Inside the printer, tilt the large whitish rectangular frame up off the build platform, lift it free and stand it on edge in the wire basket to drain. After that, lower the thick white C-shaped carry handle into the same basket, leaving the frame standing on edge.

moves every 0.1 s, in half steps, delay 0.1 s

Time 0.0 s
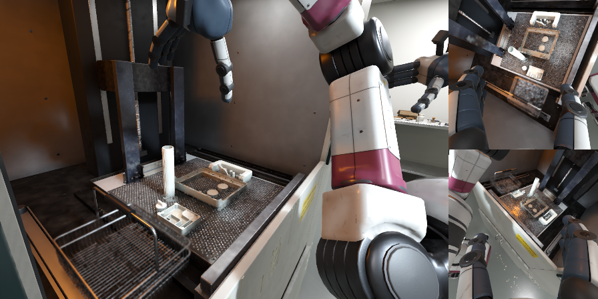C519 R611506387418557500478469593126t500425645i523574647m500574647r477574647e725514371 L487501352480582554586541471126t500576645i523426647m500426647r477426647e561490353

hold
R501496497 L501502502
R500490496e499490494 Le504496498
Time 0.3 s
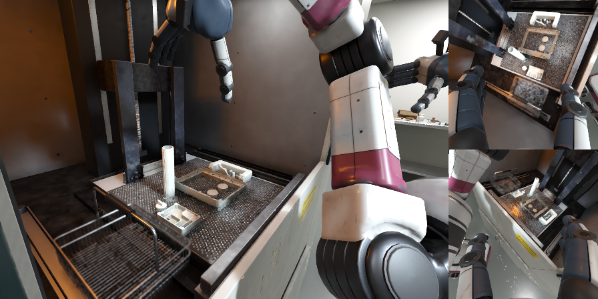C519 R611505387418557500478469593126t500425645i523574647m500574647r477574647e725514371 L487501352480581554586541471126t500576645i523426647m500426647r477426647e561490353

R501488497e500486491 L500498500
R500492500
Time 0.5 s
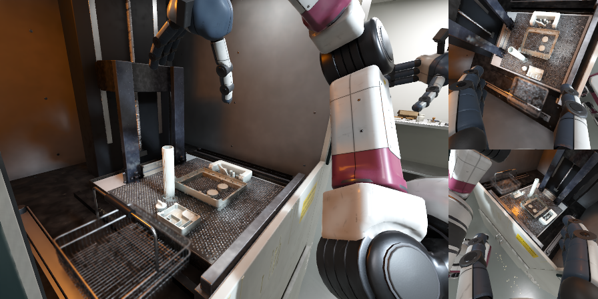C519 R611504387418557500478469592126t500425645i523574647m500574647r477574647e725512370 L487501352480581555586541471126t500576645i523426647m500426647r477426647e562489352

R500500504
R499504507
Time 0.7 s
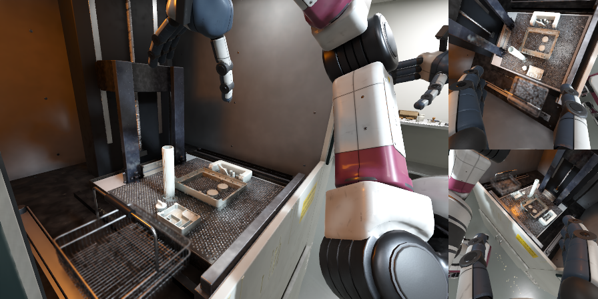C519 R611504387418557500478469592126t500425645i523574647m500574647r477574647e724512370 L487501351480581554586541471126t500576645i523426647m500426647r477426647e562489352

hold
L500498496
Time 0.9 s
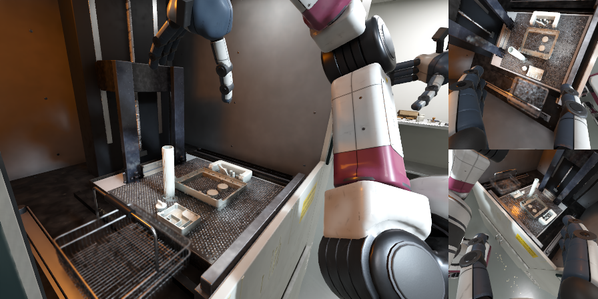C519 R611504388418557500478469593126t500425645i523574647m500574647r477574647e724512370 L487501352480582554586541470126t500576645i523426647m500426647r477426647e562489352

hold
L495502502502500499500t500495500i500505500m500505500r500505500
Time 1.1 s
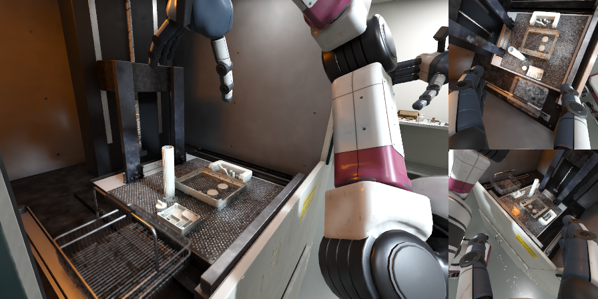C519 R611504387418557500478469592126t500425645i523574647m500574647r477574647e724512370 L487501351480581555586541471126t500576645i523426647m500426647r477426647e562489352

L482508514505500498500t500488500i500512500m500512500r500512500
L466512522512500497500t500488500i500512500m500512500r500512500
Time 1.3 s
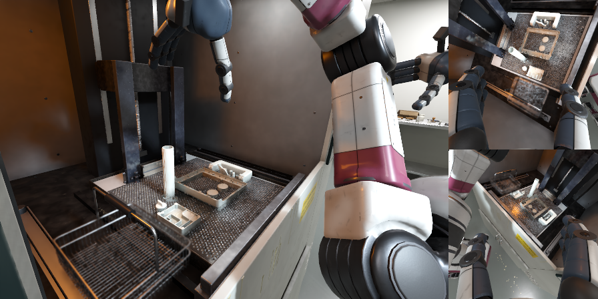C519 R611504388418557500478469593126t500425645i523574647m500574647r477574647e724512370 L485502353481581556587541471121t500571645i523432647m500432647r477432647e561489352

L452516530517500494500t500495501i500499500m500499500r500499500
L445518538521500493500t500494502i500501501m500501501r500501501
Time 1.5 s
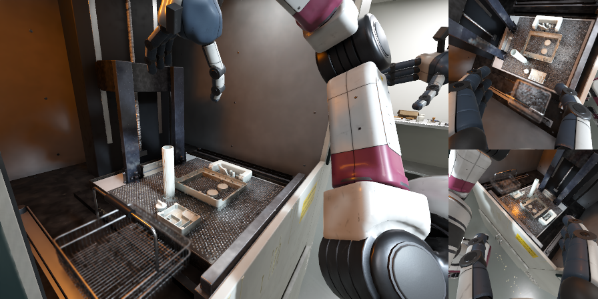C519 R611504387418557500478469593126t500425645i523574647m500574647r477574647e724512370 L481503356482578560587541473110t500565646i523437647m500437647r477437647e557488353

L442518541522500495500t500501500i500503500m500503500r500503500
L443518539522500495500t500499499i500503500m500503500r500503500
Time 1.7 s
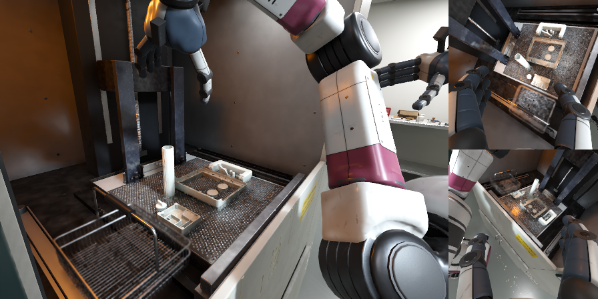C519 R611504387418557500478469593126t500425645i523574647m500574647r477574647e724512370 L475505360484573566588540476110t500564647i523436647m500436647r477436647e552488353

L451516533520500495500t500499498i500502499m500502499r500502499
L461514526515498495500t500498500
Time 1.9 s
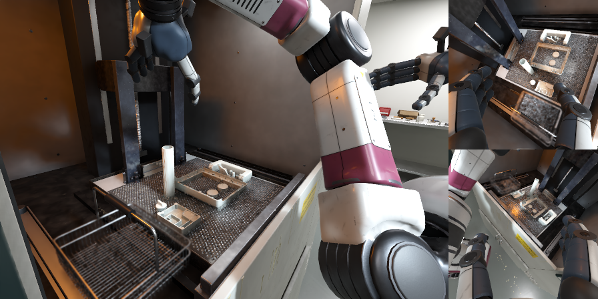C519 R611504387418557500478469593126t500425645i523574647m500574647r477574647e724512370 L469507364486569571589540479108t500564646i523438647m500438647r477438647e548488352

L478508514510498498500t500489502i500506501m500506501r500506501
L492502506t500499500i500502500m500502500r500502500
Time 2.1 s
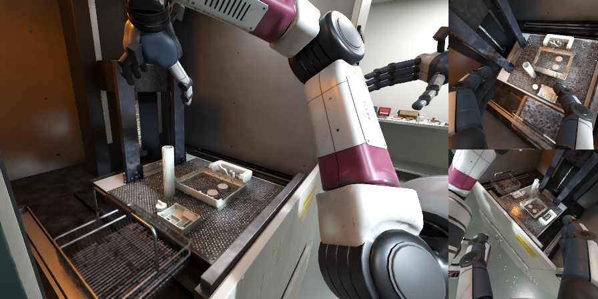C519 R611504387418557500478469593126t500425645i523574647m500574647r477574647e724512370 L466508366486566574590539481105t500562646i523439647m500439647r477439647e546488352

Lt500494501i500504501m500504501r500504501
Lt500488501i500507501m500507501r500507501
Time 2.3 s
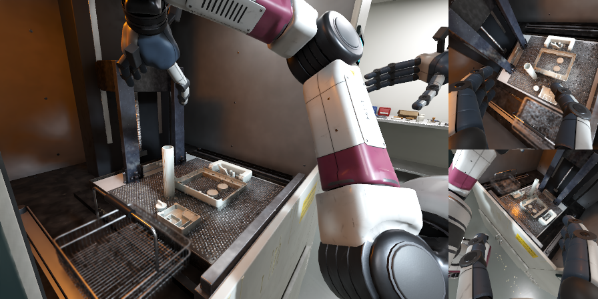C519 R611504387418557500478469593126t500425645i523574647m500574647r477574647e724512370 L466508366486566574590540481100t500559646i523441647m500441647r477441647e546488352

Lt500500499i500500499m500500499r500500499
R500498500 L500502500t500505498i500497499m500497499r500497499
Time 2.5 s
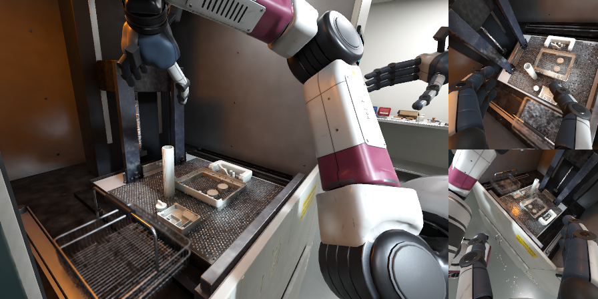C519 R611504387418557500478469593126t500425645i523574647m500574647r477574647e724512370 L466508366486566574590540482091t500553647i523445648m500445648r477445648e546488352

R501494497e502484486 Le501498502
R500488496e504472474 L501502502e503494501
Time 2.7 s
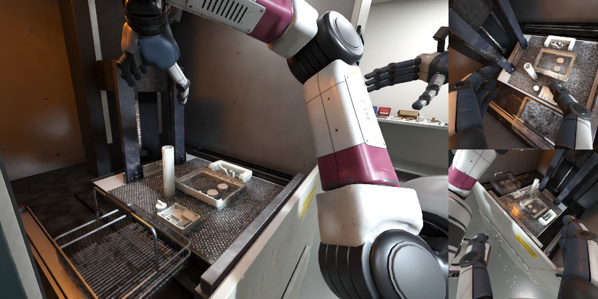C519 R611503387418557499478469593126t500425645i523574647m500574647r477574647e725511369 L466508366486566574590540482100t500559646i523441647m500441647r477441647e546488353

R499480494503500501500e504464470 Le505488498
R500478496e502462471 Le506486495
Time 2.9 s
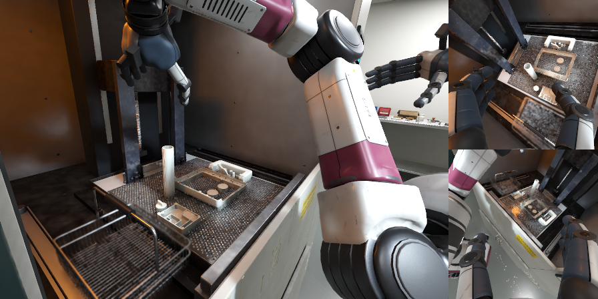C519 R611501386417556500478468592126t500425645i523574647m500574647r477574647e725507366 L466508366486566574590540482103t500561645i523441647m500441647r477441647e546487352

R500474500e501456469 Lt500501500e508482494
R502470499e499452468 Le507480492
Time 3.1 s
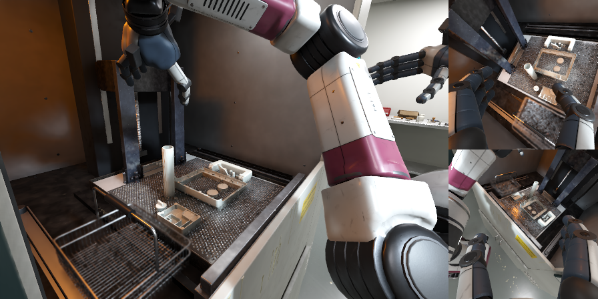C519 R611498386417556500478468592126t500425645i523574647m500574647r477574647e725503362 L466508366486566574590540482103t500561645i523441647m500441647r477441647e547485352

R501466497e498448466 Le508476490
R500464500e497446469 Le507476492
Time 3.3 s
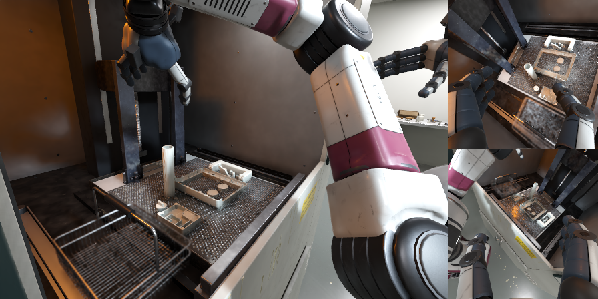C519 R611495386417556500478468592126t500425645i523574647m500574647r477574647e725497359 L466508366486566574590540482104t500562645i523441647m500441647r477441647e548483350

R499462503e495442469 Le507472492
R500460500e495440469 Le507470490
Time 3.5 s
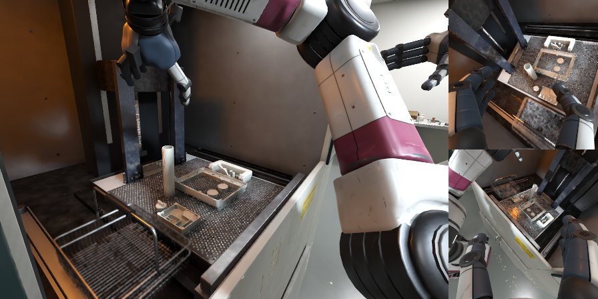C519 R611491386417556500478468592126t500425645i523574647m500574647r477574647e724491356 L466508366486566574590540482104t500562645i523441647m500441647r477441647e549480349

R500458500e493440470 Le507470490
R501456502e491440471 Le507470490
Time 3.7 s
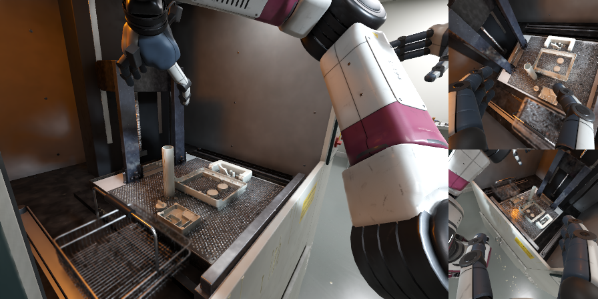C519 R611486386417556500478468592126t500425645i523574647m500574647r477574647e724485353 L466508366486566574590540482104t500562645i523440647m500440647r477440647e549476348

R500456504e490442474 Le506470493
R499456503e491442475 L500500500e504470494
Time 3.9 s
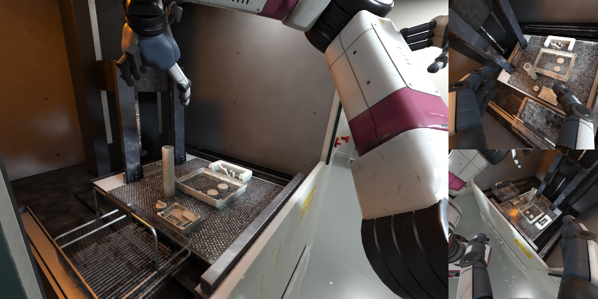C519 R611481386417556500478468592126t500425645i523574647m500574647r477574647e723479350 L466508366486566574590540481104t500562645i523441647m500440647r477440647e550473347

R499456503e490442478 Le502470495
R499458503e491444480 Le501470497
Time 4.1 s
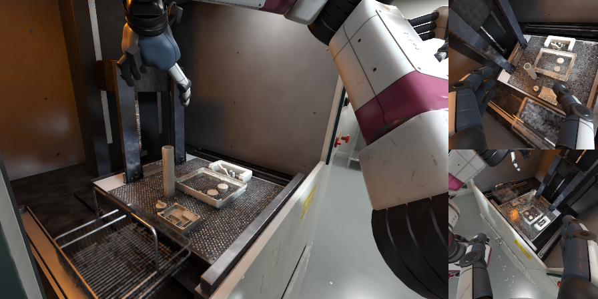C519 R611477386417556500478468592126t500425645i523574647m500574647r477574647e722473347 L466508366486566574590540482104t500562645i523440647m500440647r477440647e550470347

R500460504e492444482 Le499470498
R499462503e494446483 L500500500e500470500
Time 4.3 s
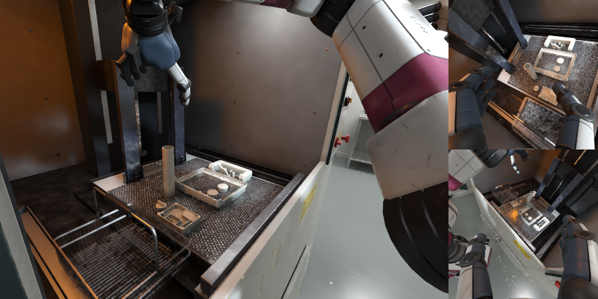C519 R611472387417556500478468592126t500425645i523574647m500574647r477574647e721467346 L466508366486566574590540482104t500562645i523440647m500440647r477440647e550467347

R501464502e495448485 Le498470501
R501468502499500498500e496450486 Le497472503
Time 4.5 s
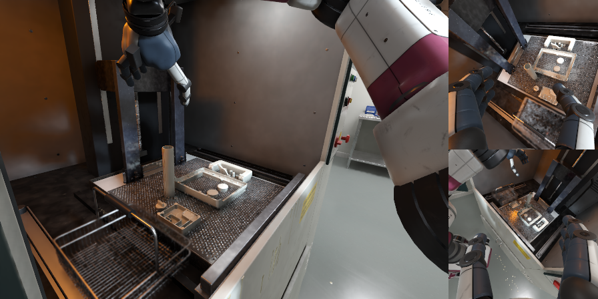C519 R611468387417556500478468592126t500425645i523574647m500574647r477574647e720462344 L466508366486566574590540482104t500562645i523440647m500440647r477440647e550464347

R499472503e495456489 L500498500e497476503
R499476503e495464489 Le497480503
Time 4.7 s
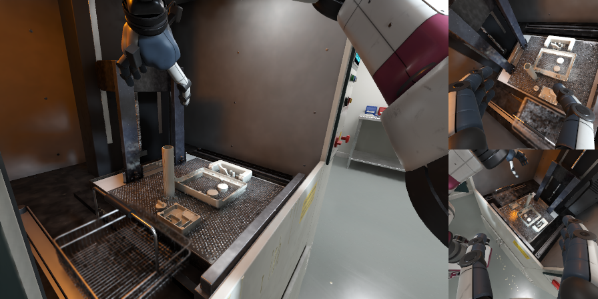C519 R611465387418557500478469592126t500425645i523574647m500574647r477574647e720457343 L466508366486566574590540482104t500562645i523440647m500440647r477440647e550461347

R501480502e497470488 Le498486501
R500482500e497474488
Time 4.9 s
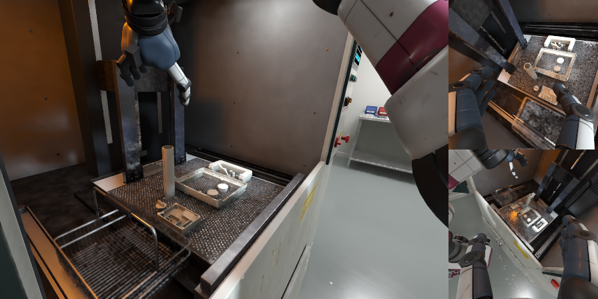C519 R611463387418557500478469592126t500425645i523574647m500574647r477574647e719453342 L466508366486566574590540482104t500562645i523440647m500440647r477440647e549460347

R500488500e496480491
Re496486491 L500498500
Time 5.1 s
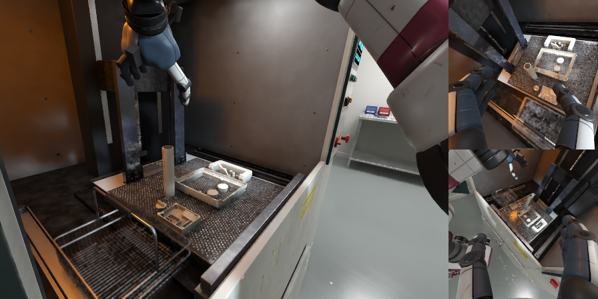C519 R611462387418557500478469592126t500425645i523574647m500574647r477574647e719451341 L466508366486566574590540482104t500562645i523440647m500440647r477440647e549459347

hold
hold
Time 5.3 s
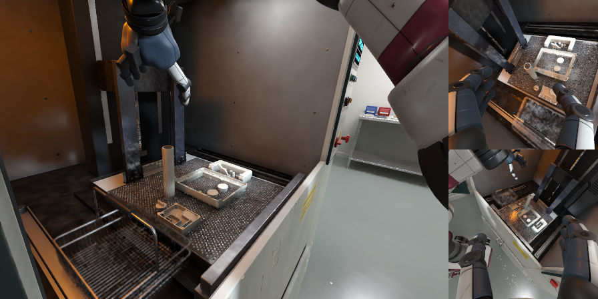C519 R611462387418557500478469592126t500425645i523574647m500574647r477574647e719450340 L466508366486566574590540482104t500562645i523440647m500440647r477440647e549459348

R500498500
L500500500
L496504506501500502500
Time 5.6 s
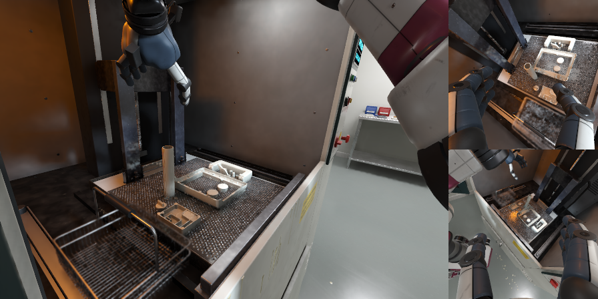C519 R611462387418557500478469592126t500425645i523574647m500574647r477574647e719450340 L466508366486566574590540482104t500562645i523440647m500440647r477440647e549459347

L492512512502500505500e500492496
L487522521501498508500e503484488
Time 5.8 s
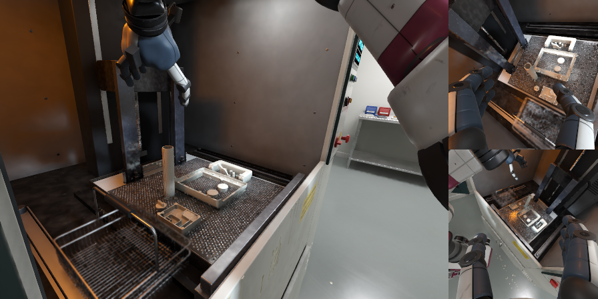C519 R611462387418557500478469592126t500425645i523574647m500574647r477574647e719450340 L466509367485565574589541482104t500562645i523440647m500440647r477440647e549458347

L484530529502496510500e504480485
L484536538501494513500e506480484
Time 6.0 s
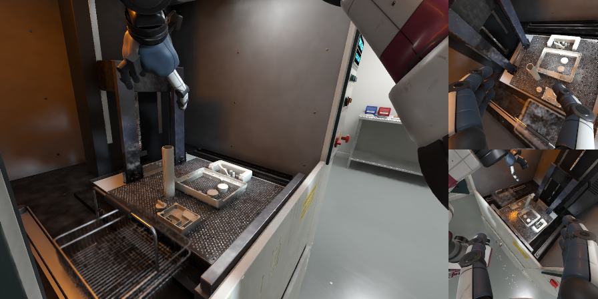C519 R611462387418557500478469592126t500425645i523574647m500574647r477574647e719450340 L464512370482564575588544483104t500562645i523440647m500440647r477440647e549456346

L488542547502494514500e508476479
L498548554500492515500e511474475
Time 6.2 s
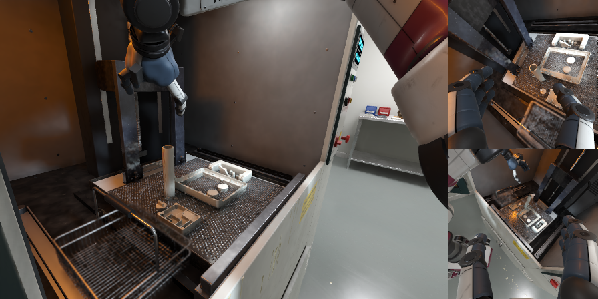C519 R611462387418557500478469592126t500425645i523574647m500574647r477574647e719450340 L462516375477563575586549485104t500562645i523440647m500440647r477440647e550454344

L508550558497490517500e512472473
L521550561494490516500e515468469
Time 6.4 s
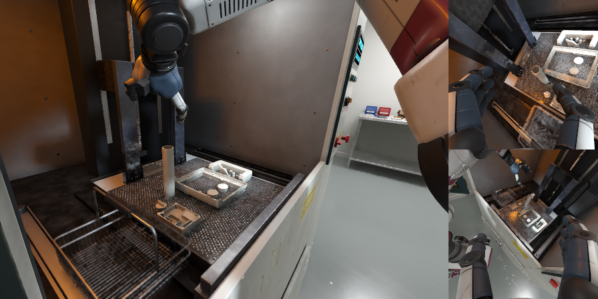C519 R611462387418557500478469592126t500425645i523574647m500574647r477574647e719450340 L463522381471562573584553488104t500562645i523440647m500440647r477440647e551451341

L538552560489492514500e515466465
L557550558485492511500e516466462
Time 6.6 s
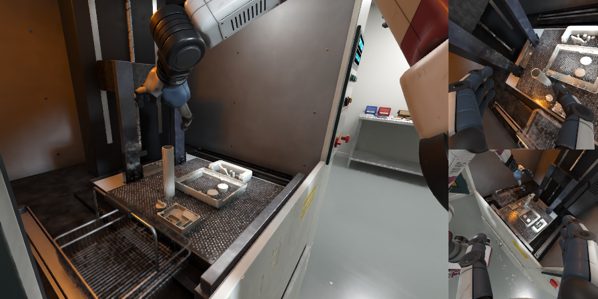C519 R611462387418557500478469592126t500425645i523574647m500574647r477574647e719450340 L466527387466563570581557488104t500562645i523440647m500440647r477440647e552448338

L574544552481494511500e520466461
L590538541476496511500e521466458
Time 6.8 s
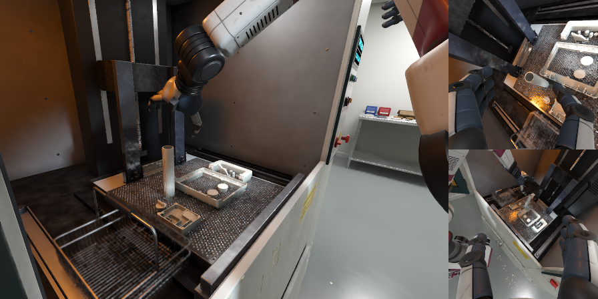C519 R611462387418557500478469592126t500425645i523574647m500574647r477574647e719450340 L473532393462565565579560486104t500562645i523440647m500440647r477440647e554445334

L603532529474498510500e519466454
L610524516470500507500e516468453
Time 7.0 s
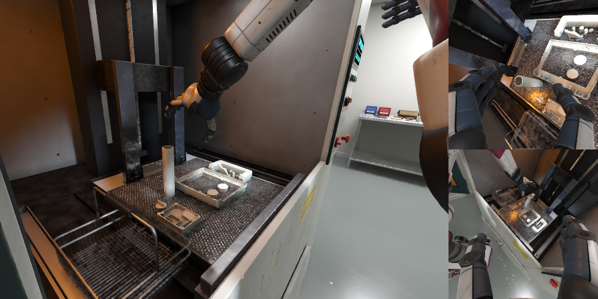C519 R611462387418557500478469592126t500425645i523574647m500574647r477574647e719450340 L484536396459570559577561482104t500562645i523440647m500440647r477440647e557441330

L614518506468504506500e513470455
L614510495468506506500e510472454
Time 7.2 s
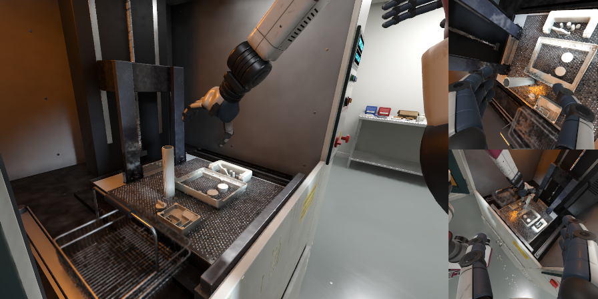C519 R611462387418557500478469592126t500425645i523574647m500574647r477574647e719450340 L496538396457575551575561474104t500562645i523440647m500440647r477440647e559439325

L606504483469508505500e507476457
L597502476471510504500e504480461
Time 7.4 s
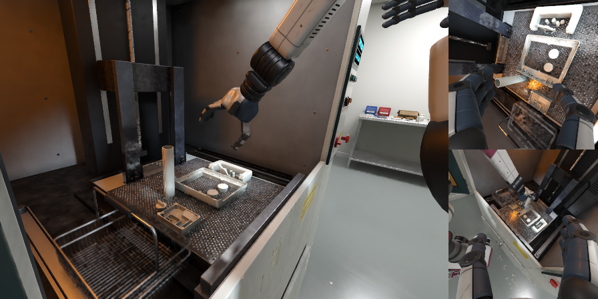C519 R611462387418557500478469592126t500425645i523574647m500574647r477574647e719450340 L507538395457579543573559465104t500562645i523440647m500440647r477440647e561436321

L581498475474508505500e501484467
L564496476477508504500e499488474
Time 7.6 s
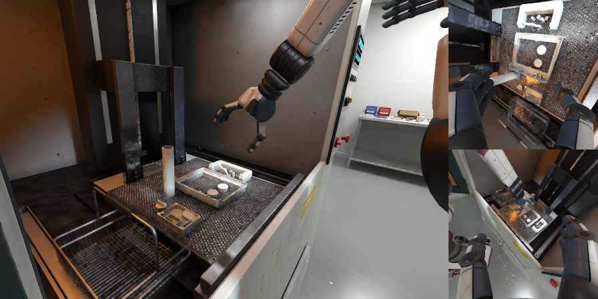C519 R611462387418557500478469592126t500425645i523574647m500574647r477574647e719450340 L516538392456582537570557458104t500562645i523440647m500440647r477440647e563435318

L546496481484506503500e498490481
L529496487
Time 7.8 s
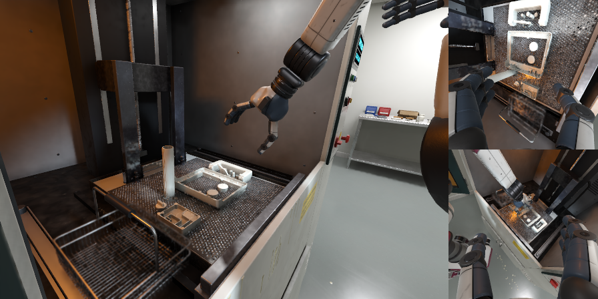C519 R611462387418557500478469592126t500425645i523574647m500574647r477574647e719450340 L522538390456583533568555452104t500562645i523440647m500440647r477440647e563434315

L513500494496502500500
hold
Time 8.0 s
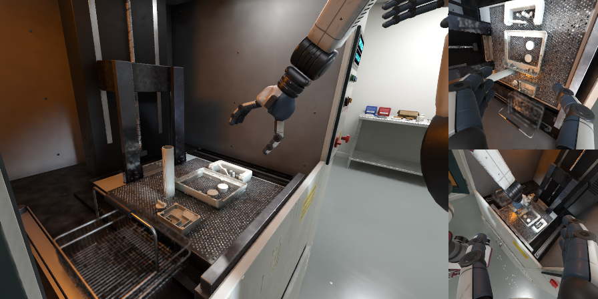C519 R611462387418557500478469592126t500425645i523574647m500574647r477574647e719450340 L523537389455584532568555451104t500562645i523440647m500440647r477440647e563433315

hold
hold
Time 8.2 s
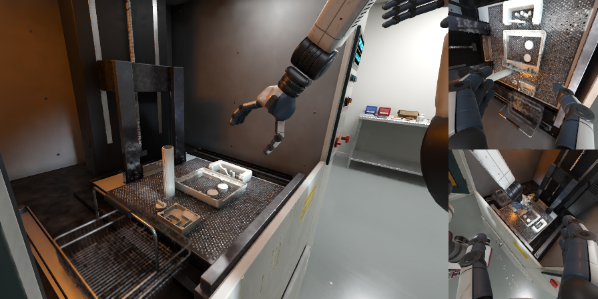C519 R611462387418557500478469592126t500425645i523574647m500574647r477574647e719450340 L523538389456584532568554451104t500562645i523440647m500440647r477440647e563433315

hold
L499510503t500493500i500505500m500505500r500505500
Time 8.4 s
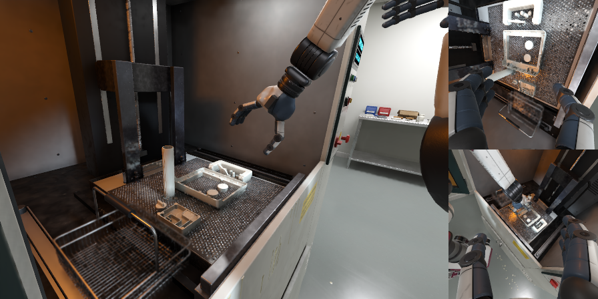C519 R611462387418557500478469592126t500425645i523574647m500574647r477574647e719450340 L523538389456584532568554451104t500562645i523440647m500440647r477440647e562433315

L496524506499500498500t500487500i500512500m500512500r500512500
L493538510498500496500
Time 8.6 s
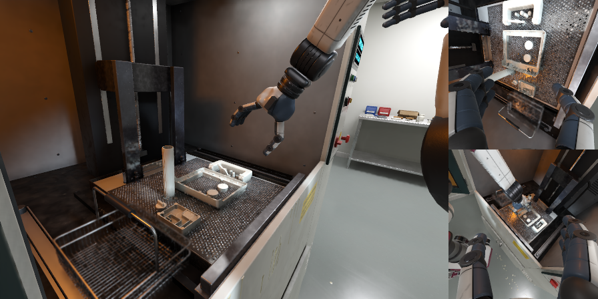C519 R611462387418557500478469592126t500425645i523574647m500574647r477574647e719450340 L523540389456584532568554450094t500557645i523445647m500445647r477445647e563434317

L492548512496500495500i500512500m500512500r500512500
L491558515496500495500t500495500i500512500m500512500r500512500
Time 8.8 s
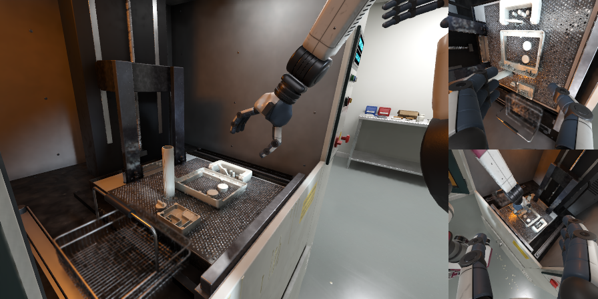C519 R611462387418557500478469592126t500425645i523574647m500574647r477574647e719450340 L522545391458585531569552450081t500551645i523452647m500452647r477452647e562436321

L490564517496500495500t500496500i500512500m500512500r500512500
L491568519498500495500t500494500i500512500m500512500r500512500
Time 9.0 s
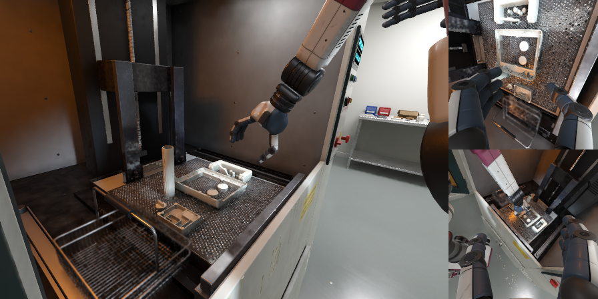C519 R611462387418557500478469592126t500425645i523574647m500574647r477574647e719450340 L521551392459587529570550449072t500549645i523460647m500460647r477460647e562440327

L490570517497500493500t500492500i500512500m500512500r500512500
L490568517497500493500t500490500i500512500m500512500r500512500
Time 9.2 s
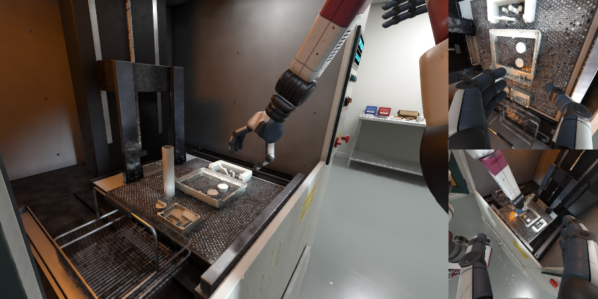C519 R611462387418557500478469592126t500425645i523574647m500574647r477574647e719450340 L520559394461588528571548448062t500546645i523466647m500466647r477466647e560444333

L490566517496500495500t500490500i500511500m500511500r500511500
L492562517496500495500t500488500i500506500m500506500r500506500
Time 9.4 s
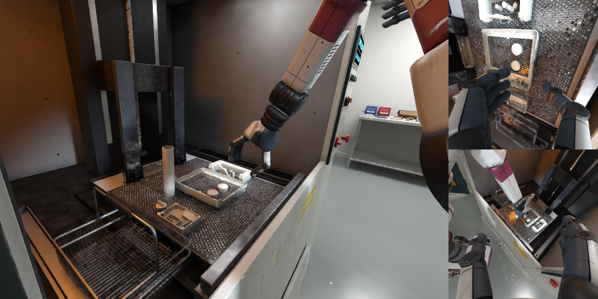C519 R611462387418557500478469592126t500425645i523574647m500574647r477574647e719450340 L519566396463589526572545448049t500540645i523473647m500473647r477473647e559449339

L493554514t500488500i500504500m500504500r500504500
L493542510498500496500t500488500
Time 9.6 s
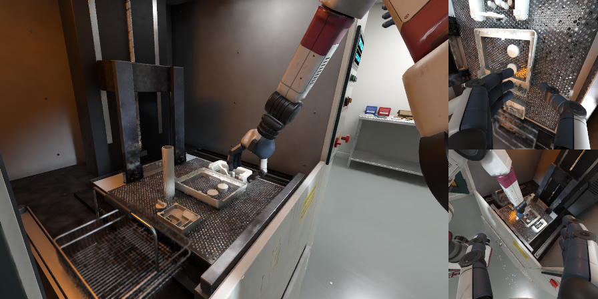C519 R611462387418557500478469592126t500425645i523574647m500574647r477574647e719450340 L519572398464590525573544447040t500534645i523476647m500476647r477476647e557453343

L496530506t500497499i500503499m500503499r500503499
L499516503t500491497i500506498m500506498r500506498
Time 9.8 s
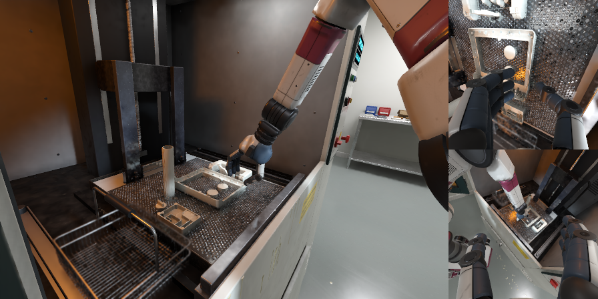C519 R611462387418557500478469592126t500425645i523574647m500574647r477574647e719450340 L518575398465591525573542447034t500529645i523477647m500477647r477477647e556455345

Lt500498500i500501500m500501500r500501500
Lt500491498i500503499m500503499r500503499
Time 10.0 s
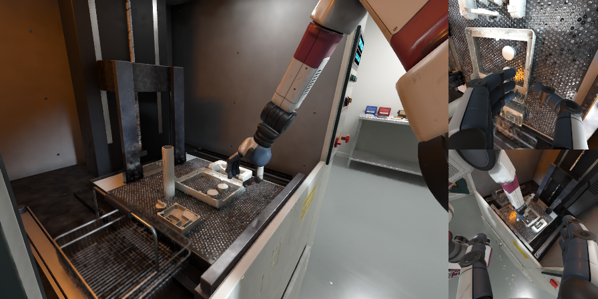C519 R611462387418557500478469592126t500425645i523574647m500574647r477574647e719450340 L518576399465590525573543447028t500526644i523480646m500480646r477480646e557456346

Lt500499501i500497501m500497501r500497501
Lt500497500i500501500m500501500r500501500
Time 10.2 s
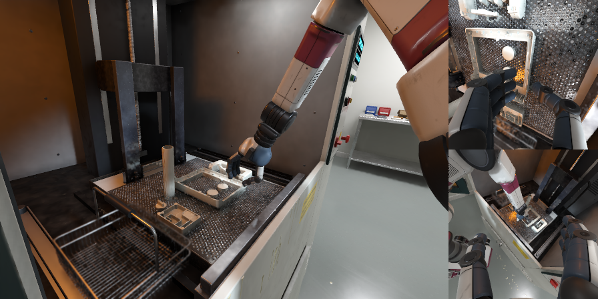C519 R611462387418557500478469592126t500425645i523574647m500574647r477574647e719450340 L518576398465590525573543447025t500523644i523480646m500480646r477480646e557456346

L495508504498500495500t500501501i500497501m500497501r500497501e459502501
L491524509492500488500
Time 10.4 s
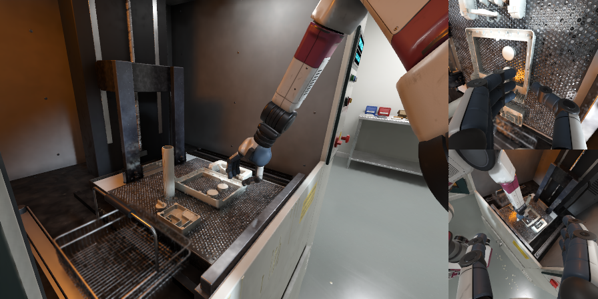C519 R611462387418557500478469592126t500425645i523574647m500574647r477574647e719450340 L518576399466591524574541447026t500523644i523479646m500479646r477479646e554456346

L483540510487500482500
L479550512484500479500i500499500m500499500r500499500
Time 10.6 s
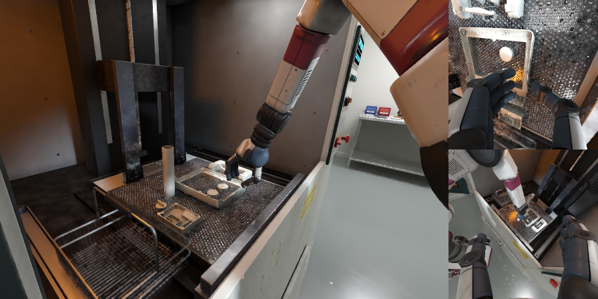C519 R611462387418557500478469592126t500425645i523574647m500574647r477574647e719450340 L517581400472594520576534445028t500524645i523478647m500478647r477478647e543459347

L481548511484500479500
L484544509487500482500
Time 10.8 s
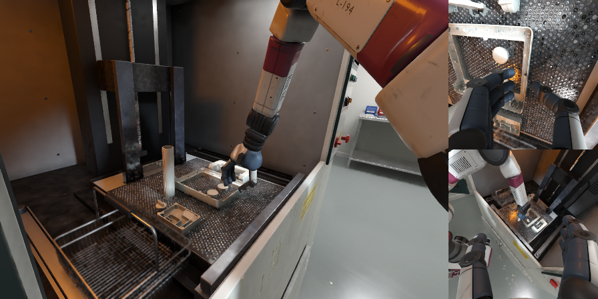C519 R611462387418557500478469592126t500425645i523574647m500574647r477574647e719450340 L515586401479597514578525443029t500524645i523477647m500477647r477477647e530464347

L489540505491500484500
L493536503492500488500
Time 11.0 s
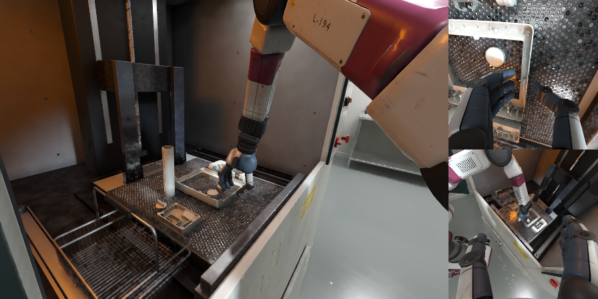C519 R611462387418557500478469592126t500425645i523574647m500574647r477574647e719450340 L514590401485598510580518443029t500524645i523477646m500477646r477477646e523469348

L496528502494500492500
L499522503498500495500
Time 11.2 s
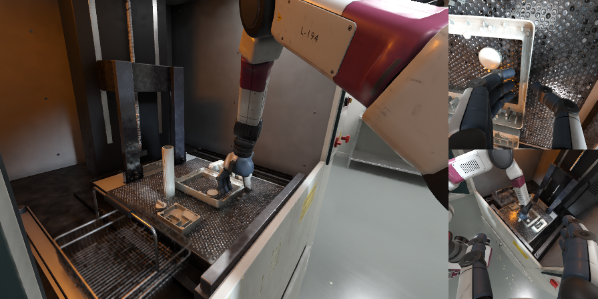C519 R611462387418557500478469592126t500425645i523574647m500574647r477574647e719450340 L513593402488599508580514442029t500524645i523477646m500477646r477477646e519473348

L498516501498500496500
hold
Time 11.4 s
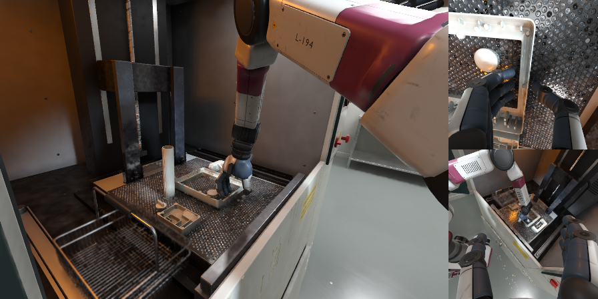C519 R611462387418557500478469592126t500425645i523574647m500574647r477574647e719450340 L513595402490599507580513442029t500524645i523477646m500477646r477477646e518474348

hold
L500504500
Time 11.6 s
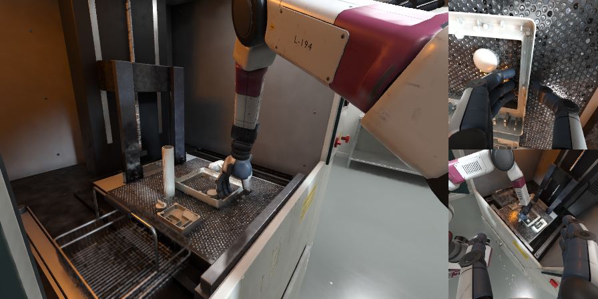C519 R611462387418557500478469592126t500425645i523574647m500574647r477574647e719450340 L513595402490599507581512442028t500523644i523477646m500477646r477477646e518475348

Lt500501501
Lt500497501i500504500m500504500r500504500
Lt500496500i500505500m500505500r500505500
Lt500496500
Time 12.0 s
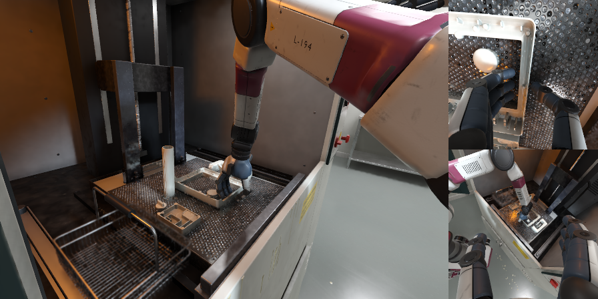C519 R611462387418557500478469592126t500425645i523574647m500574647r477574647e719450340 L513595402490599507581512442026t500523645i523479647m500479647r477479647e518475348

Lt500495500i500505500m500505500r500505500
Li500505500m500505500r500505500
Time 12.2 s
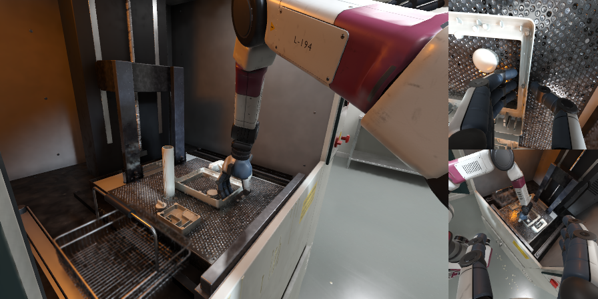C519 R611462387418557500478469592126t500425645i523574647m500574647r477574647e719450340 L513595402490599507581512442021t500521645i523482646m500482646r477482646e518475348

Lt500496500i500505500m500505500r500505500
Lt500496500i500505500m500505500r500505500
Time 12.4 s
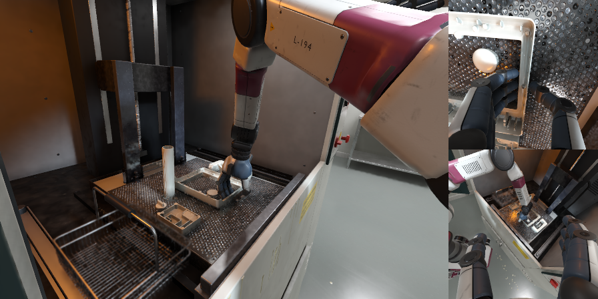C519 R611462387418557500478469592126t500425645i523574647m500574647r477574647e719450340 L513595402490599507581512442016t500518645i523485647m500485647r477485647e518475348

Lt500501500i500505500m500505500r500505500
Lt500493497i500504498m500504498r500504498
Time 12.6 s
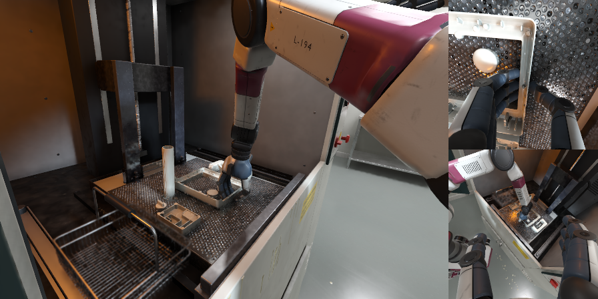C519 R611462387418557500478469592126t500425645i523574647m500574647r477574647e719450340 L513595402490599507581512442014t500518645i523487647m500487647r477487647e518475348

Lt500484493i500507496m500507496r500507496
L500502500500500500500t500477489i500510495m500510495r500510495
L498492501497500497500
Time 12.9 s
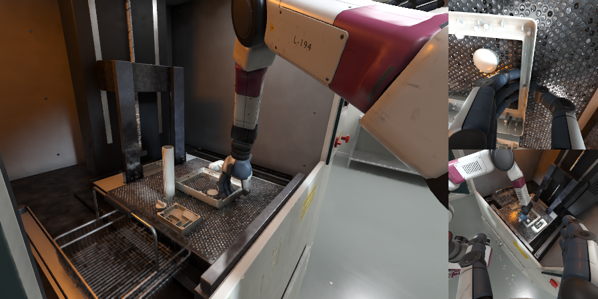C519 R611462387418557500478469592126t500425645i523574647m500574647r477574647e719450340 L513595402490599507581512442012t500517644i523488646m500487646r477487646e518475348

L497480503494500492500
L494460505492500486500
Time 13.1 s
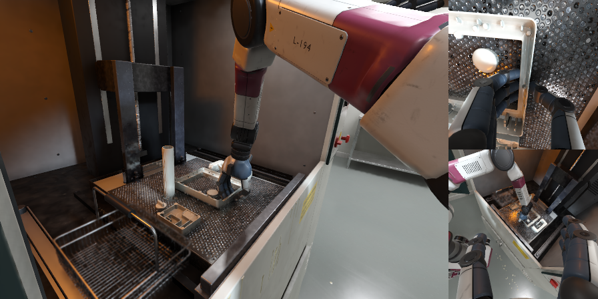C519 R611462387418557500478469592126t500425645i523574647m500574647r477574647e719450340 L513594402492600505581510442011t500516644i523487646m500487646r477487646e515475347

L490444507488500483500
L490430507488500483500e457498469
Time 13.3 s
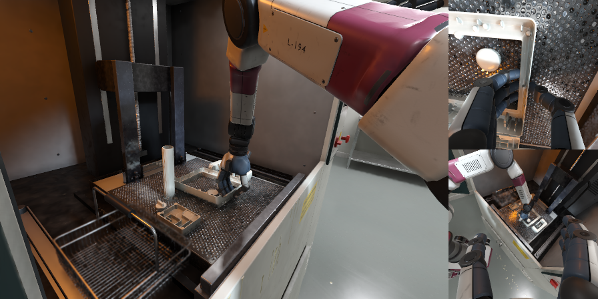C519 R611462387418557500478469592126t500425645i523574647m500574647r477574647e719450340 L512589402497600502581504442011t500516644i523487646m500487646r477487646e511475344

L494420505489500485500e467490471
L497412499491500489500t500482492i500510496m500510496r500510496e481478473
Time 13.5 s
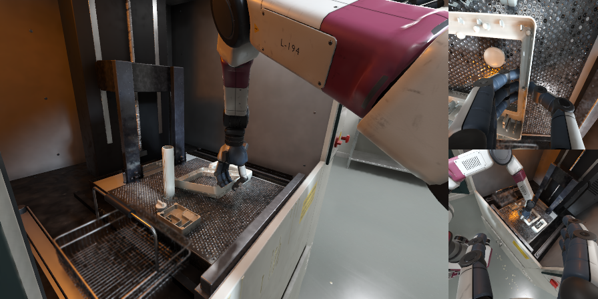C519 R611462387418557500478469592126t500425645i523574647m500574647r477574647e719450340 L512582403503600498581496442008t500513643i523488646m500488646r477488646e507474341

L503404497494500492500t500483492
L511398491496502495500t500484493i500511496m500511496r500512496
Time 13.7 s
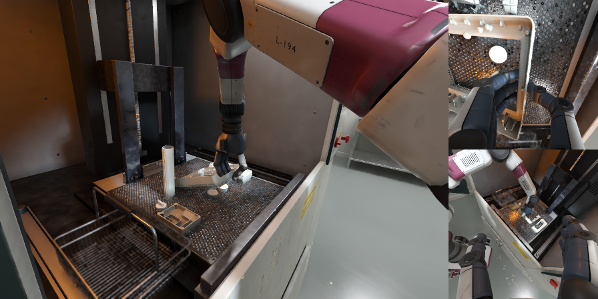C519 R611462387418557500478469592126t500425645i523574647m500574647r477574647e719450340 L512573403507600495581491442007t500512642i523488646m500487646r477487646e506470338

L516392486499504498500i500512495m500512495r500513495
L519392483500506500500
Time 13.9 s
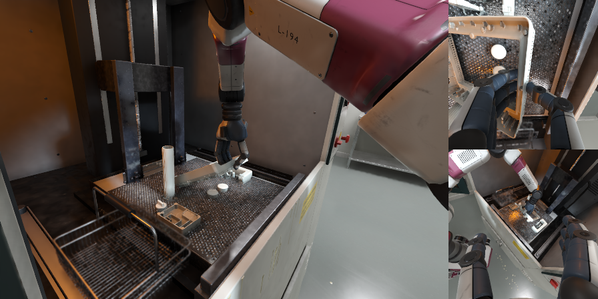C519 R611462387418557500478469592126t500425645i523574647m500574647r477574647e719450340 L513562402509599494580489441008t500512642i523487646m500487646r477487647e507465334

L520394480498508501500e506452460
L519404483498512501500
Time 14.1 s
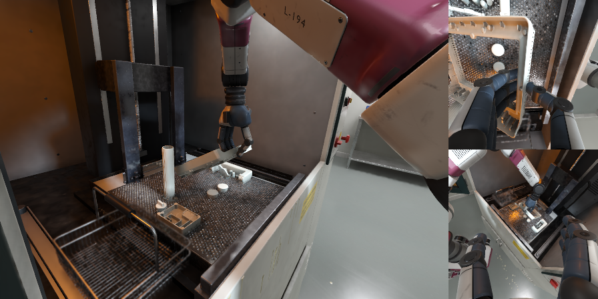C519 R611462387418557500478469592126t500425645i523574647m500574647r477574647e719450340 L515550400509599494579490439008t500512642i523487646m500487646r477487647e507459329

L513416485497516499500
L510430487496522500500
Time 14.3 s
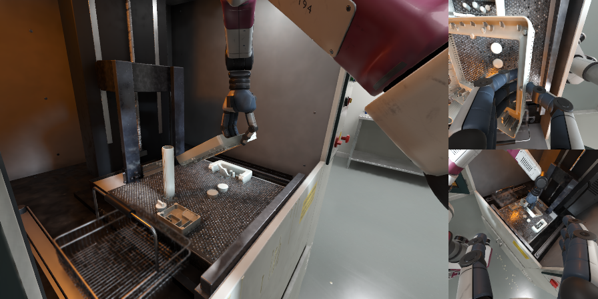C519 R611462387418557500478469592126t500425645i523574647m500574647r477574647e719450340 L517541398508599493576489436008t500512642i523487646m500487646r477487647e508456326

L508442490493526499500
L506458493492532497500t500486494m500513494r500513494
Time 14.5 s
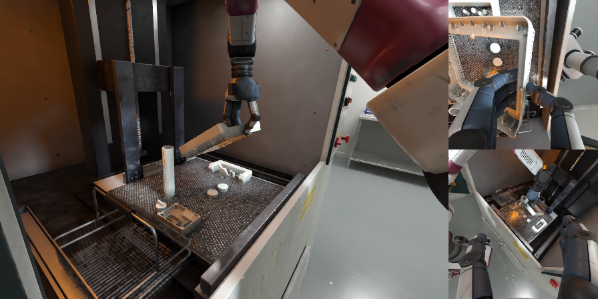C519 R611462387418557500478469592126t500425645i523574647m500574647r477574647e719450340 L517534396508599490570487430008t500512642i523487646m500487646r477487647e509455325

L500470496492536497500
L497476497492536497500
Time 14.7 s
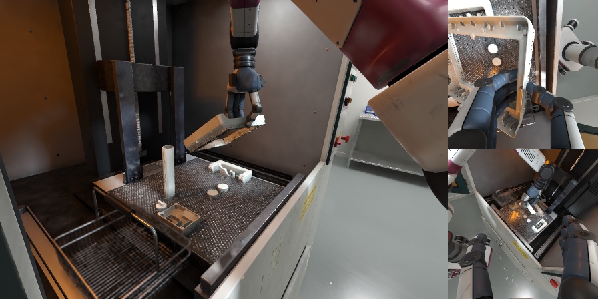C519 R611462387418557500478469592126t500425645i523574647m500574647r477574647e719450340 L518530396508599487561484422008t500512642i523487646m500487646r477487647e509455326

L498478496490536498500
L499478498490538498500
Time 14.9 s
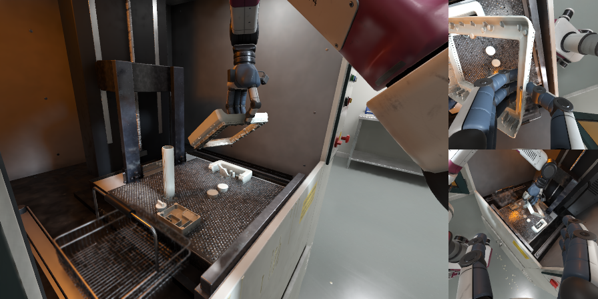C519 R611462387418557500478469592126t500425645i523574647m500574647r477574647e719450340 L517527395508598482550481415008t500512642i523487646m500487646r477487647e510456328

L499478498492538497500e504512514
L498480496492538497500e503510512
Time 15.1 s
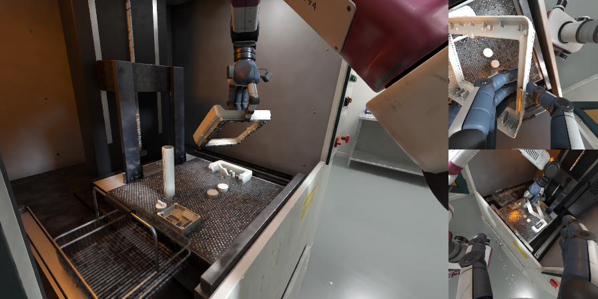C519 R611462387418557500478469592126t500425645i523574647m500574647r477574647e719450340 L517525395506597478537477410008t500512642i523487646m500487646r477487647e510457329

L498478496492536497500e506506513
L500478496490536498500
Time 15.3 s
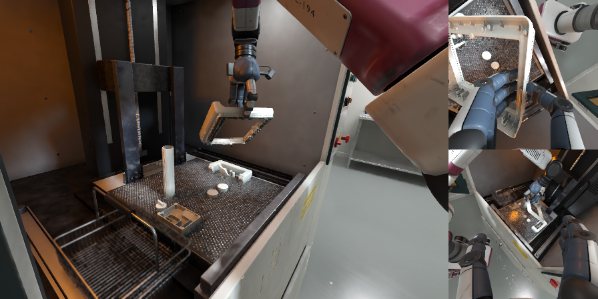C519 R611462387418557500478469592126t500425645i523574647m500574647r477574647e719450340 L517523394504597474524474407008t500512642i523487646m500487646r477487647e511458331

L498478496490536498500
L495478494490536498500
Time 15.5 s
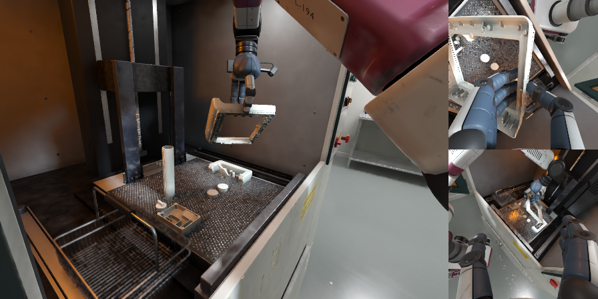C519 R611462387418557500478469592126t500425645i523574647m500574647r477574647e719450340 L517521394502595470512470405008t500512642i523487646m500487646r477487647e512458332

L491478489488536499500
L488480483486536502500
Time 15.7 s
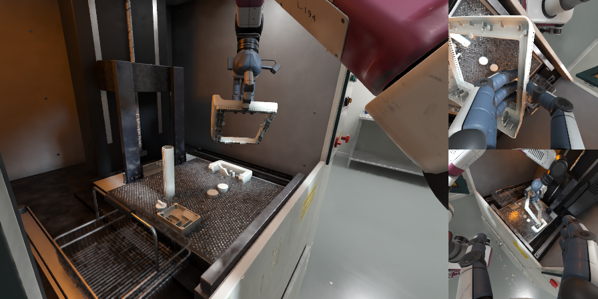C519 R611462388418557500478469592126t500425645i523574647m500574647r477574647e719450340 L516518393499594467499467406008t500512642i523487646m500487646r477487647e513458333

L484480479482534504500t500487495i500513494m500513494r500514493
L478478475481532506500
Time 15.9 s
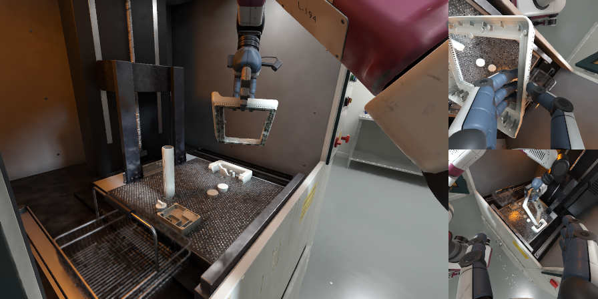C519 R611462387418557500478469592126t500425645i523574647m500574647r477574647e719450340 L515516391493592462487461409008t500512642i523487646m500487646r477487647e514458334

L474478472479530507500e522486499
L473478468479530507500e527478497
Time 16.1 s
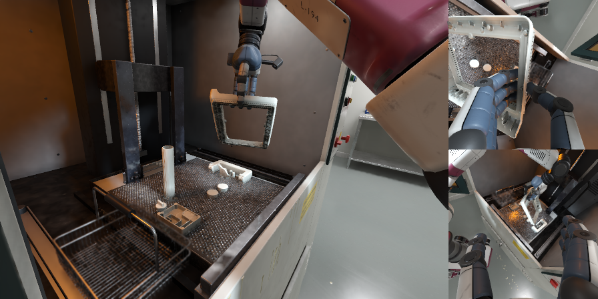C519 R611462388418557500478469592126t500425645i523574647m500574647r477574647e719450340 L512514388487589456478454414008t500513643i523488646m500488646r477488646e516457334

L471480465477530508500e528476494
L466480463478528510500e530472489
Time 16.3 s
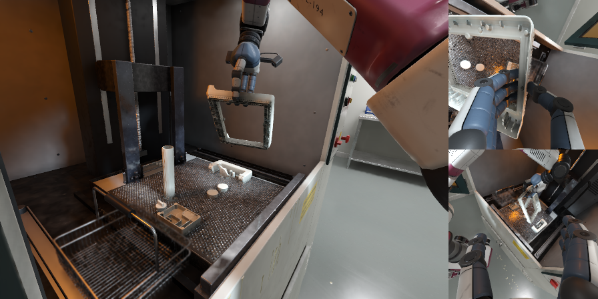C519 R611462387418557500478469592126t500425645i523574647m500574647r477574647e719450340 L509512385480585451470447421008t500513643i523488646m500488646r477488646e519455334

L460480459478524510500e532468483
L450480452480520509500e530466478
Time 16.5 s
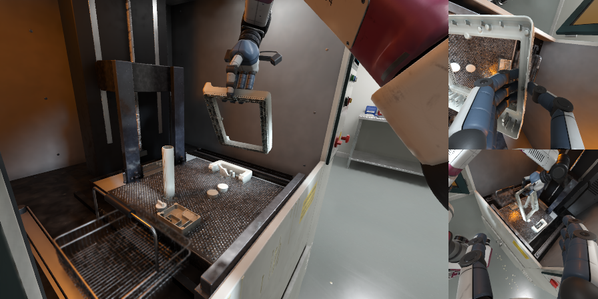C519 R611462387418557500478469592126t500425645i523574647m500574647r477574647e719450340 L505510380472580447464440429008t500513643i523488646m500488646r477488646e522451332

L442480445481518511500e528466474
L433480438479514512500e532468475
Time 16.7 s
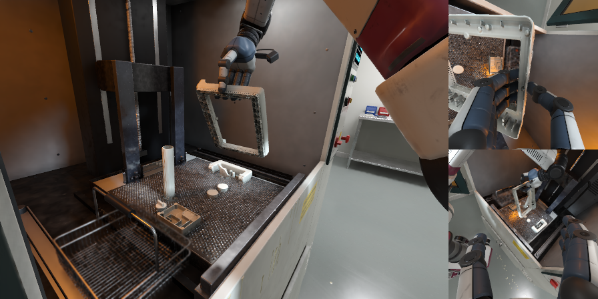C519 R611462387418557500478469592126t500425645i523574647m500574647r477574647e719450340 L499508375466575443462434436008t500513643i523488646m500488646r477488646e525448330

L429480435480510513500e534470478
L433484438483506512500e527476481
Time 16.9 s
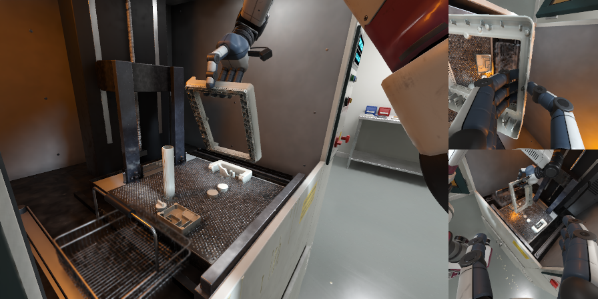C519 R611462387418557500478469592126t500425645i523574647m500574647r477574647e719450340 L492506368460569439462427443008t500513643i523488646m500488646r477488646e528445327

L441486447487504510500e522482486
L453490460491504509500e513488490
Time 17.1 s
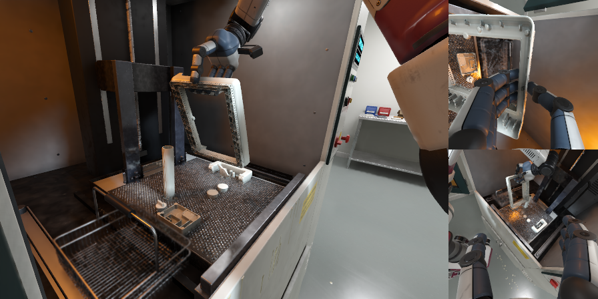C519 R611462387418557500478469592126t500425645i523574647m500574647r477574647e719450340 L485504362456563436464423448008t500513643i523488646m500488646r477488646e530443325

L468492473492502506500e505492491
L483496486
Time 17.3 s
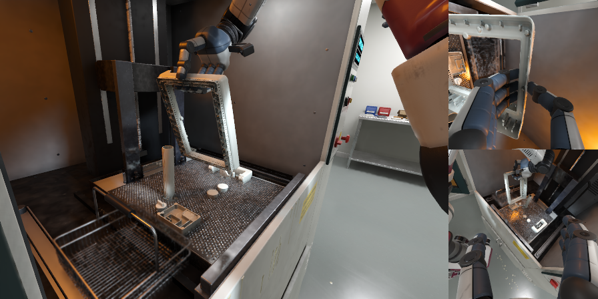C519 R611462387418557500478469592126t500425645i523574647m500574647r477574647e719450340 L480503358454560435465420451008t500513643i523488646m500488646r477488646e531442325

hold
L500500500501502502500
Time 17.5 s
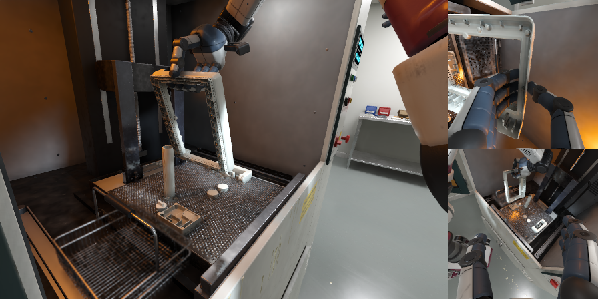C519 R611462387418557500478469592126t500425645i523574647m500574647r477574647e719450340 L479503357454559434466419452008t500513643i523488646m500488646r477488646e531442325

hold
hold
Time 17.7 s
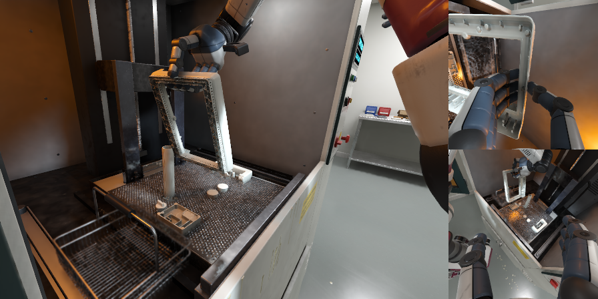C519 R611462387418557500478469592126t500425645i523574647m500574647r477574647e719450340 L479503357453559434466419453008t500513643i523488646m500488646r477488646e531442324

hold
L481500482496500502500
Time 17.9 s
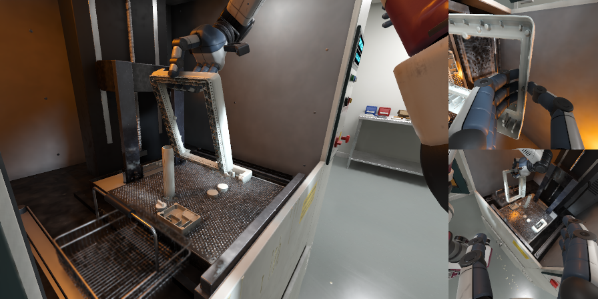C519 R611462387418557500478469592126t500425645i523574647m500574647r477574647e719450340 L479503357452559434466419452008t500513643i523488646m500488646r477488646e531442324

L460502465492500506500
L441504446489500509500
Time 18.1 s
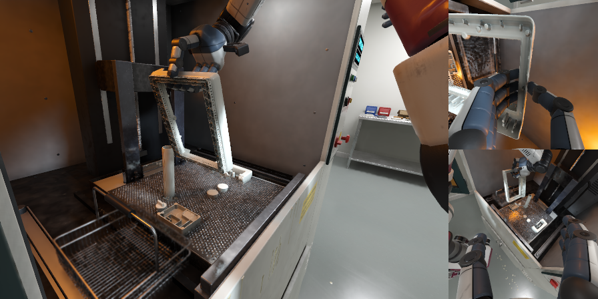C519 R611462388418557500478469592126t500425645i523574647m500574647r477574647e719450340 L477503355452557433467418454008t500514643i523488646m500488646r477488646e530441323

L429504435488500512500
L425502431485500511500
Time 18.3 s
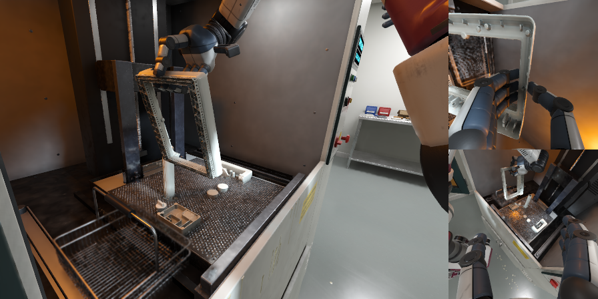C519 R611462387418557500478469592126t500425645i523574647m500574647r477574647e719450340 L470503349450552431470415458008t500514643i523489646m500488645r477488645e528441322

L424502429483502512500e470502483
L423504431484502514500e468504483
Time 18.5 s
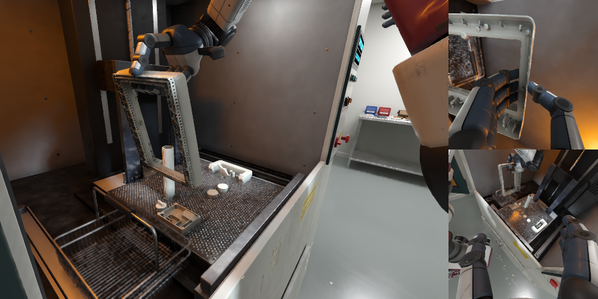C519 R611462387418557500478469592126t500425645i523574647m500574647r477574647e719450340 L462504341448546428473411463008t500514643i523489645m500488645r477488645e525441320

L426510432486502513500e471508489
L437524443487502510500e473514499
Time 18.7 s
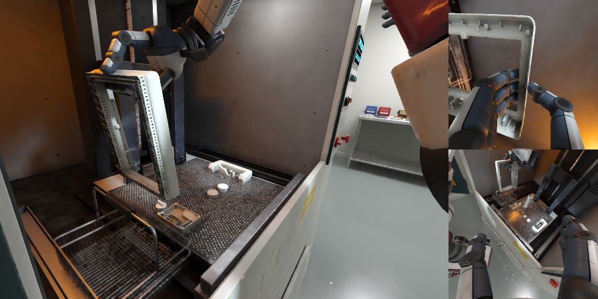C519 R611462387418557500478469592126t500425645i523574647m500574647r477574647e719450340 L454504334446539426477408468008t500514643i523489645m500488645r477489645e522442318

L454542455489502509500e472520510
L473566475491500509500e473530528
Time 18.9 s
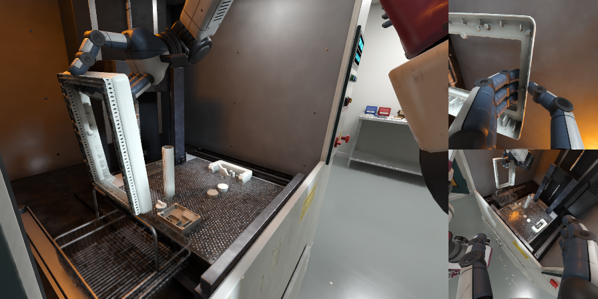C519 R611462387418557500478469592126t500425645i523574647m500574647r477574647e719450340 L448507328444534424480406472008t500514643i523489645m500489645r477489645e519444319

L488584488494500505500e474540540
L497596499495500504500e475548546
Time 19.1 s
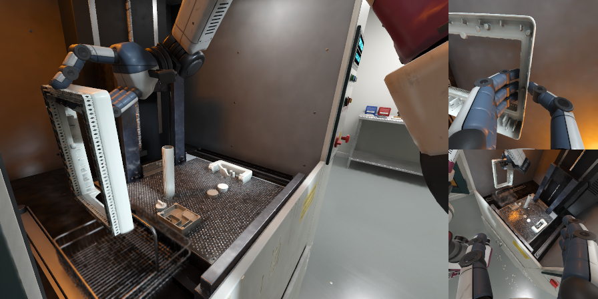C519 R611462387418557500478469592126t500425645i523574647m500574647r477574647e719450340 L445514326443530423483405475008t500514643i523489645m500489645r477489645e516448323

L502596504495498504500e476554550
L509588509492498506500e484562558
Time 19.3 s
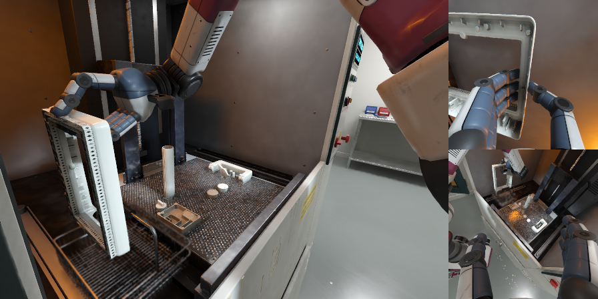C519 R611462387418557500478469592126t500425645i523574647m500574647r477574647e719450340 L445525326443528423484404477008t500514643i523489645m500489645r477489645e513454329

L511574515487496510500e494568564
L516556521481496515500e502574569
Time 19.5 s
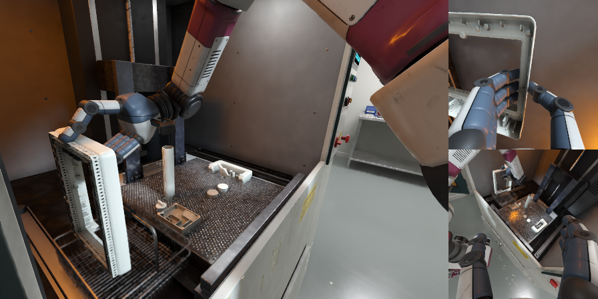C519 R611462387418557500478469592126t500425645i523574647m500574647r477574647e719450340 L446533327443523421487403481008t500514644i523489645m500489645r477489645e513461335

L518542525478494519500
L520532526476494520500r500511495
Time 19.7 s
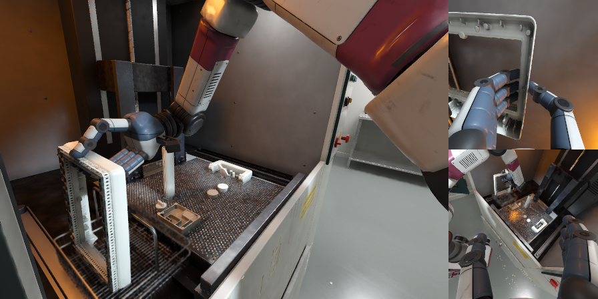C519 R611462387418557500478469592126t500425645i523574647m500574647r477574647e719450340 L447539329443513419493401488008t500514644i523489645m500489645r477489645e513469343

L520526524476496520500
L516522521479498516500
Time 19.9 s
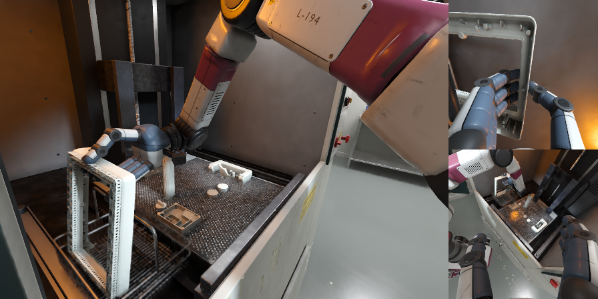C519 R611462387418557500478469592126t500425645i523574647m500574647r477574647e719450340 L449542332445502417501400497008t500514644i523489645m500489645r477489645e515478349

L512520517482498513500
L508520512488498508500
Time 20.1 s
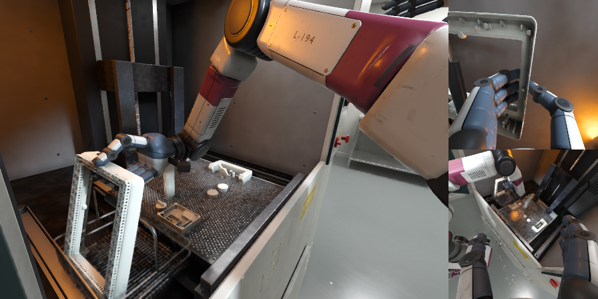C519 R611462387418557500478469592126t500425645i523574647m500574647r477574647e719450340 L451544334446493416506400504008t500514644i523489645m500489645r477489645e517484352

L504520505t500484493i500510496m500510496
L503518501
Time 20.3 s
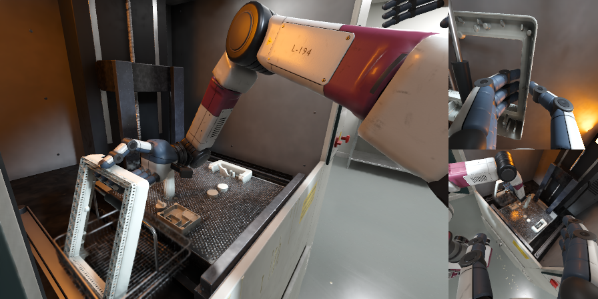C519 R611462387418557500478469592126t500425645i523574647m500574647r477574647e719450340 L452546335446489416508401508008t500514644i523489645m500489645r477489645e517487353

L500514500
hold
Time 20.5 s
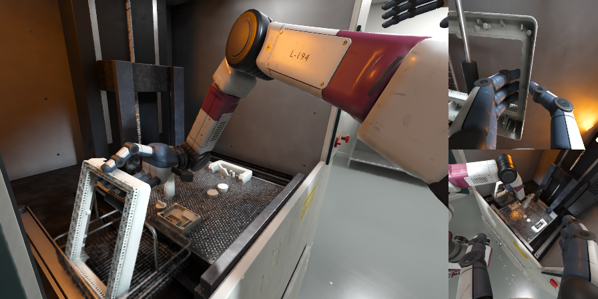C519 R611462387418557500478469592126t500425645i523574647m500574647r477574647e719450340 L452548335446489416508401508008t500514644i523489645m500489645r477489645e517489354

hold
hold
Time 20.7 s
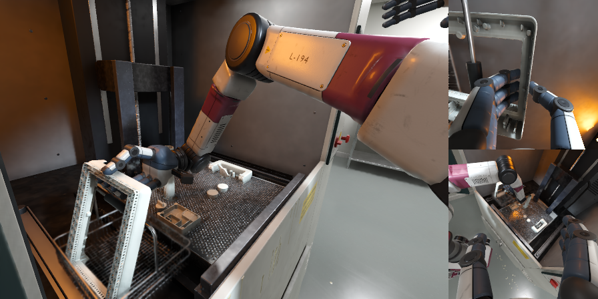C519 R611462387418557500478469592126t500425645i523574647m500574647r477574647e719450340 L452548335446489416508401508008t500514644i523489645m500489645r477489645e517489354

L500502500t500492497i500505498m500505498r500505498
Lt500501500i500501500m500501500r500501500
Lt500501500i500498500m500498500r500498500
Lt500502500i500497500m500497500r500497500
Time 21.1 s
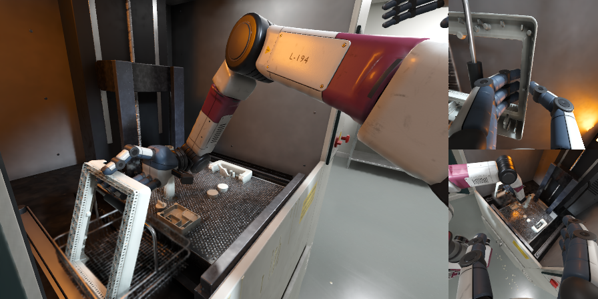C519 R611462387418557500478469592126t500425645i523574647m500574647r477574647e719450340 L452548335446489416508401508011t500517644i523488645m500488645r477488645e517489354

Lt500502500i500496500m500496500r500496500
Lt500507500i500492501m500492501r500492501
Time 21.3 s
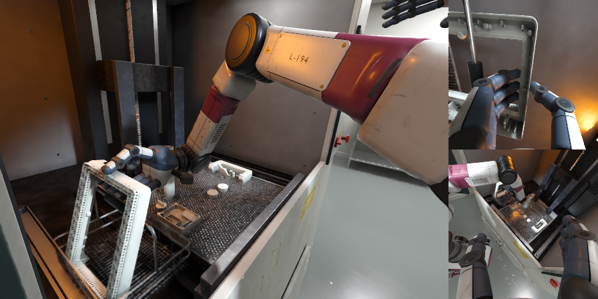C519 R611462387418557500478469592126t500425645i523574647m500574647r477574647e719450340 L452548335446489416508401508014t500518645i523486645m500486645r477486645e517489354

Lt500508500i500492501m500492501r500492501
Lt500506500i500493501m500493501r500493501
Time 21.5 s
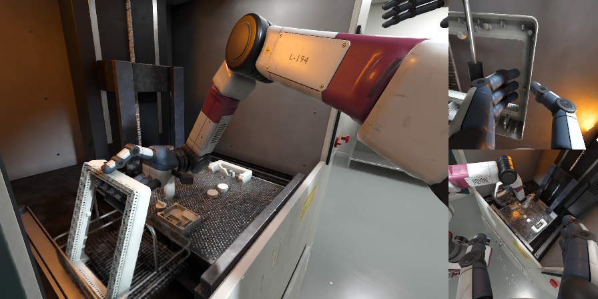C519 R611462387418557500478469592126t500425645i523574647m500574647r477574647e719450340 L452548335446489416508401508023t500522645i523482646m500482646r477482646e517489354

Lt500503500
hold
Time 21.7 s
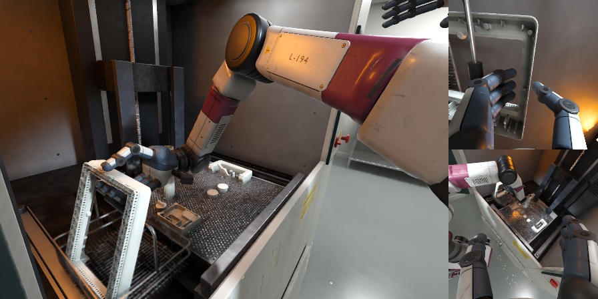C519 R611462387418557500478469592126t500425645i523574647m500574647r477574647e719450340 L452548335446489416508401508029t500525645i523478646m500478646r477478646e517489354

hold
Li500499500m500499500r500499500
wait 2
L509502511503498501500t500502500i500498500m500498500r500498500
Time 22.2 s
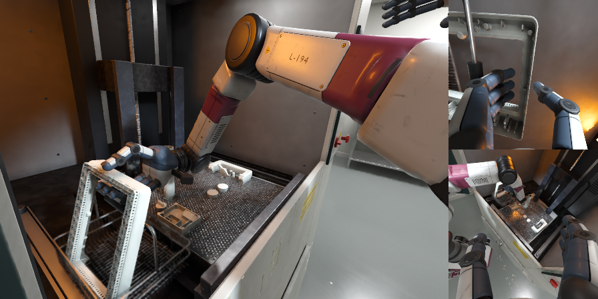C519 R611462387418557500478469592126t500425645i523574647m500574647r477574647e719450340 L452548335446489416508401508030t500525645i523477647m500477646r477477646e517489354

L518504525507498501500i500498500m500498500r500498500
L528500538514494502500i500498500
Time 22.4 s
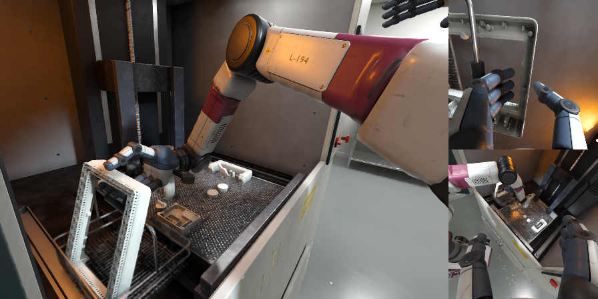C519 R611462387418557500478469592126t500425645i523574647m500574647r477574647e719450340 L454549337447490416509401506032t500526645i523476647m500476647r477476646e518490354

L536494547521492504500
L543488551527490506500e528486509
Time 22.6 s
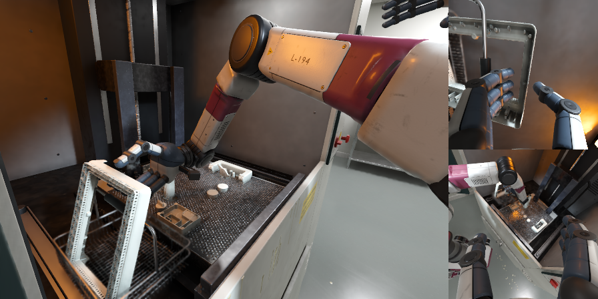C519 R611462387418557500478469592126t500425645i523574647m500574647r477574647e719450340 L457549342450496414510400499033t500526645i523475647m500475647r477475647e519488355

L545484552529488507500e533484509
L546484554531486506500
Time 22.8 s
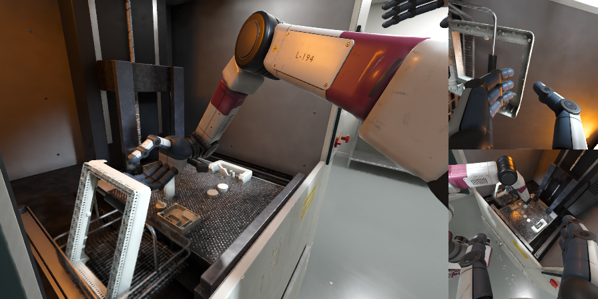C519 R611462387418557500478469592126t500425645i523574647m500574647r477574647e719450340 L462547347453504412513401489033t500526645i523475647m500475647r477475647e523487356

L546484554533486505500
L545488552536486506500
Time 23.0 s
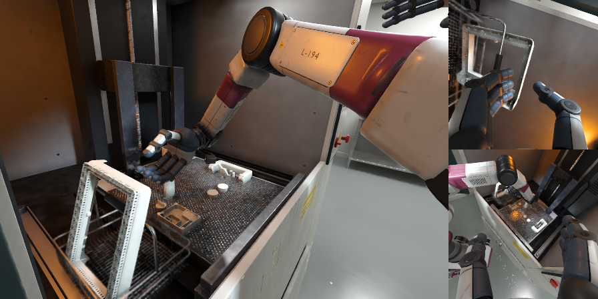C519 R611462387418557500478469592126t500425645i523574647m500574647r477574647e719450340 L467546353457514411515404478034t500526645i523475647m500475647r477475647e525484356

L545494552536486506500
L546498554536484506500
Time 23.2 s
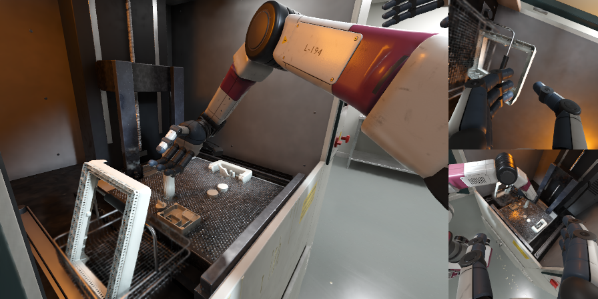C519 R611462387418557500478469592126t500425645i523574647m500574647r477574647e719450340 L472545359461524411519408466034t500526645i523475647m500475647r477475647e526483356

L546502554536484506500
L544504555536486506500
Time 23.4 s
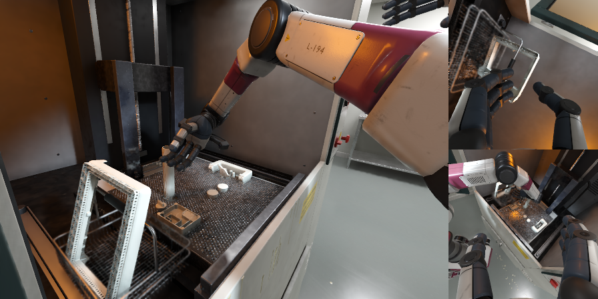C519 R611462387418557500478469592126t500425645i523574647m500574647r477574647e719450340 L477546364466535413523413456034t500527645i523475647m500475647r477475647e527482356

L543506553534486507500
L546506554536486506500
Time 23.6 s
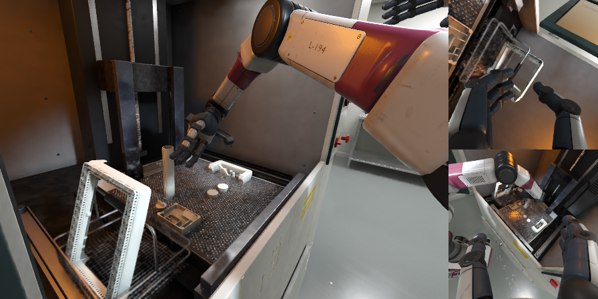C519 R611462387418557500478469592126t500425645i523574647m500574647r477574647e719450340 L482546370469545416527420447034t500527645i523475647m500475647r477475647e529481356

L546506554536486506500
L545504552536486506500
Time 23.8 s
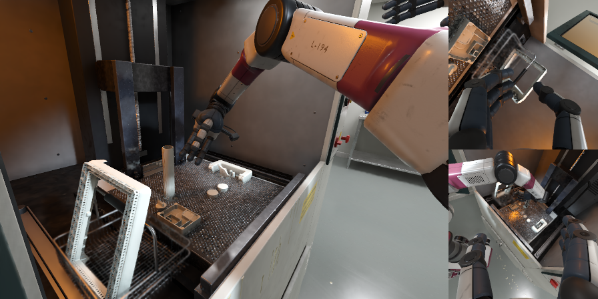C519 R611462387418557500478469592126t500425645i523574647m500574647r477574647e719450340 L487547376472555421532428439034t500527645i523475647m500475647r477475647e530480356

L545506552536484506500
L545506552536484506500
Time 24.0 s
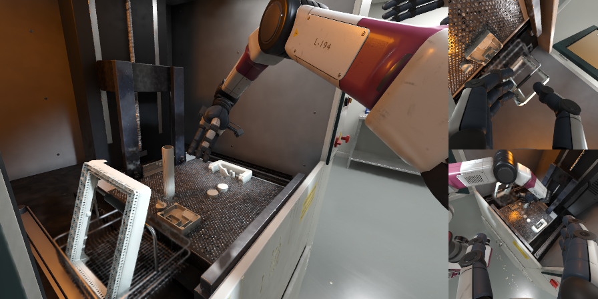C519 R611462387418557500478469592126t500425645i523574647m500574647r477574647e719450340 L492548381475564427537437432034t500527645i523475647m500475647r477475647e532478356

L545506552536486506500
L545508552536486506500
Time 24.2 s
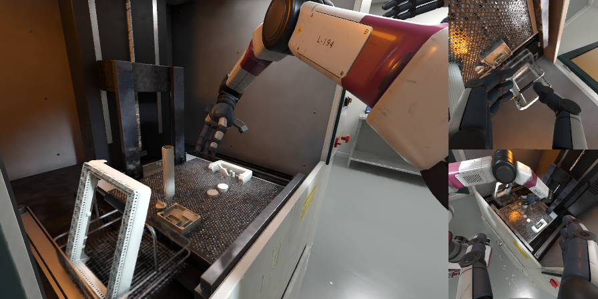C519 R611462387418557500478469592126t500425645i523574647m500574647r477574647e719450340 L496549387477572434542447427034t500527645i523475647m500475647r477475647e534477356

L543510553536486506500
L541516552536486506500
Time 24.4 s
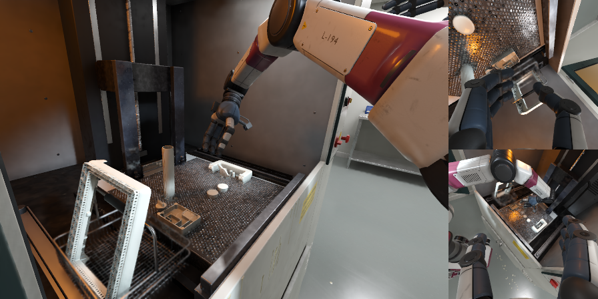C519 R611462387418557500478469592126t500425645i523574647m500574647r477574647e719450340 L501550393478579443547457423034t500527645i523475647m500475647r477475647e536475355

L541520552537486505500
L540526550537486505500e510480493
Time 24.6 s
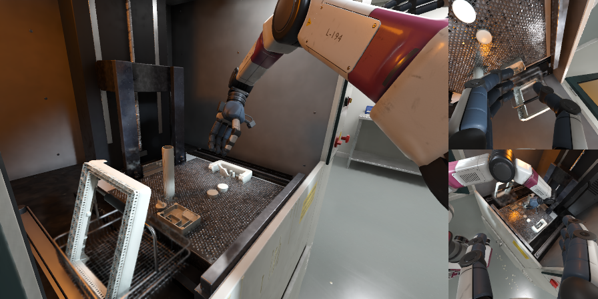C519 R611462387418557500478469592126t500425645i523574647m500574647r477574647e719450340 L505552398479585452552469421034t500527645i523475647m500475647r477475647e538473355

L538530551536486506500
L535534550536486506500
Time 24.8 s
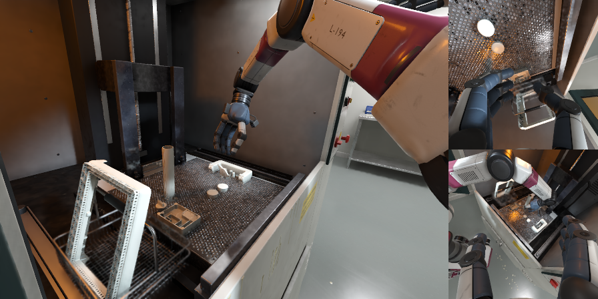C519 R611462387418557500478469592126t500425645i523574647m500574647r477574647e719450340 L509555404479590463557480420034t500527645i523475647m500475647r477475647e539472355

L536536552537486505500
L537536549537486505500
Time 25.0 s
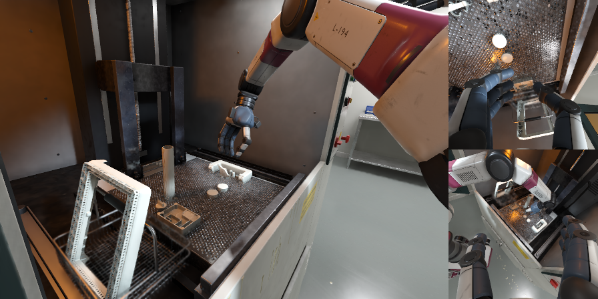C519 R611462387418557500478469592126t500425645i523574647m500574647r477574647e719450340 L513559410479594473561492421034t500527645i523475647m500475647r477475647e541471355

L537536549536486506500
L537536549536486506500
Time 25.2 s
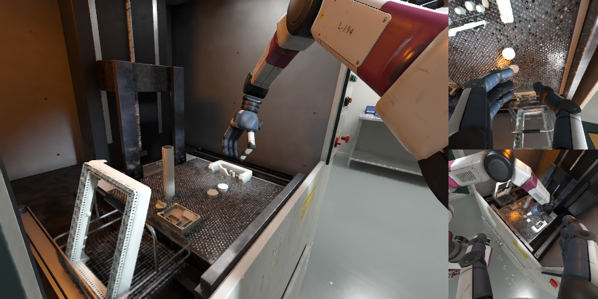C519 R611462387418557500478469592126t500425645i523574647m500574647r477574647e719450340 L517563415478596484565503424034t500527645i523475647m500475647r477475647e544470355

L536536552536486506500
L535536550537486505500e530502504
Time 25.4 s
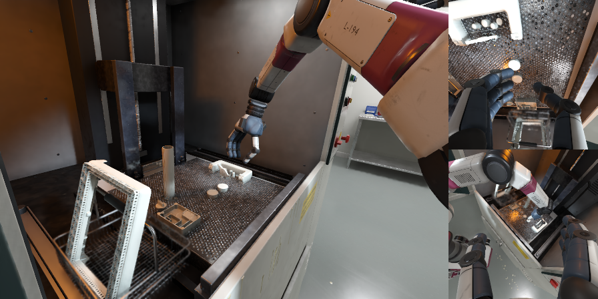C519 R611462387418557500478469592126t500425645i523574647m500574647r477574647e719450340 L521567420476597495569514429034t500527645i523475647m500475647r477475647e548471355

L537538549536486506500e533508505
L533534544533488505500e540512506
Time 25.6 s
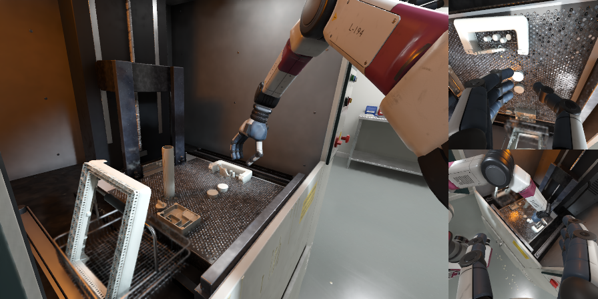C519 R611462387418557500478469592126t500425645i523574647m500574647r477574647e719450340 L525571426474596506572524435034t500527645i523475647m500475647r477475647e551472356

L529530540528490505500e543514507
L523522531524492505500
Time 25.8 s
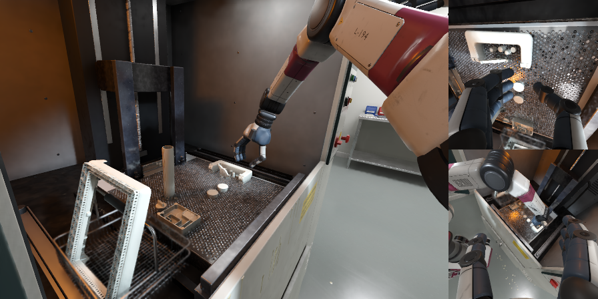C519 R611462387418557500478469592126t500425645i523574647m500574647r477574647e719450340 L528574430472595515574532441034t500527645i523475647m500475647r477475647e556474357

L519516522517494503500
L509510511
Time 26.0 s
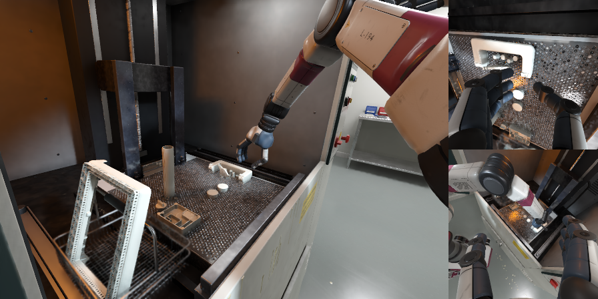C519 R611462387418557500478469592126t500425645i523574647m500574647r477574647e719450340 L530576433470593521575537445034t500527645i523475647m500475647r477475647e559475358

hold
L500500500502500499500
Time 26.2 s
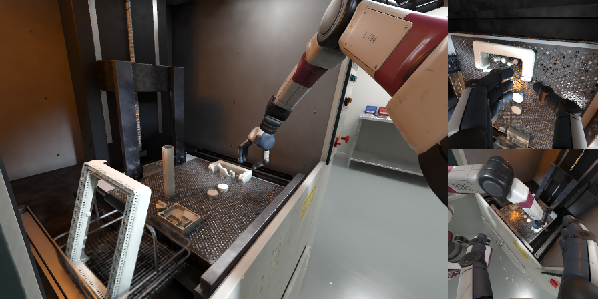C519 R611462387418557500478469592126t500425645i523574647m500574647r477574647e719450340 L530577433470593521575537446034t500527645i523475647m500475647r477475647e560475358

hold
L500500500
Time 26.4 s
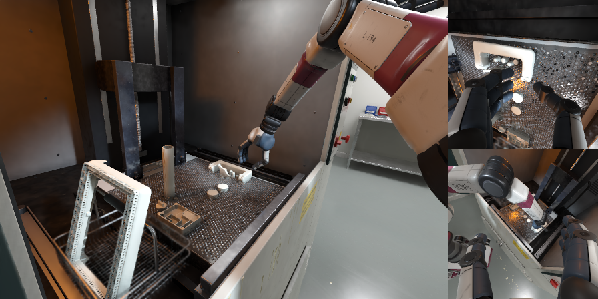C519 R611462387418557500478469592126t500425645i523574647m500574647r477574647e719450340 L530576433470593522575537446034t500527645i523475647m500475647r477475647e560475358

hold
L495510502496500500500
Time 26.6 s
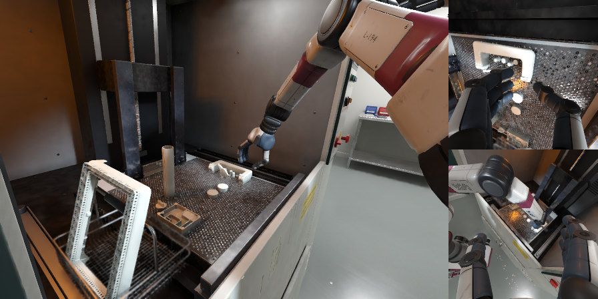C519 R611462387418557500478469592126t500425645i523574647m500574647r477574647e719450340 L530577433470593522575537446034t500527645i523475647m500475647r477475647e560475358

L490526507488500497500
L486542508483500492500
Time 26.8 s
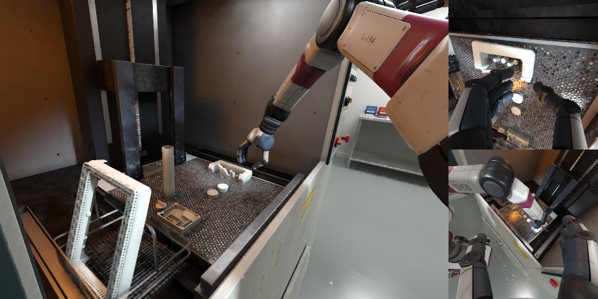C519 R611462387418557500478469592126t500425645i523574647m500574647r477574647e719450340 L529579434471594519576535445034t500527645i523475647m500475647r477475647e558478359

L484548509483500490500
L485548507485500491500
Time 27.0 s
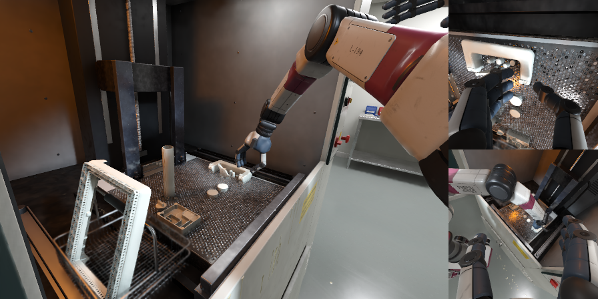C519 R611462387418557500478469592126t500425645i523574647m500574647r477574647e719450340 L528584435474596512577528443034t500527645i523475647m500475647r477475647e553484362

L491544504489500494500
L496538502493500494500
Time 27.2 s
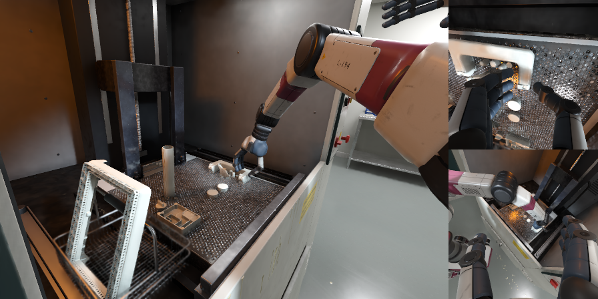C519 R611462387418557500478469592126t500425645i523574647m500574647r477574647e719450340 L526589435476597508577524441034t500527645i523475647m500475647r477475647e550491363

L501530502496500495500
L500520500
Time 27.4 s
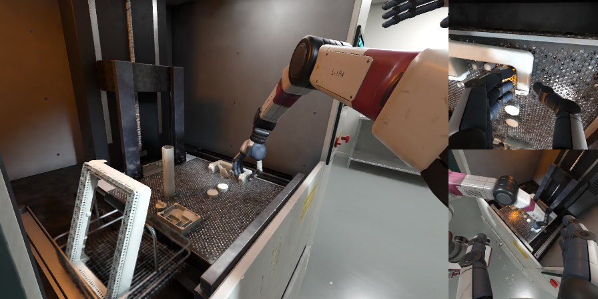C519 R611462387418557500478469592126t500425645i523574647m500574647r477574647e719450340 L527592435478597506578521441034t500527645i523475647m500475647r477475647e549494364

hold
L500502500
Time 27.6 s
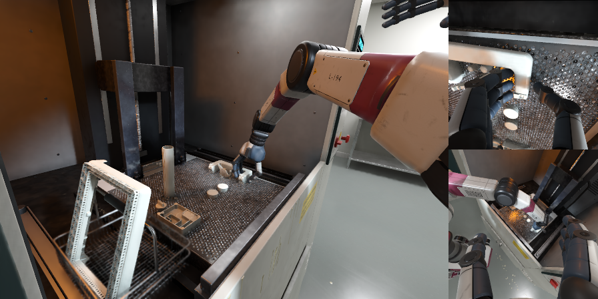C519 R611462387418557500478469592126t500425645i523574647m500574647r477574647e719450340 L527593435478597506578521441034t500527645i523475647m500475647r477475647e549495364

hold
L500500500498500501500
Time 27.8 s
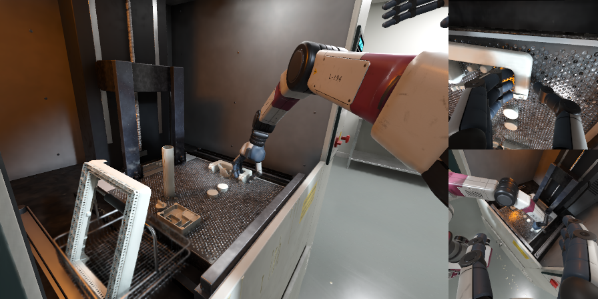C519 R611462387418557500478469592126t500425645i523574647m500574647r477574647e719450340 L527593435478597506578521441034t500527645i523475647m500475647r477475647e549495364

hold
hold
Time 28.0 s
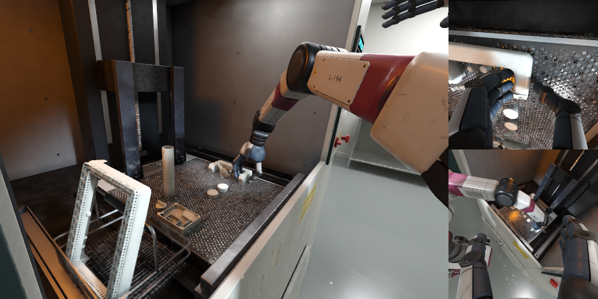C519 R611462387418557500478469592126t500425645i523574647m500574647r477574647e719450340 L527593435478597505578521441034t500527645i523475647m500475647r477475647e549496364

Lt500496500i500504500m500504500r500504500
Li500505500m500505500r500505500
Lt500496500i500505500m500505500
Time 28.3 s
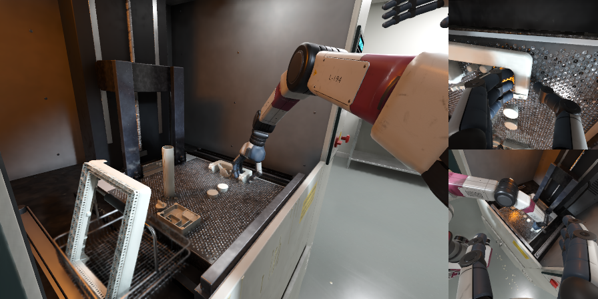C519 R611462387418557500478469592126t500425645i523574647m500574647r477574647e719450340 L527593435478597505578521441031t500525645i523477647m500477647r477477647e549496364

Lt500496500i500505500m500505500r500505500
Lt500496500i500505500m500505500r500505500
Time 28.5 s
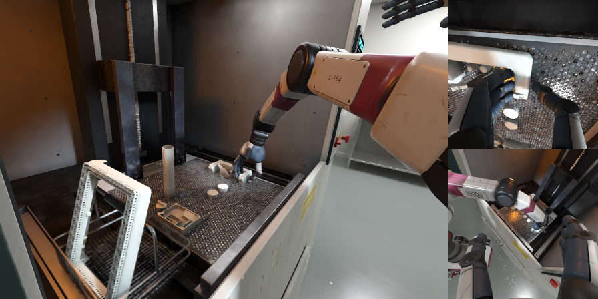C519 R611462387418557500478469592126t500425645i523574647m500574647r477574647e719450340 L527593435478597505578521441026t500523645i523479647m500480647r477480647e549496364

Lt500496500i500505500m500505500r500505500
Lt500496500i500501500m500501500r500505500
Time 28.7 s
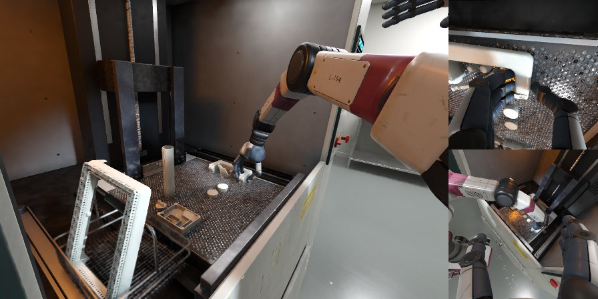C519 R611462387418557500478469592126t500425645i523574647m500574647r477574647e719450340 L527593435478597505578521441022t500521645i523482647m500482647r477482647e549496364

Lt500493498i500504499m500504499r500503499
Lt500484494i500508497m500508497r500507497
Lt500478489i500513495m500512495r500511495
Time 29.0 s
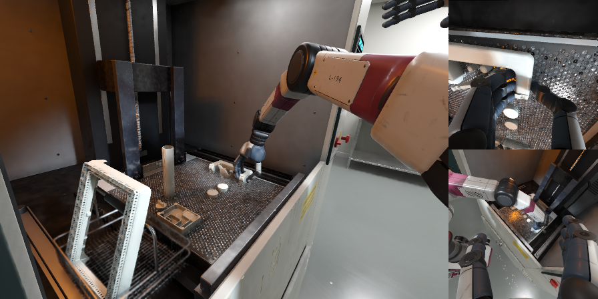C519 R611462387418557500478469592126t500425645i523574647m500574647r477574647e719450340 L527593435478597505578521441019t500519645i523483647m500483647r477483647e549496364

L500498500i500512495
L500482500t500478490i500513495m500513495r500512495
L500464500503500501500
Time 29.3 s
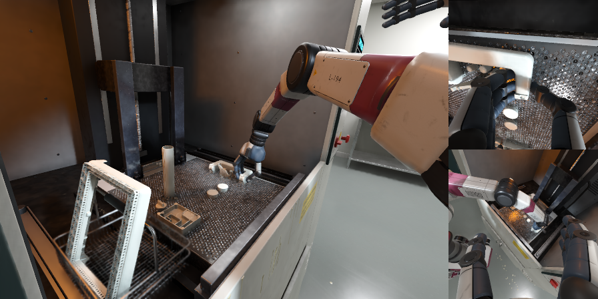C519 R611462387418557500478469592126t500425645i523574647m500574647r477574647e719450340 L527593435478597505578521441018t500519644i523483646m500483646r477483646e549495364

L502446495503500503500r500513496
L504432485502500505500
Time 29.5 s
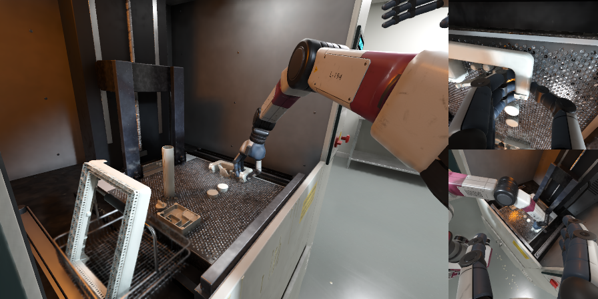C519 R611462388418557500478469592126t500425645i523574647m500574647r477574647e719450340 L527589435478597506578521441018t500519644i523483647m500483646r477483646e550490363

L507422471503500507500
L510422458505500511500
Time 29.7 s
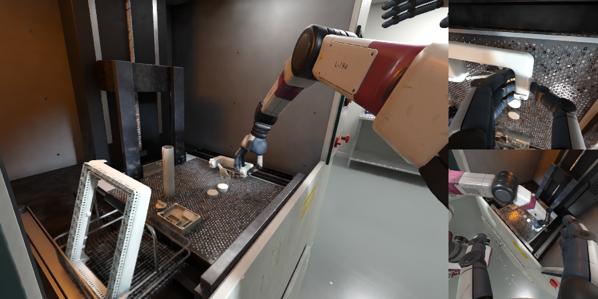C519 R611462387418557500478469592126t500425645i523574647m500574647r477574647e719450340 L527581433476597506577523441018t500518644i523483647m500483647r477483647e552482361

L509428441504502514500
L507436427502502514500
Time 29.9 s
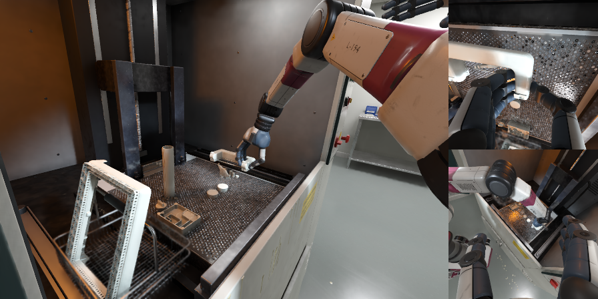C519 R611462387418557500478469592126t500425645i523574647m500574647r477574647e719450340 L528573428472596508576527441018t500518644i523483647m500483647r477483647e557472356

L499446415501500513500
L494454408499500512500
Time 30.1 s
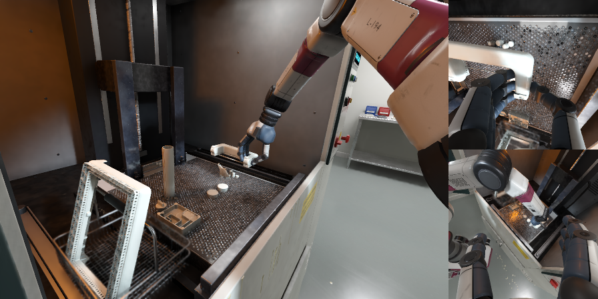C519 R611462387418557500478469592126t500425645i523574647m500574647r477574647e719450340 L528567420468594509574531441018t500519644i523483647m500483647r477483647e562463351

L486464401496500511500e520432443
L480470397496500511500e508438444
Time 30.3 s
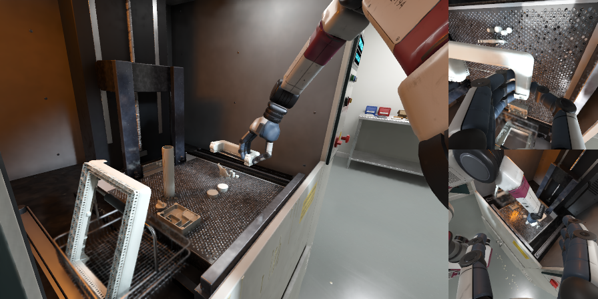C519 R611462387418557500478469592126t500425645i523574647m500574647r477574647e719450340 L527563410464593509573534441018t500518644i523483647m500483647r477483647e565456345

L475476395495500509500e509446446
L471480397493500508500
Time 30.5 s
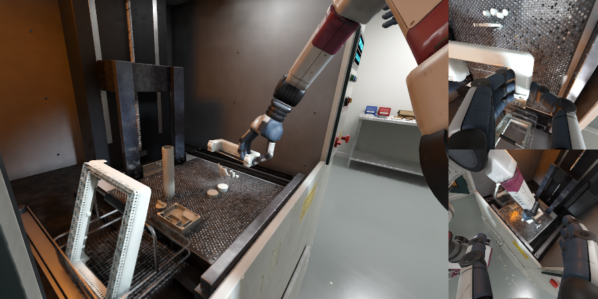C519 R611462387418557500478469592126t500425645i523574647m500574647r477574647e719450340 L525560399461592508572535440018t500518644i523483647m500483647r477483647e565450339

L466482399490500507500
L458484402490498507500
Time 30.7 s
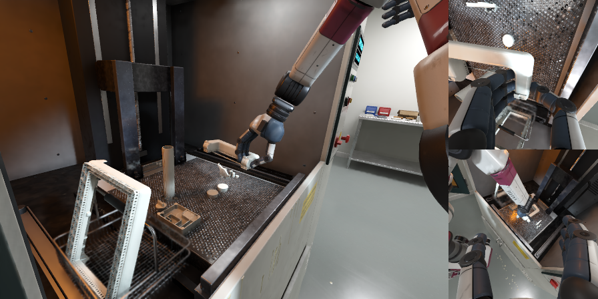C519 R611462387418557500478469592126t500425645i523574647m500574647r477574647e719450340 L522558389459591505571535439018t500518644i523483647m500483647r477483647e566446334

L449486407488498508500
L443488407485498507500
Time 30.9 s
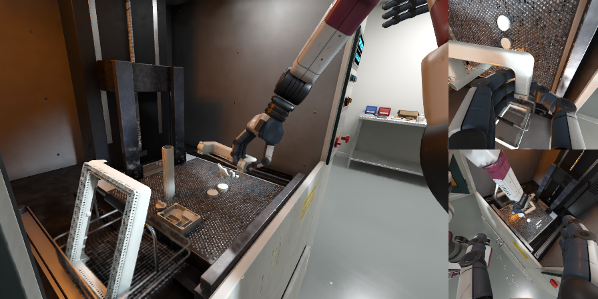C519 R611462387418557500478469592126t500425645i523574647m500574647r477574647e719450340 L517557378457590502570535438018t500518644i523483647m500483647r477483647e566443331

L440490411485498505500
L437492414485498505500
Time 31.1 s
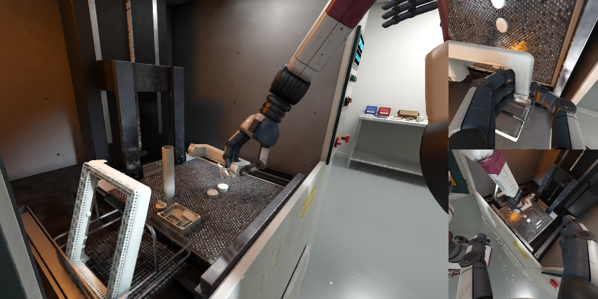C519 R611462387418557500478469592126t500425645i523574647m500574647r477574647e719450340 L511555369456590497570532436018t500518644i523483647m500483647r477483647e564441328

L434496422485496507500
L430502431487496506500
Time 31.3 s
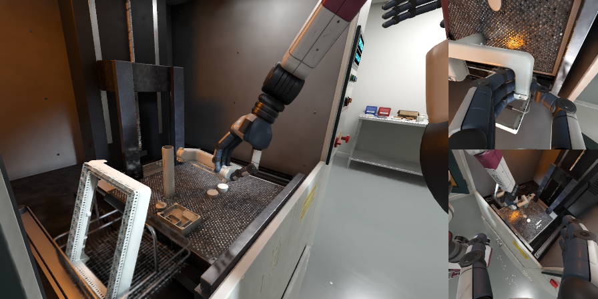C519 R611462387418557500478469592126t500425645i523574647m500574647r477574647e719450340 L504555360455589492570530435018t500518644i523483647m500483647r477483647e562440327

L426510443487498506500e463508516
L426514452489498505500
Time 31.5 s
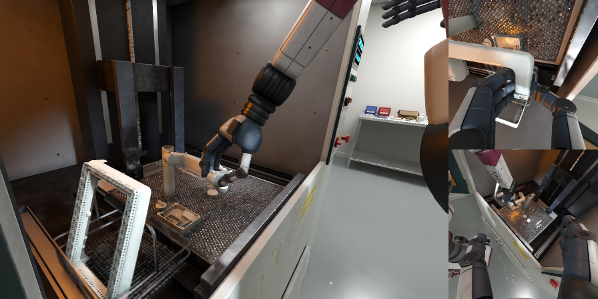C519 R611462387418557500478469592126t500425645i523574647m500574647r477574647e719450340 L497555353453588487570528435018t500518644i523483647m500483647r477483647e557441329

L429518464491496504500
L439518477493496503500t500480491r500514494
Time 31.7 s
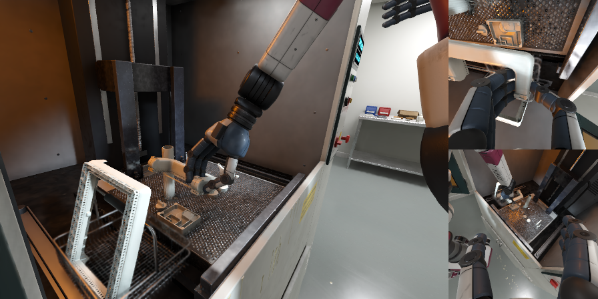C519 R611462387418557500478469592126t500425645i523574647m500574647r477574647e719450340 L489557348453587483571526434018t500518644i523483647m500483647r477483647e553442331

L453516488495498504500
L467512491497500503500
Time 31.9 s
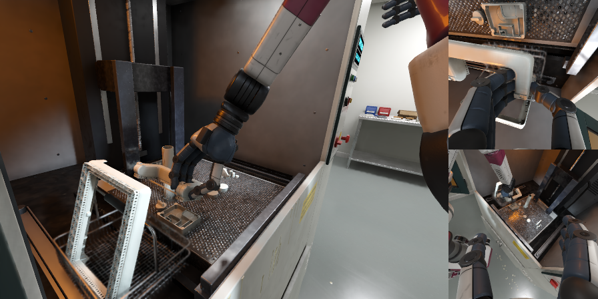C519 R611462387418557500478469592126t500425645i523574647m500574647r477574647e719450340 L483559345453586480572524434018t500519644i523483647m500483647r477483647e549445334

L482504495499500503500
hold
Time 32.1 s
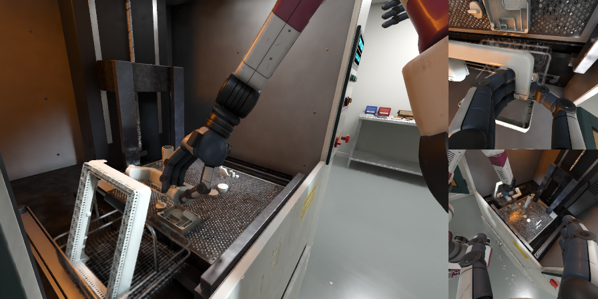C519 R611462388418557500478469592126t500425645i523574647m500574647r477574647e719450340 L480560345452585479571524434018t500519644i523483647m500483647r477483647e548446335

hold
hold
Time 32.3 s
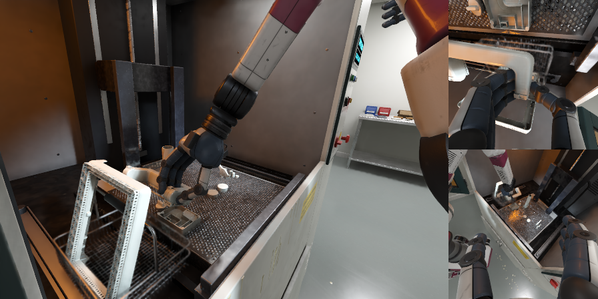C519 R611462387418557500478469592126t500425645i523574647m500574647r477574647e719450340 L480560345452585479571524434018t500519644i523483647m500483647r477483647e548446335

L488518488500502504500
L474538472497502508500
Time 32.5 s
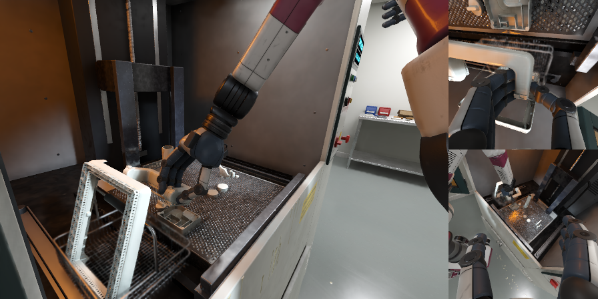C519 R611462387418557500478469592126t500425645i523574647m500574647r477574647e719450340 L480561345452585479571524434018t500519644i523483647m500483647r477483647e548447336

L468554462493502510500
L465560461493504510500
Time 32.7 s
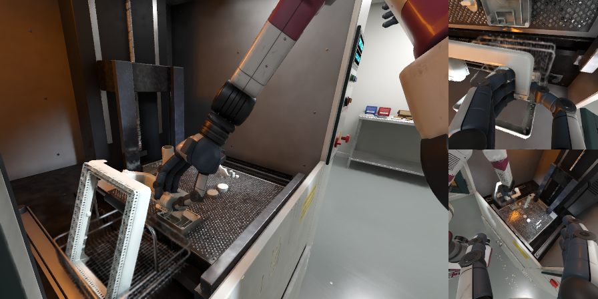C519 R611462387418557500478469592126t500425645i523574647m500574647r477574647e719450340 L476566341449583477570525433018t500519644i523483647m500483647r477483647e548453343

L468562462496502506500
L472558467496500502500
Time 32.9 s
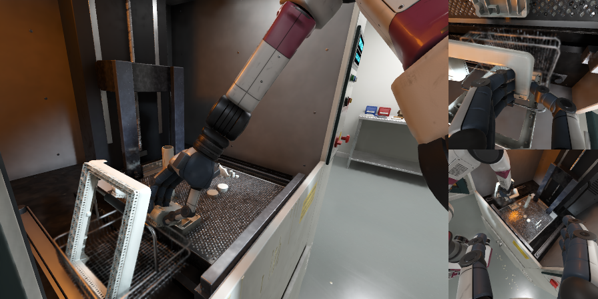C519 R611462387418557500478469592126t500425645i523574647m500574647r477574647e719450340 L472572337447581476568525431018t500519644i523483647m500483647r477483647e548461349

L479554477498498496500
L485550487499494492500
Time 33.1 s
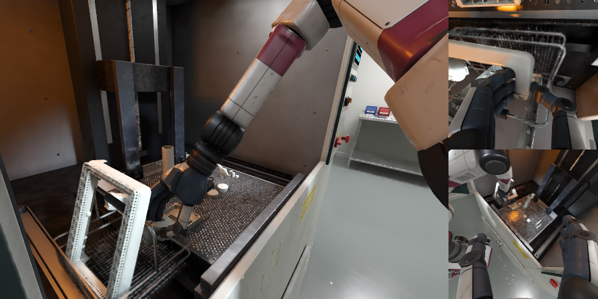C519 R611462387418557500478469592126t500425645i523574647m500574647r477574647e719450340 L470578333447581474569523431018t500519644i523483647m500483647r477483647e544467353

L493544494498492486500
L496536500496490482500
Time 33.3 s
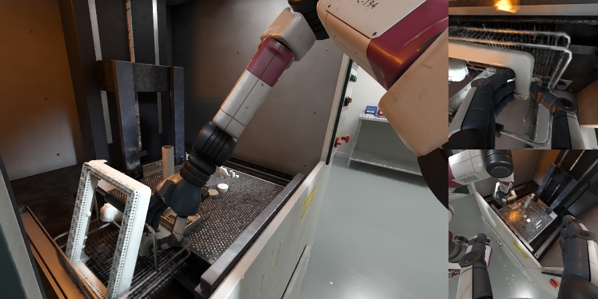C519 R611462387418557500478469592126t500425645i523574647m500574647r477574647e719450340 L468584332451583472571520433018t500519644i523483647m500483647r477483647e537468352

L496526500496490482500
L496520502498490481500
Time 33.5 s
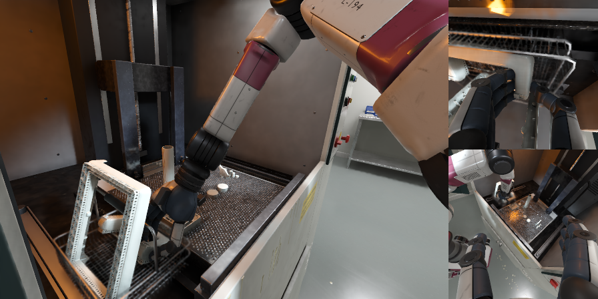C519 R611462387418557500478469592126t500425645i523574647m500574647r477574647e719450340 L468587332458585469575513435018t500519644i523483647m500483646r477483646e528467349

L496516502498490481500
L496514502497492484500
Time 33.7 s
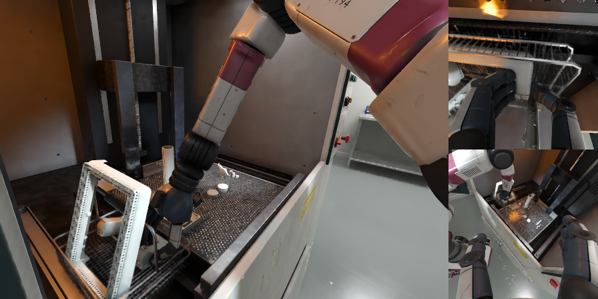C519 R611462387418557500478469592126t500425645i523574647m500574647r477574647e719450340 L468589332465588467578508438018t500520644i523484646m500484646r477485645e521466345

L496508502498494490500t500478491m500511497r500510497
hold
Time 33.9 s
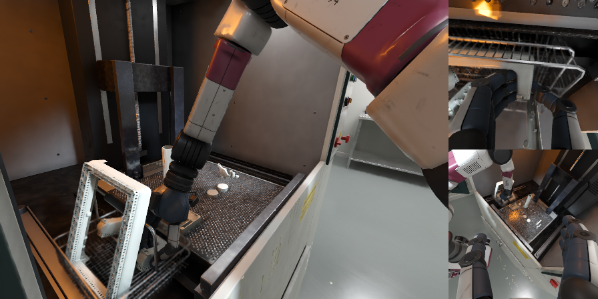C519 R611462387418557500478469592126t500425645i523574647m500574647r477574647e719450340 L468591332470589465580503440017t500520645i523485645m500485645r477486645e516466343

L501502502
Lt500476489i500510497m500509497
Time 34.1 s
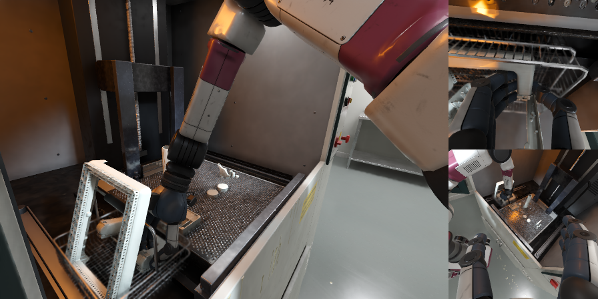C519 R611462387418557500478469592126t500425645i523574647m500574647r477574647e719450340 L468591332471589465581503441018t500521645i523485645m500486646r477486645e516467342

hold
L500502500499502498500t500487496i500505499m500505499r500504499
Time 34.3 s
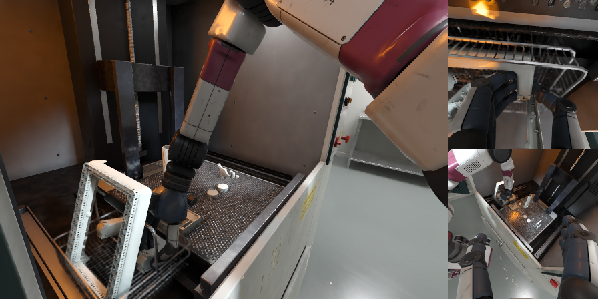C519 R611462387418557500478469592126t500425645i523574647m500574647r477574647e719450340 L468591332471589465581503441018t500521645i523485645m500486646r477486645e516467342

Lt500501500i500501500m500501500r500501500
L500502500497500499500t500502500i500499500m500499500r500499500
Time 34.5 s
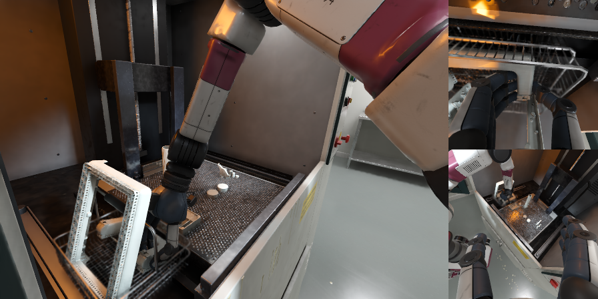C519 R611462387418557500478469592126t500425645i523574647m500574647r477574647e719450340 L468591332471589465580502440018t500521645i523484646m500485646r477486645e516466342

Lt500503500i500497500m500497500r500497500
Lr500497500
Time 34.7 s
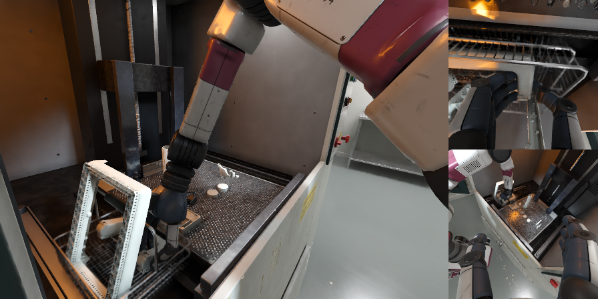C519 R611462387418557500478469592126t500425645i523574647m500574647r477574647e719450340 L468591332472589464580502441021t500523645i523484646m500484646r477485646e516467342

Lm500498500
Li500498500
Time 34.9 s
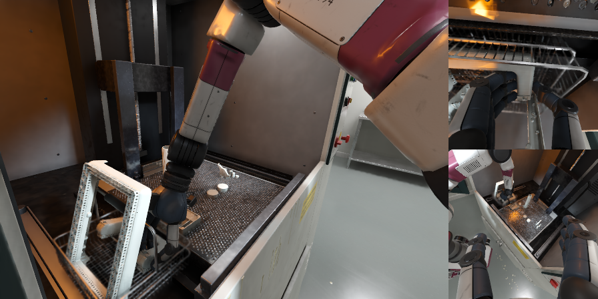C519 R611462387418557500478469592126t500425645i523574647m500574647r477574647e719450340 L468591332472589464580502441024t500524645i523482646m500483646r477483646e516467342

hold
Lt500499500
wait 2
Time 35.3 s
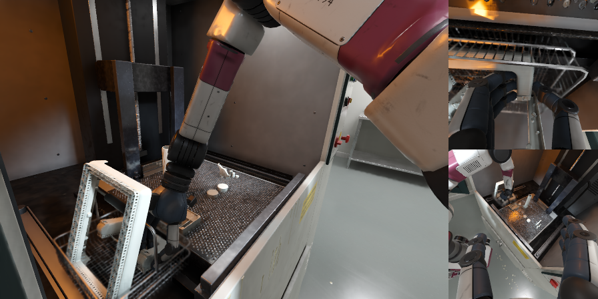C519 R611462387418557500478469592126t500425645i523574647m500574647r477574647e719450340 L468591332472589464580502441024t500524645i523481646m500482646r477483646e516467342

L502482510t500507499i500490500m500490500r500490500
L506462517498500501500t500515499i500483500m500481500r500481500
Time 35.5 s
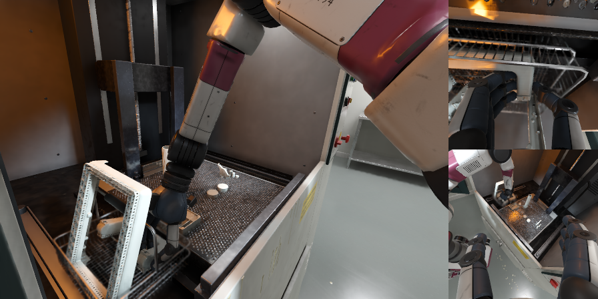C519 R611462387418557500478469592126t500425645i523574647m500574647r477574647e719450340 L468590333472589464580501441026t500525645i523479646m500480646r477481646e516466342

L510442526496500502500t500523499i500470499m500479501r500478501
L515432533499500503500t500527500i500466499m500474501r500473501
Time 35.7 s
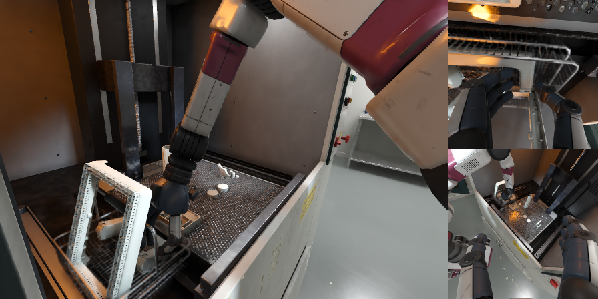C519 R611462387418557500478469592126t500425645i523574647m500574647r477574647e719450340 L469584335471588463580501440050t500535645i523465646m500467647r477468646e519462340

L523424538503502503500t500531500i500471499m500474500r500471501
L531418541509504505500t500524501i500482501m500477500r500475500
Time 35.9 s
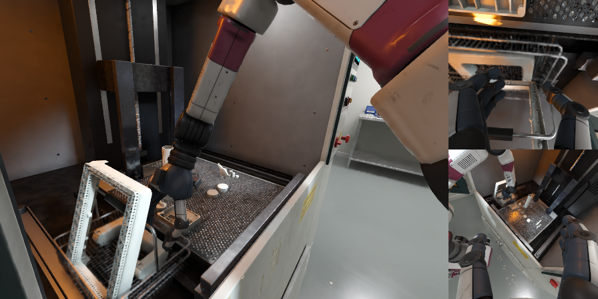C519 R611462387418557500478469592126t500425645i523574647m500574647r477574647e719450340 L471576339470588464580503440082t500551646i523444646m500452648r477451648e523456338

L540416541513506505500t500516500i500491501m500484499
L545416541518508505500t500510499i500493501m500488499r500490499e555434447
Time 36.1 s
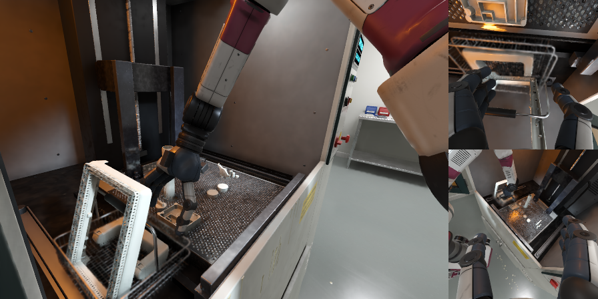C519 R611462387418557500478469592126t500425645i523574647m500574647r477574647e719450340 L475567344467589469579508439107t500564646i523436646m500439647r477438647e529450334

L550420534523508507500t500507499i500496500e561436440
L555426526526508508500
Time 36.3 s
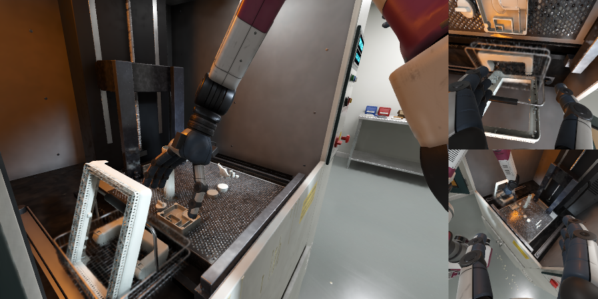C519 R611462387418557500478469592126t500425645i523574647m500574647r477574647e719450340 L480559348464591478576515437116t500568645i523432647m500434647r477433647e535443327

L563432518528508509500t500503500
L566438514531508510500t500500499
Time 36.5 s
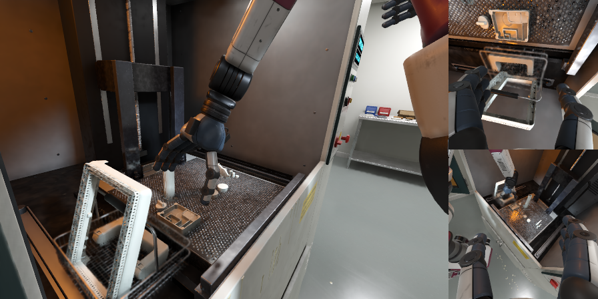C519 R611462387418557500478469592126t500425645i523574647m500574647r477574647e719450340 L486552350460591488574524437120t500570645i523432647m500433647r477433647e544437321

L561446510531508510500t500499500
L551456506526508508500
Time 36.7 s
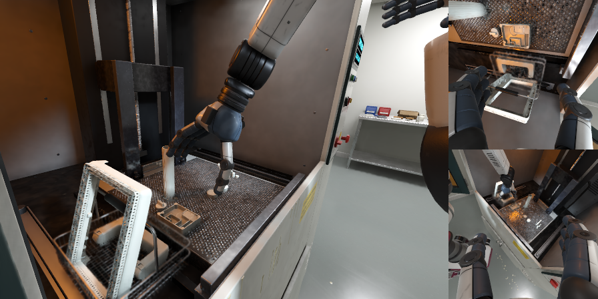C519 R611462387418557500478469592126t500425645i523574647m500574647r477574647e719450340 L493546352456590500570534438119t500569645i523432646m500433647r477433647e554433314

L537466505520506504500
L527476506514504502500
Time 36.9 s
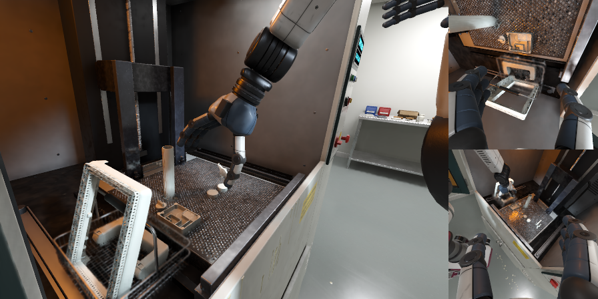C519 R611462387418557500478469592126t500425645i523574647m500574647r477574647e719450340 L497542352454589508568540439119t500569645i523432646m500432647r477433647e560431309

L515488504507502501500
hold
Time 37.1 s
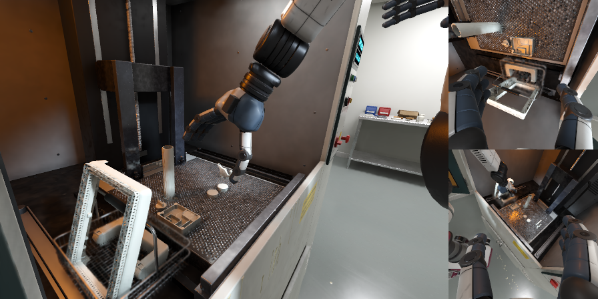C519 R611462387418557500478469592126t500425645i523574647m500574647r477574647e719450340 L499540353454588511567543440119t500569645i523432646m500432647r477433647e562430307

hold
hold
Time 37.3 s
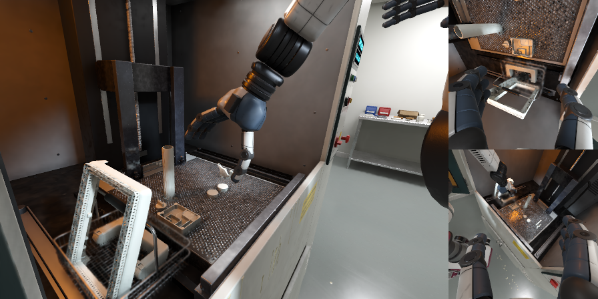C519 R611462387418557500478469592126t500425645i523574647m500574647r477574647e719450340 L499540353454588511567543440119t500569645i523432646m500432647r477433647e562430307

hold
hold
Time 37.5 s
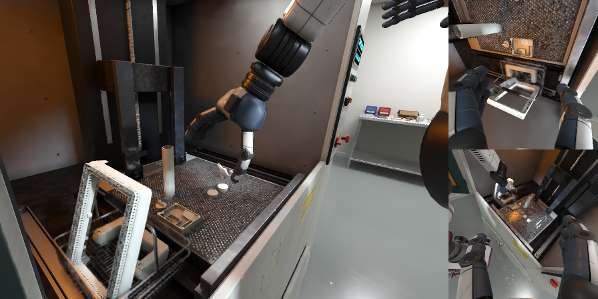C519 R611462387418557500478469592126t500425645i523574647m500574647r477574647e719450340 L499540353454588511567543440119t500569645i523432646m500432647r477433647e562430307

hold
hold
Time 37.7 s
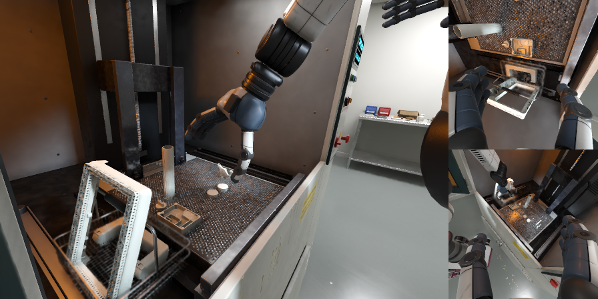C519 R611462387418557500478469592126t500425645i523574647m500574647r477574647e719450340 L499540353454588511567543440119t500569645i523432646m500432647r477433647e562430307

hold
hold
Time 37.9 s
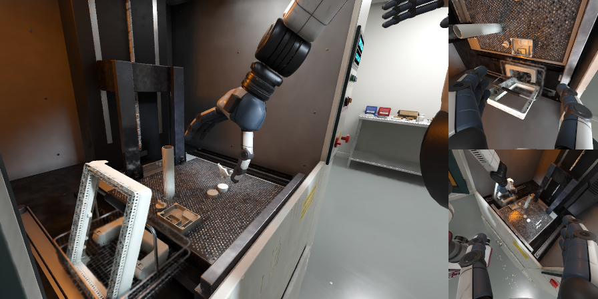C519 R611462387418557500478469592126t500425645i523574647m500574647r477574647e719450340 L499540353454588511567543440119t500569645i523432646m500432647r477433647e562430307

hold
hold
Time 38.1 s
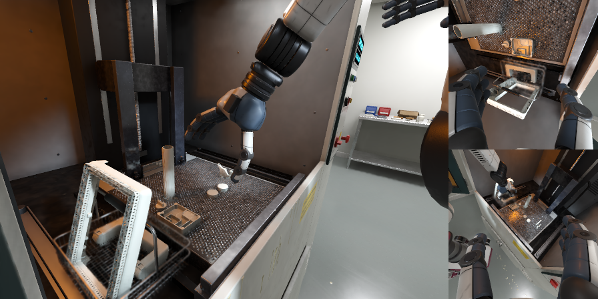C519 R611462387418557500478469592126t500425645i523574647m500574647r477574647e719450340 L499540353454588511567543440119t500569645i523432646m500432647r477433647e562430307

done
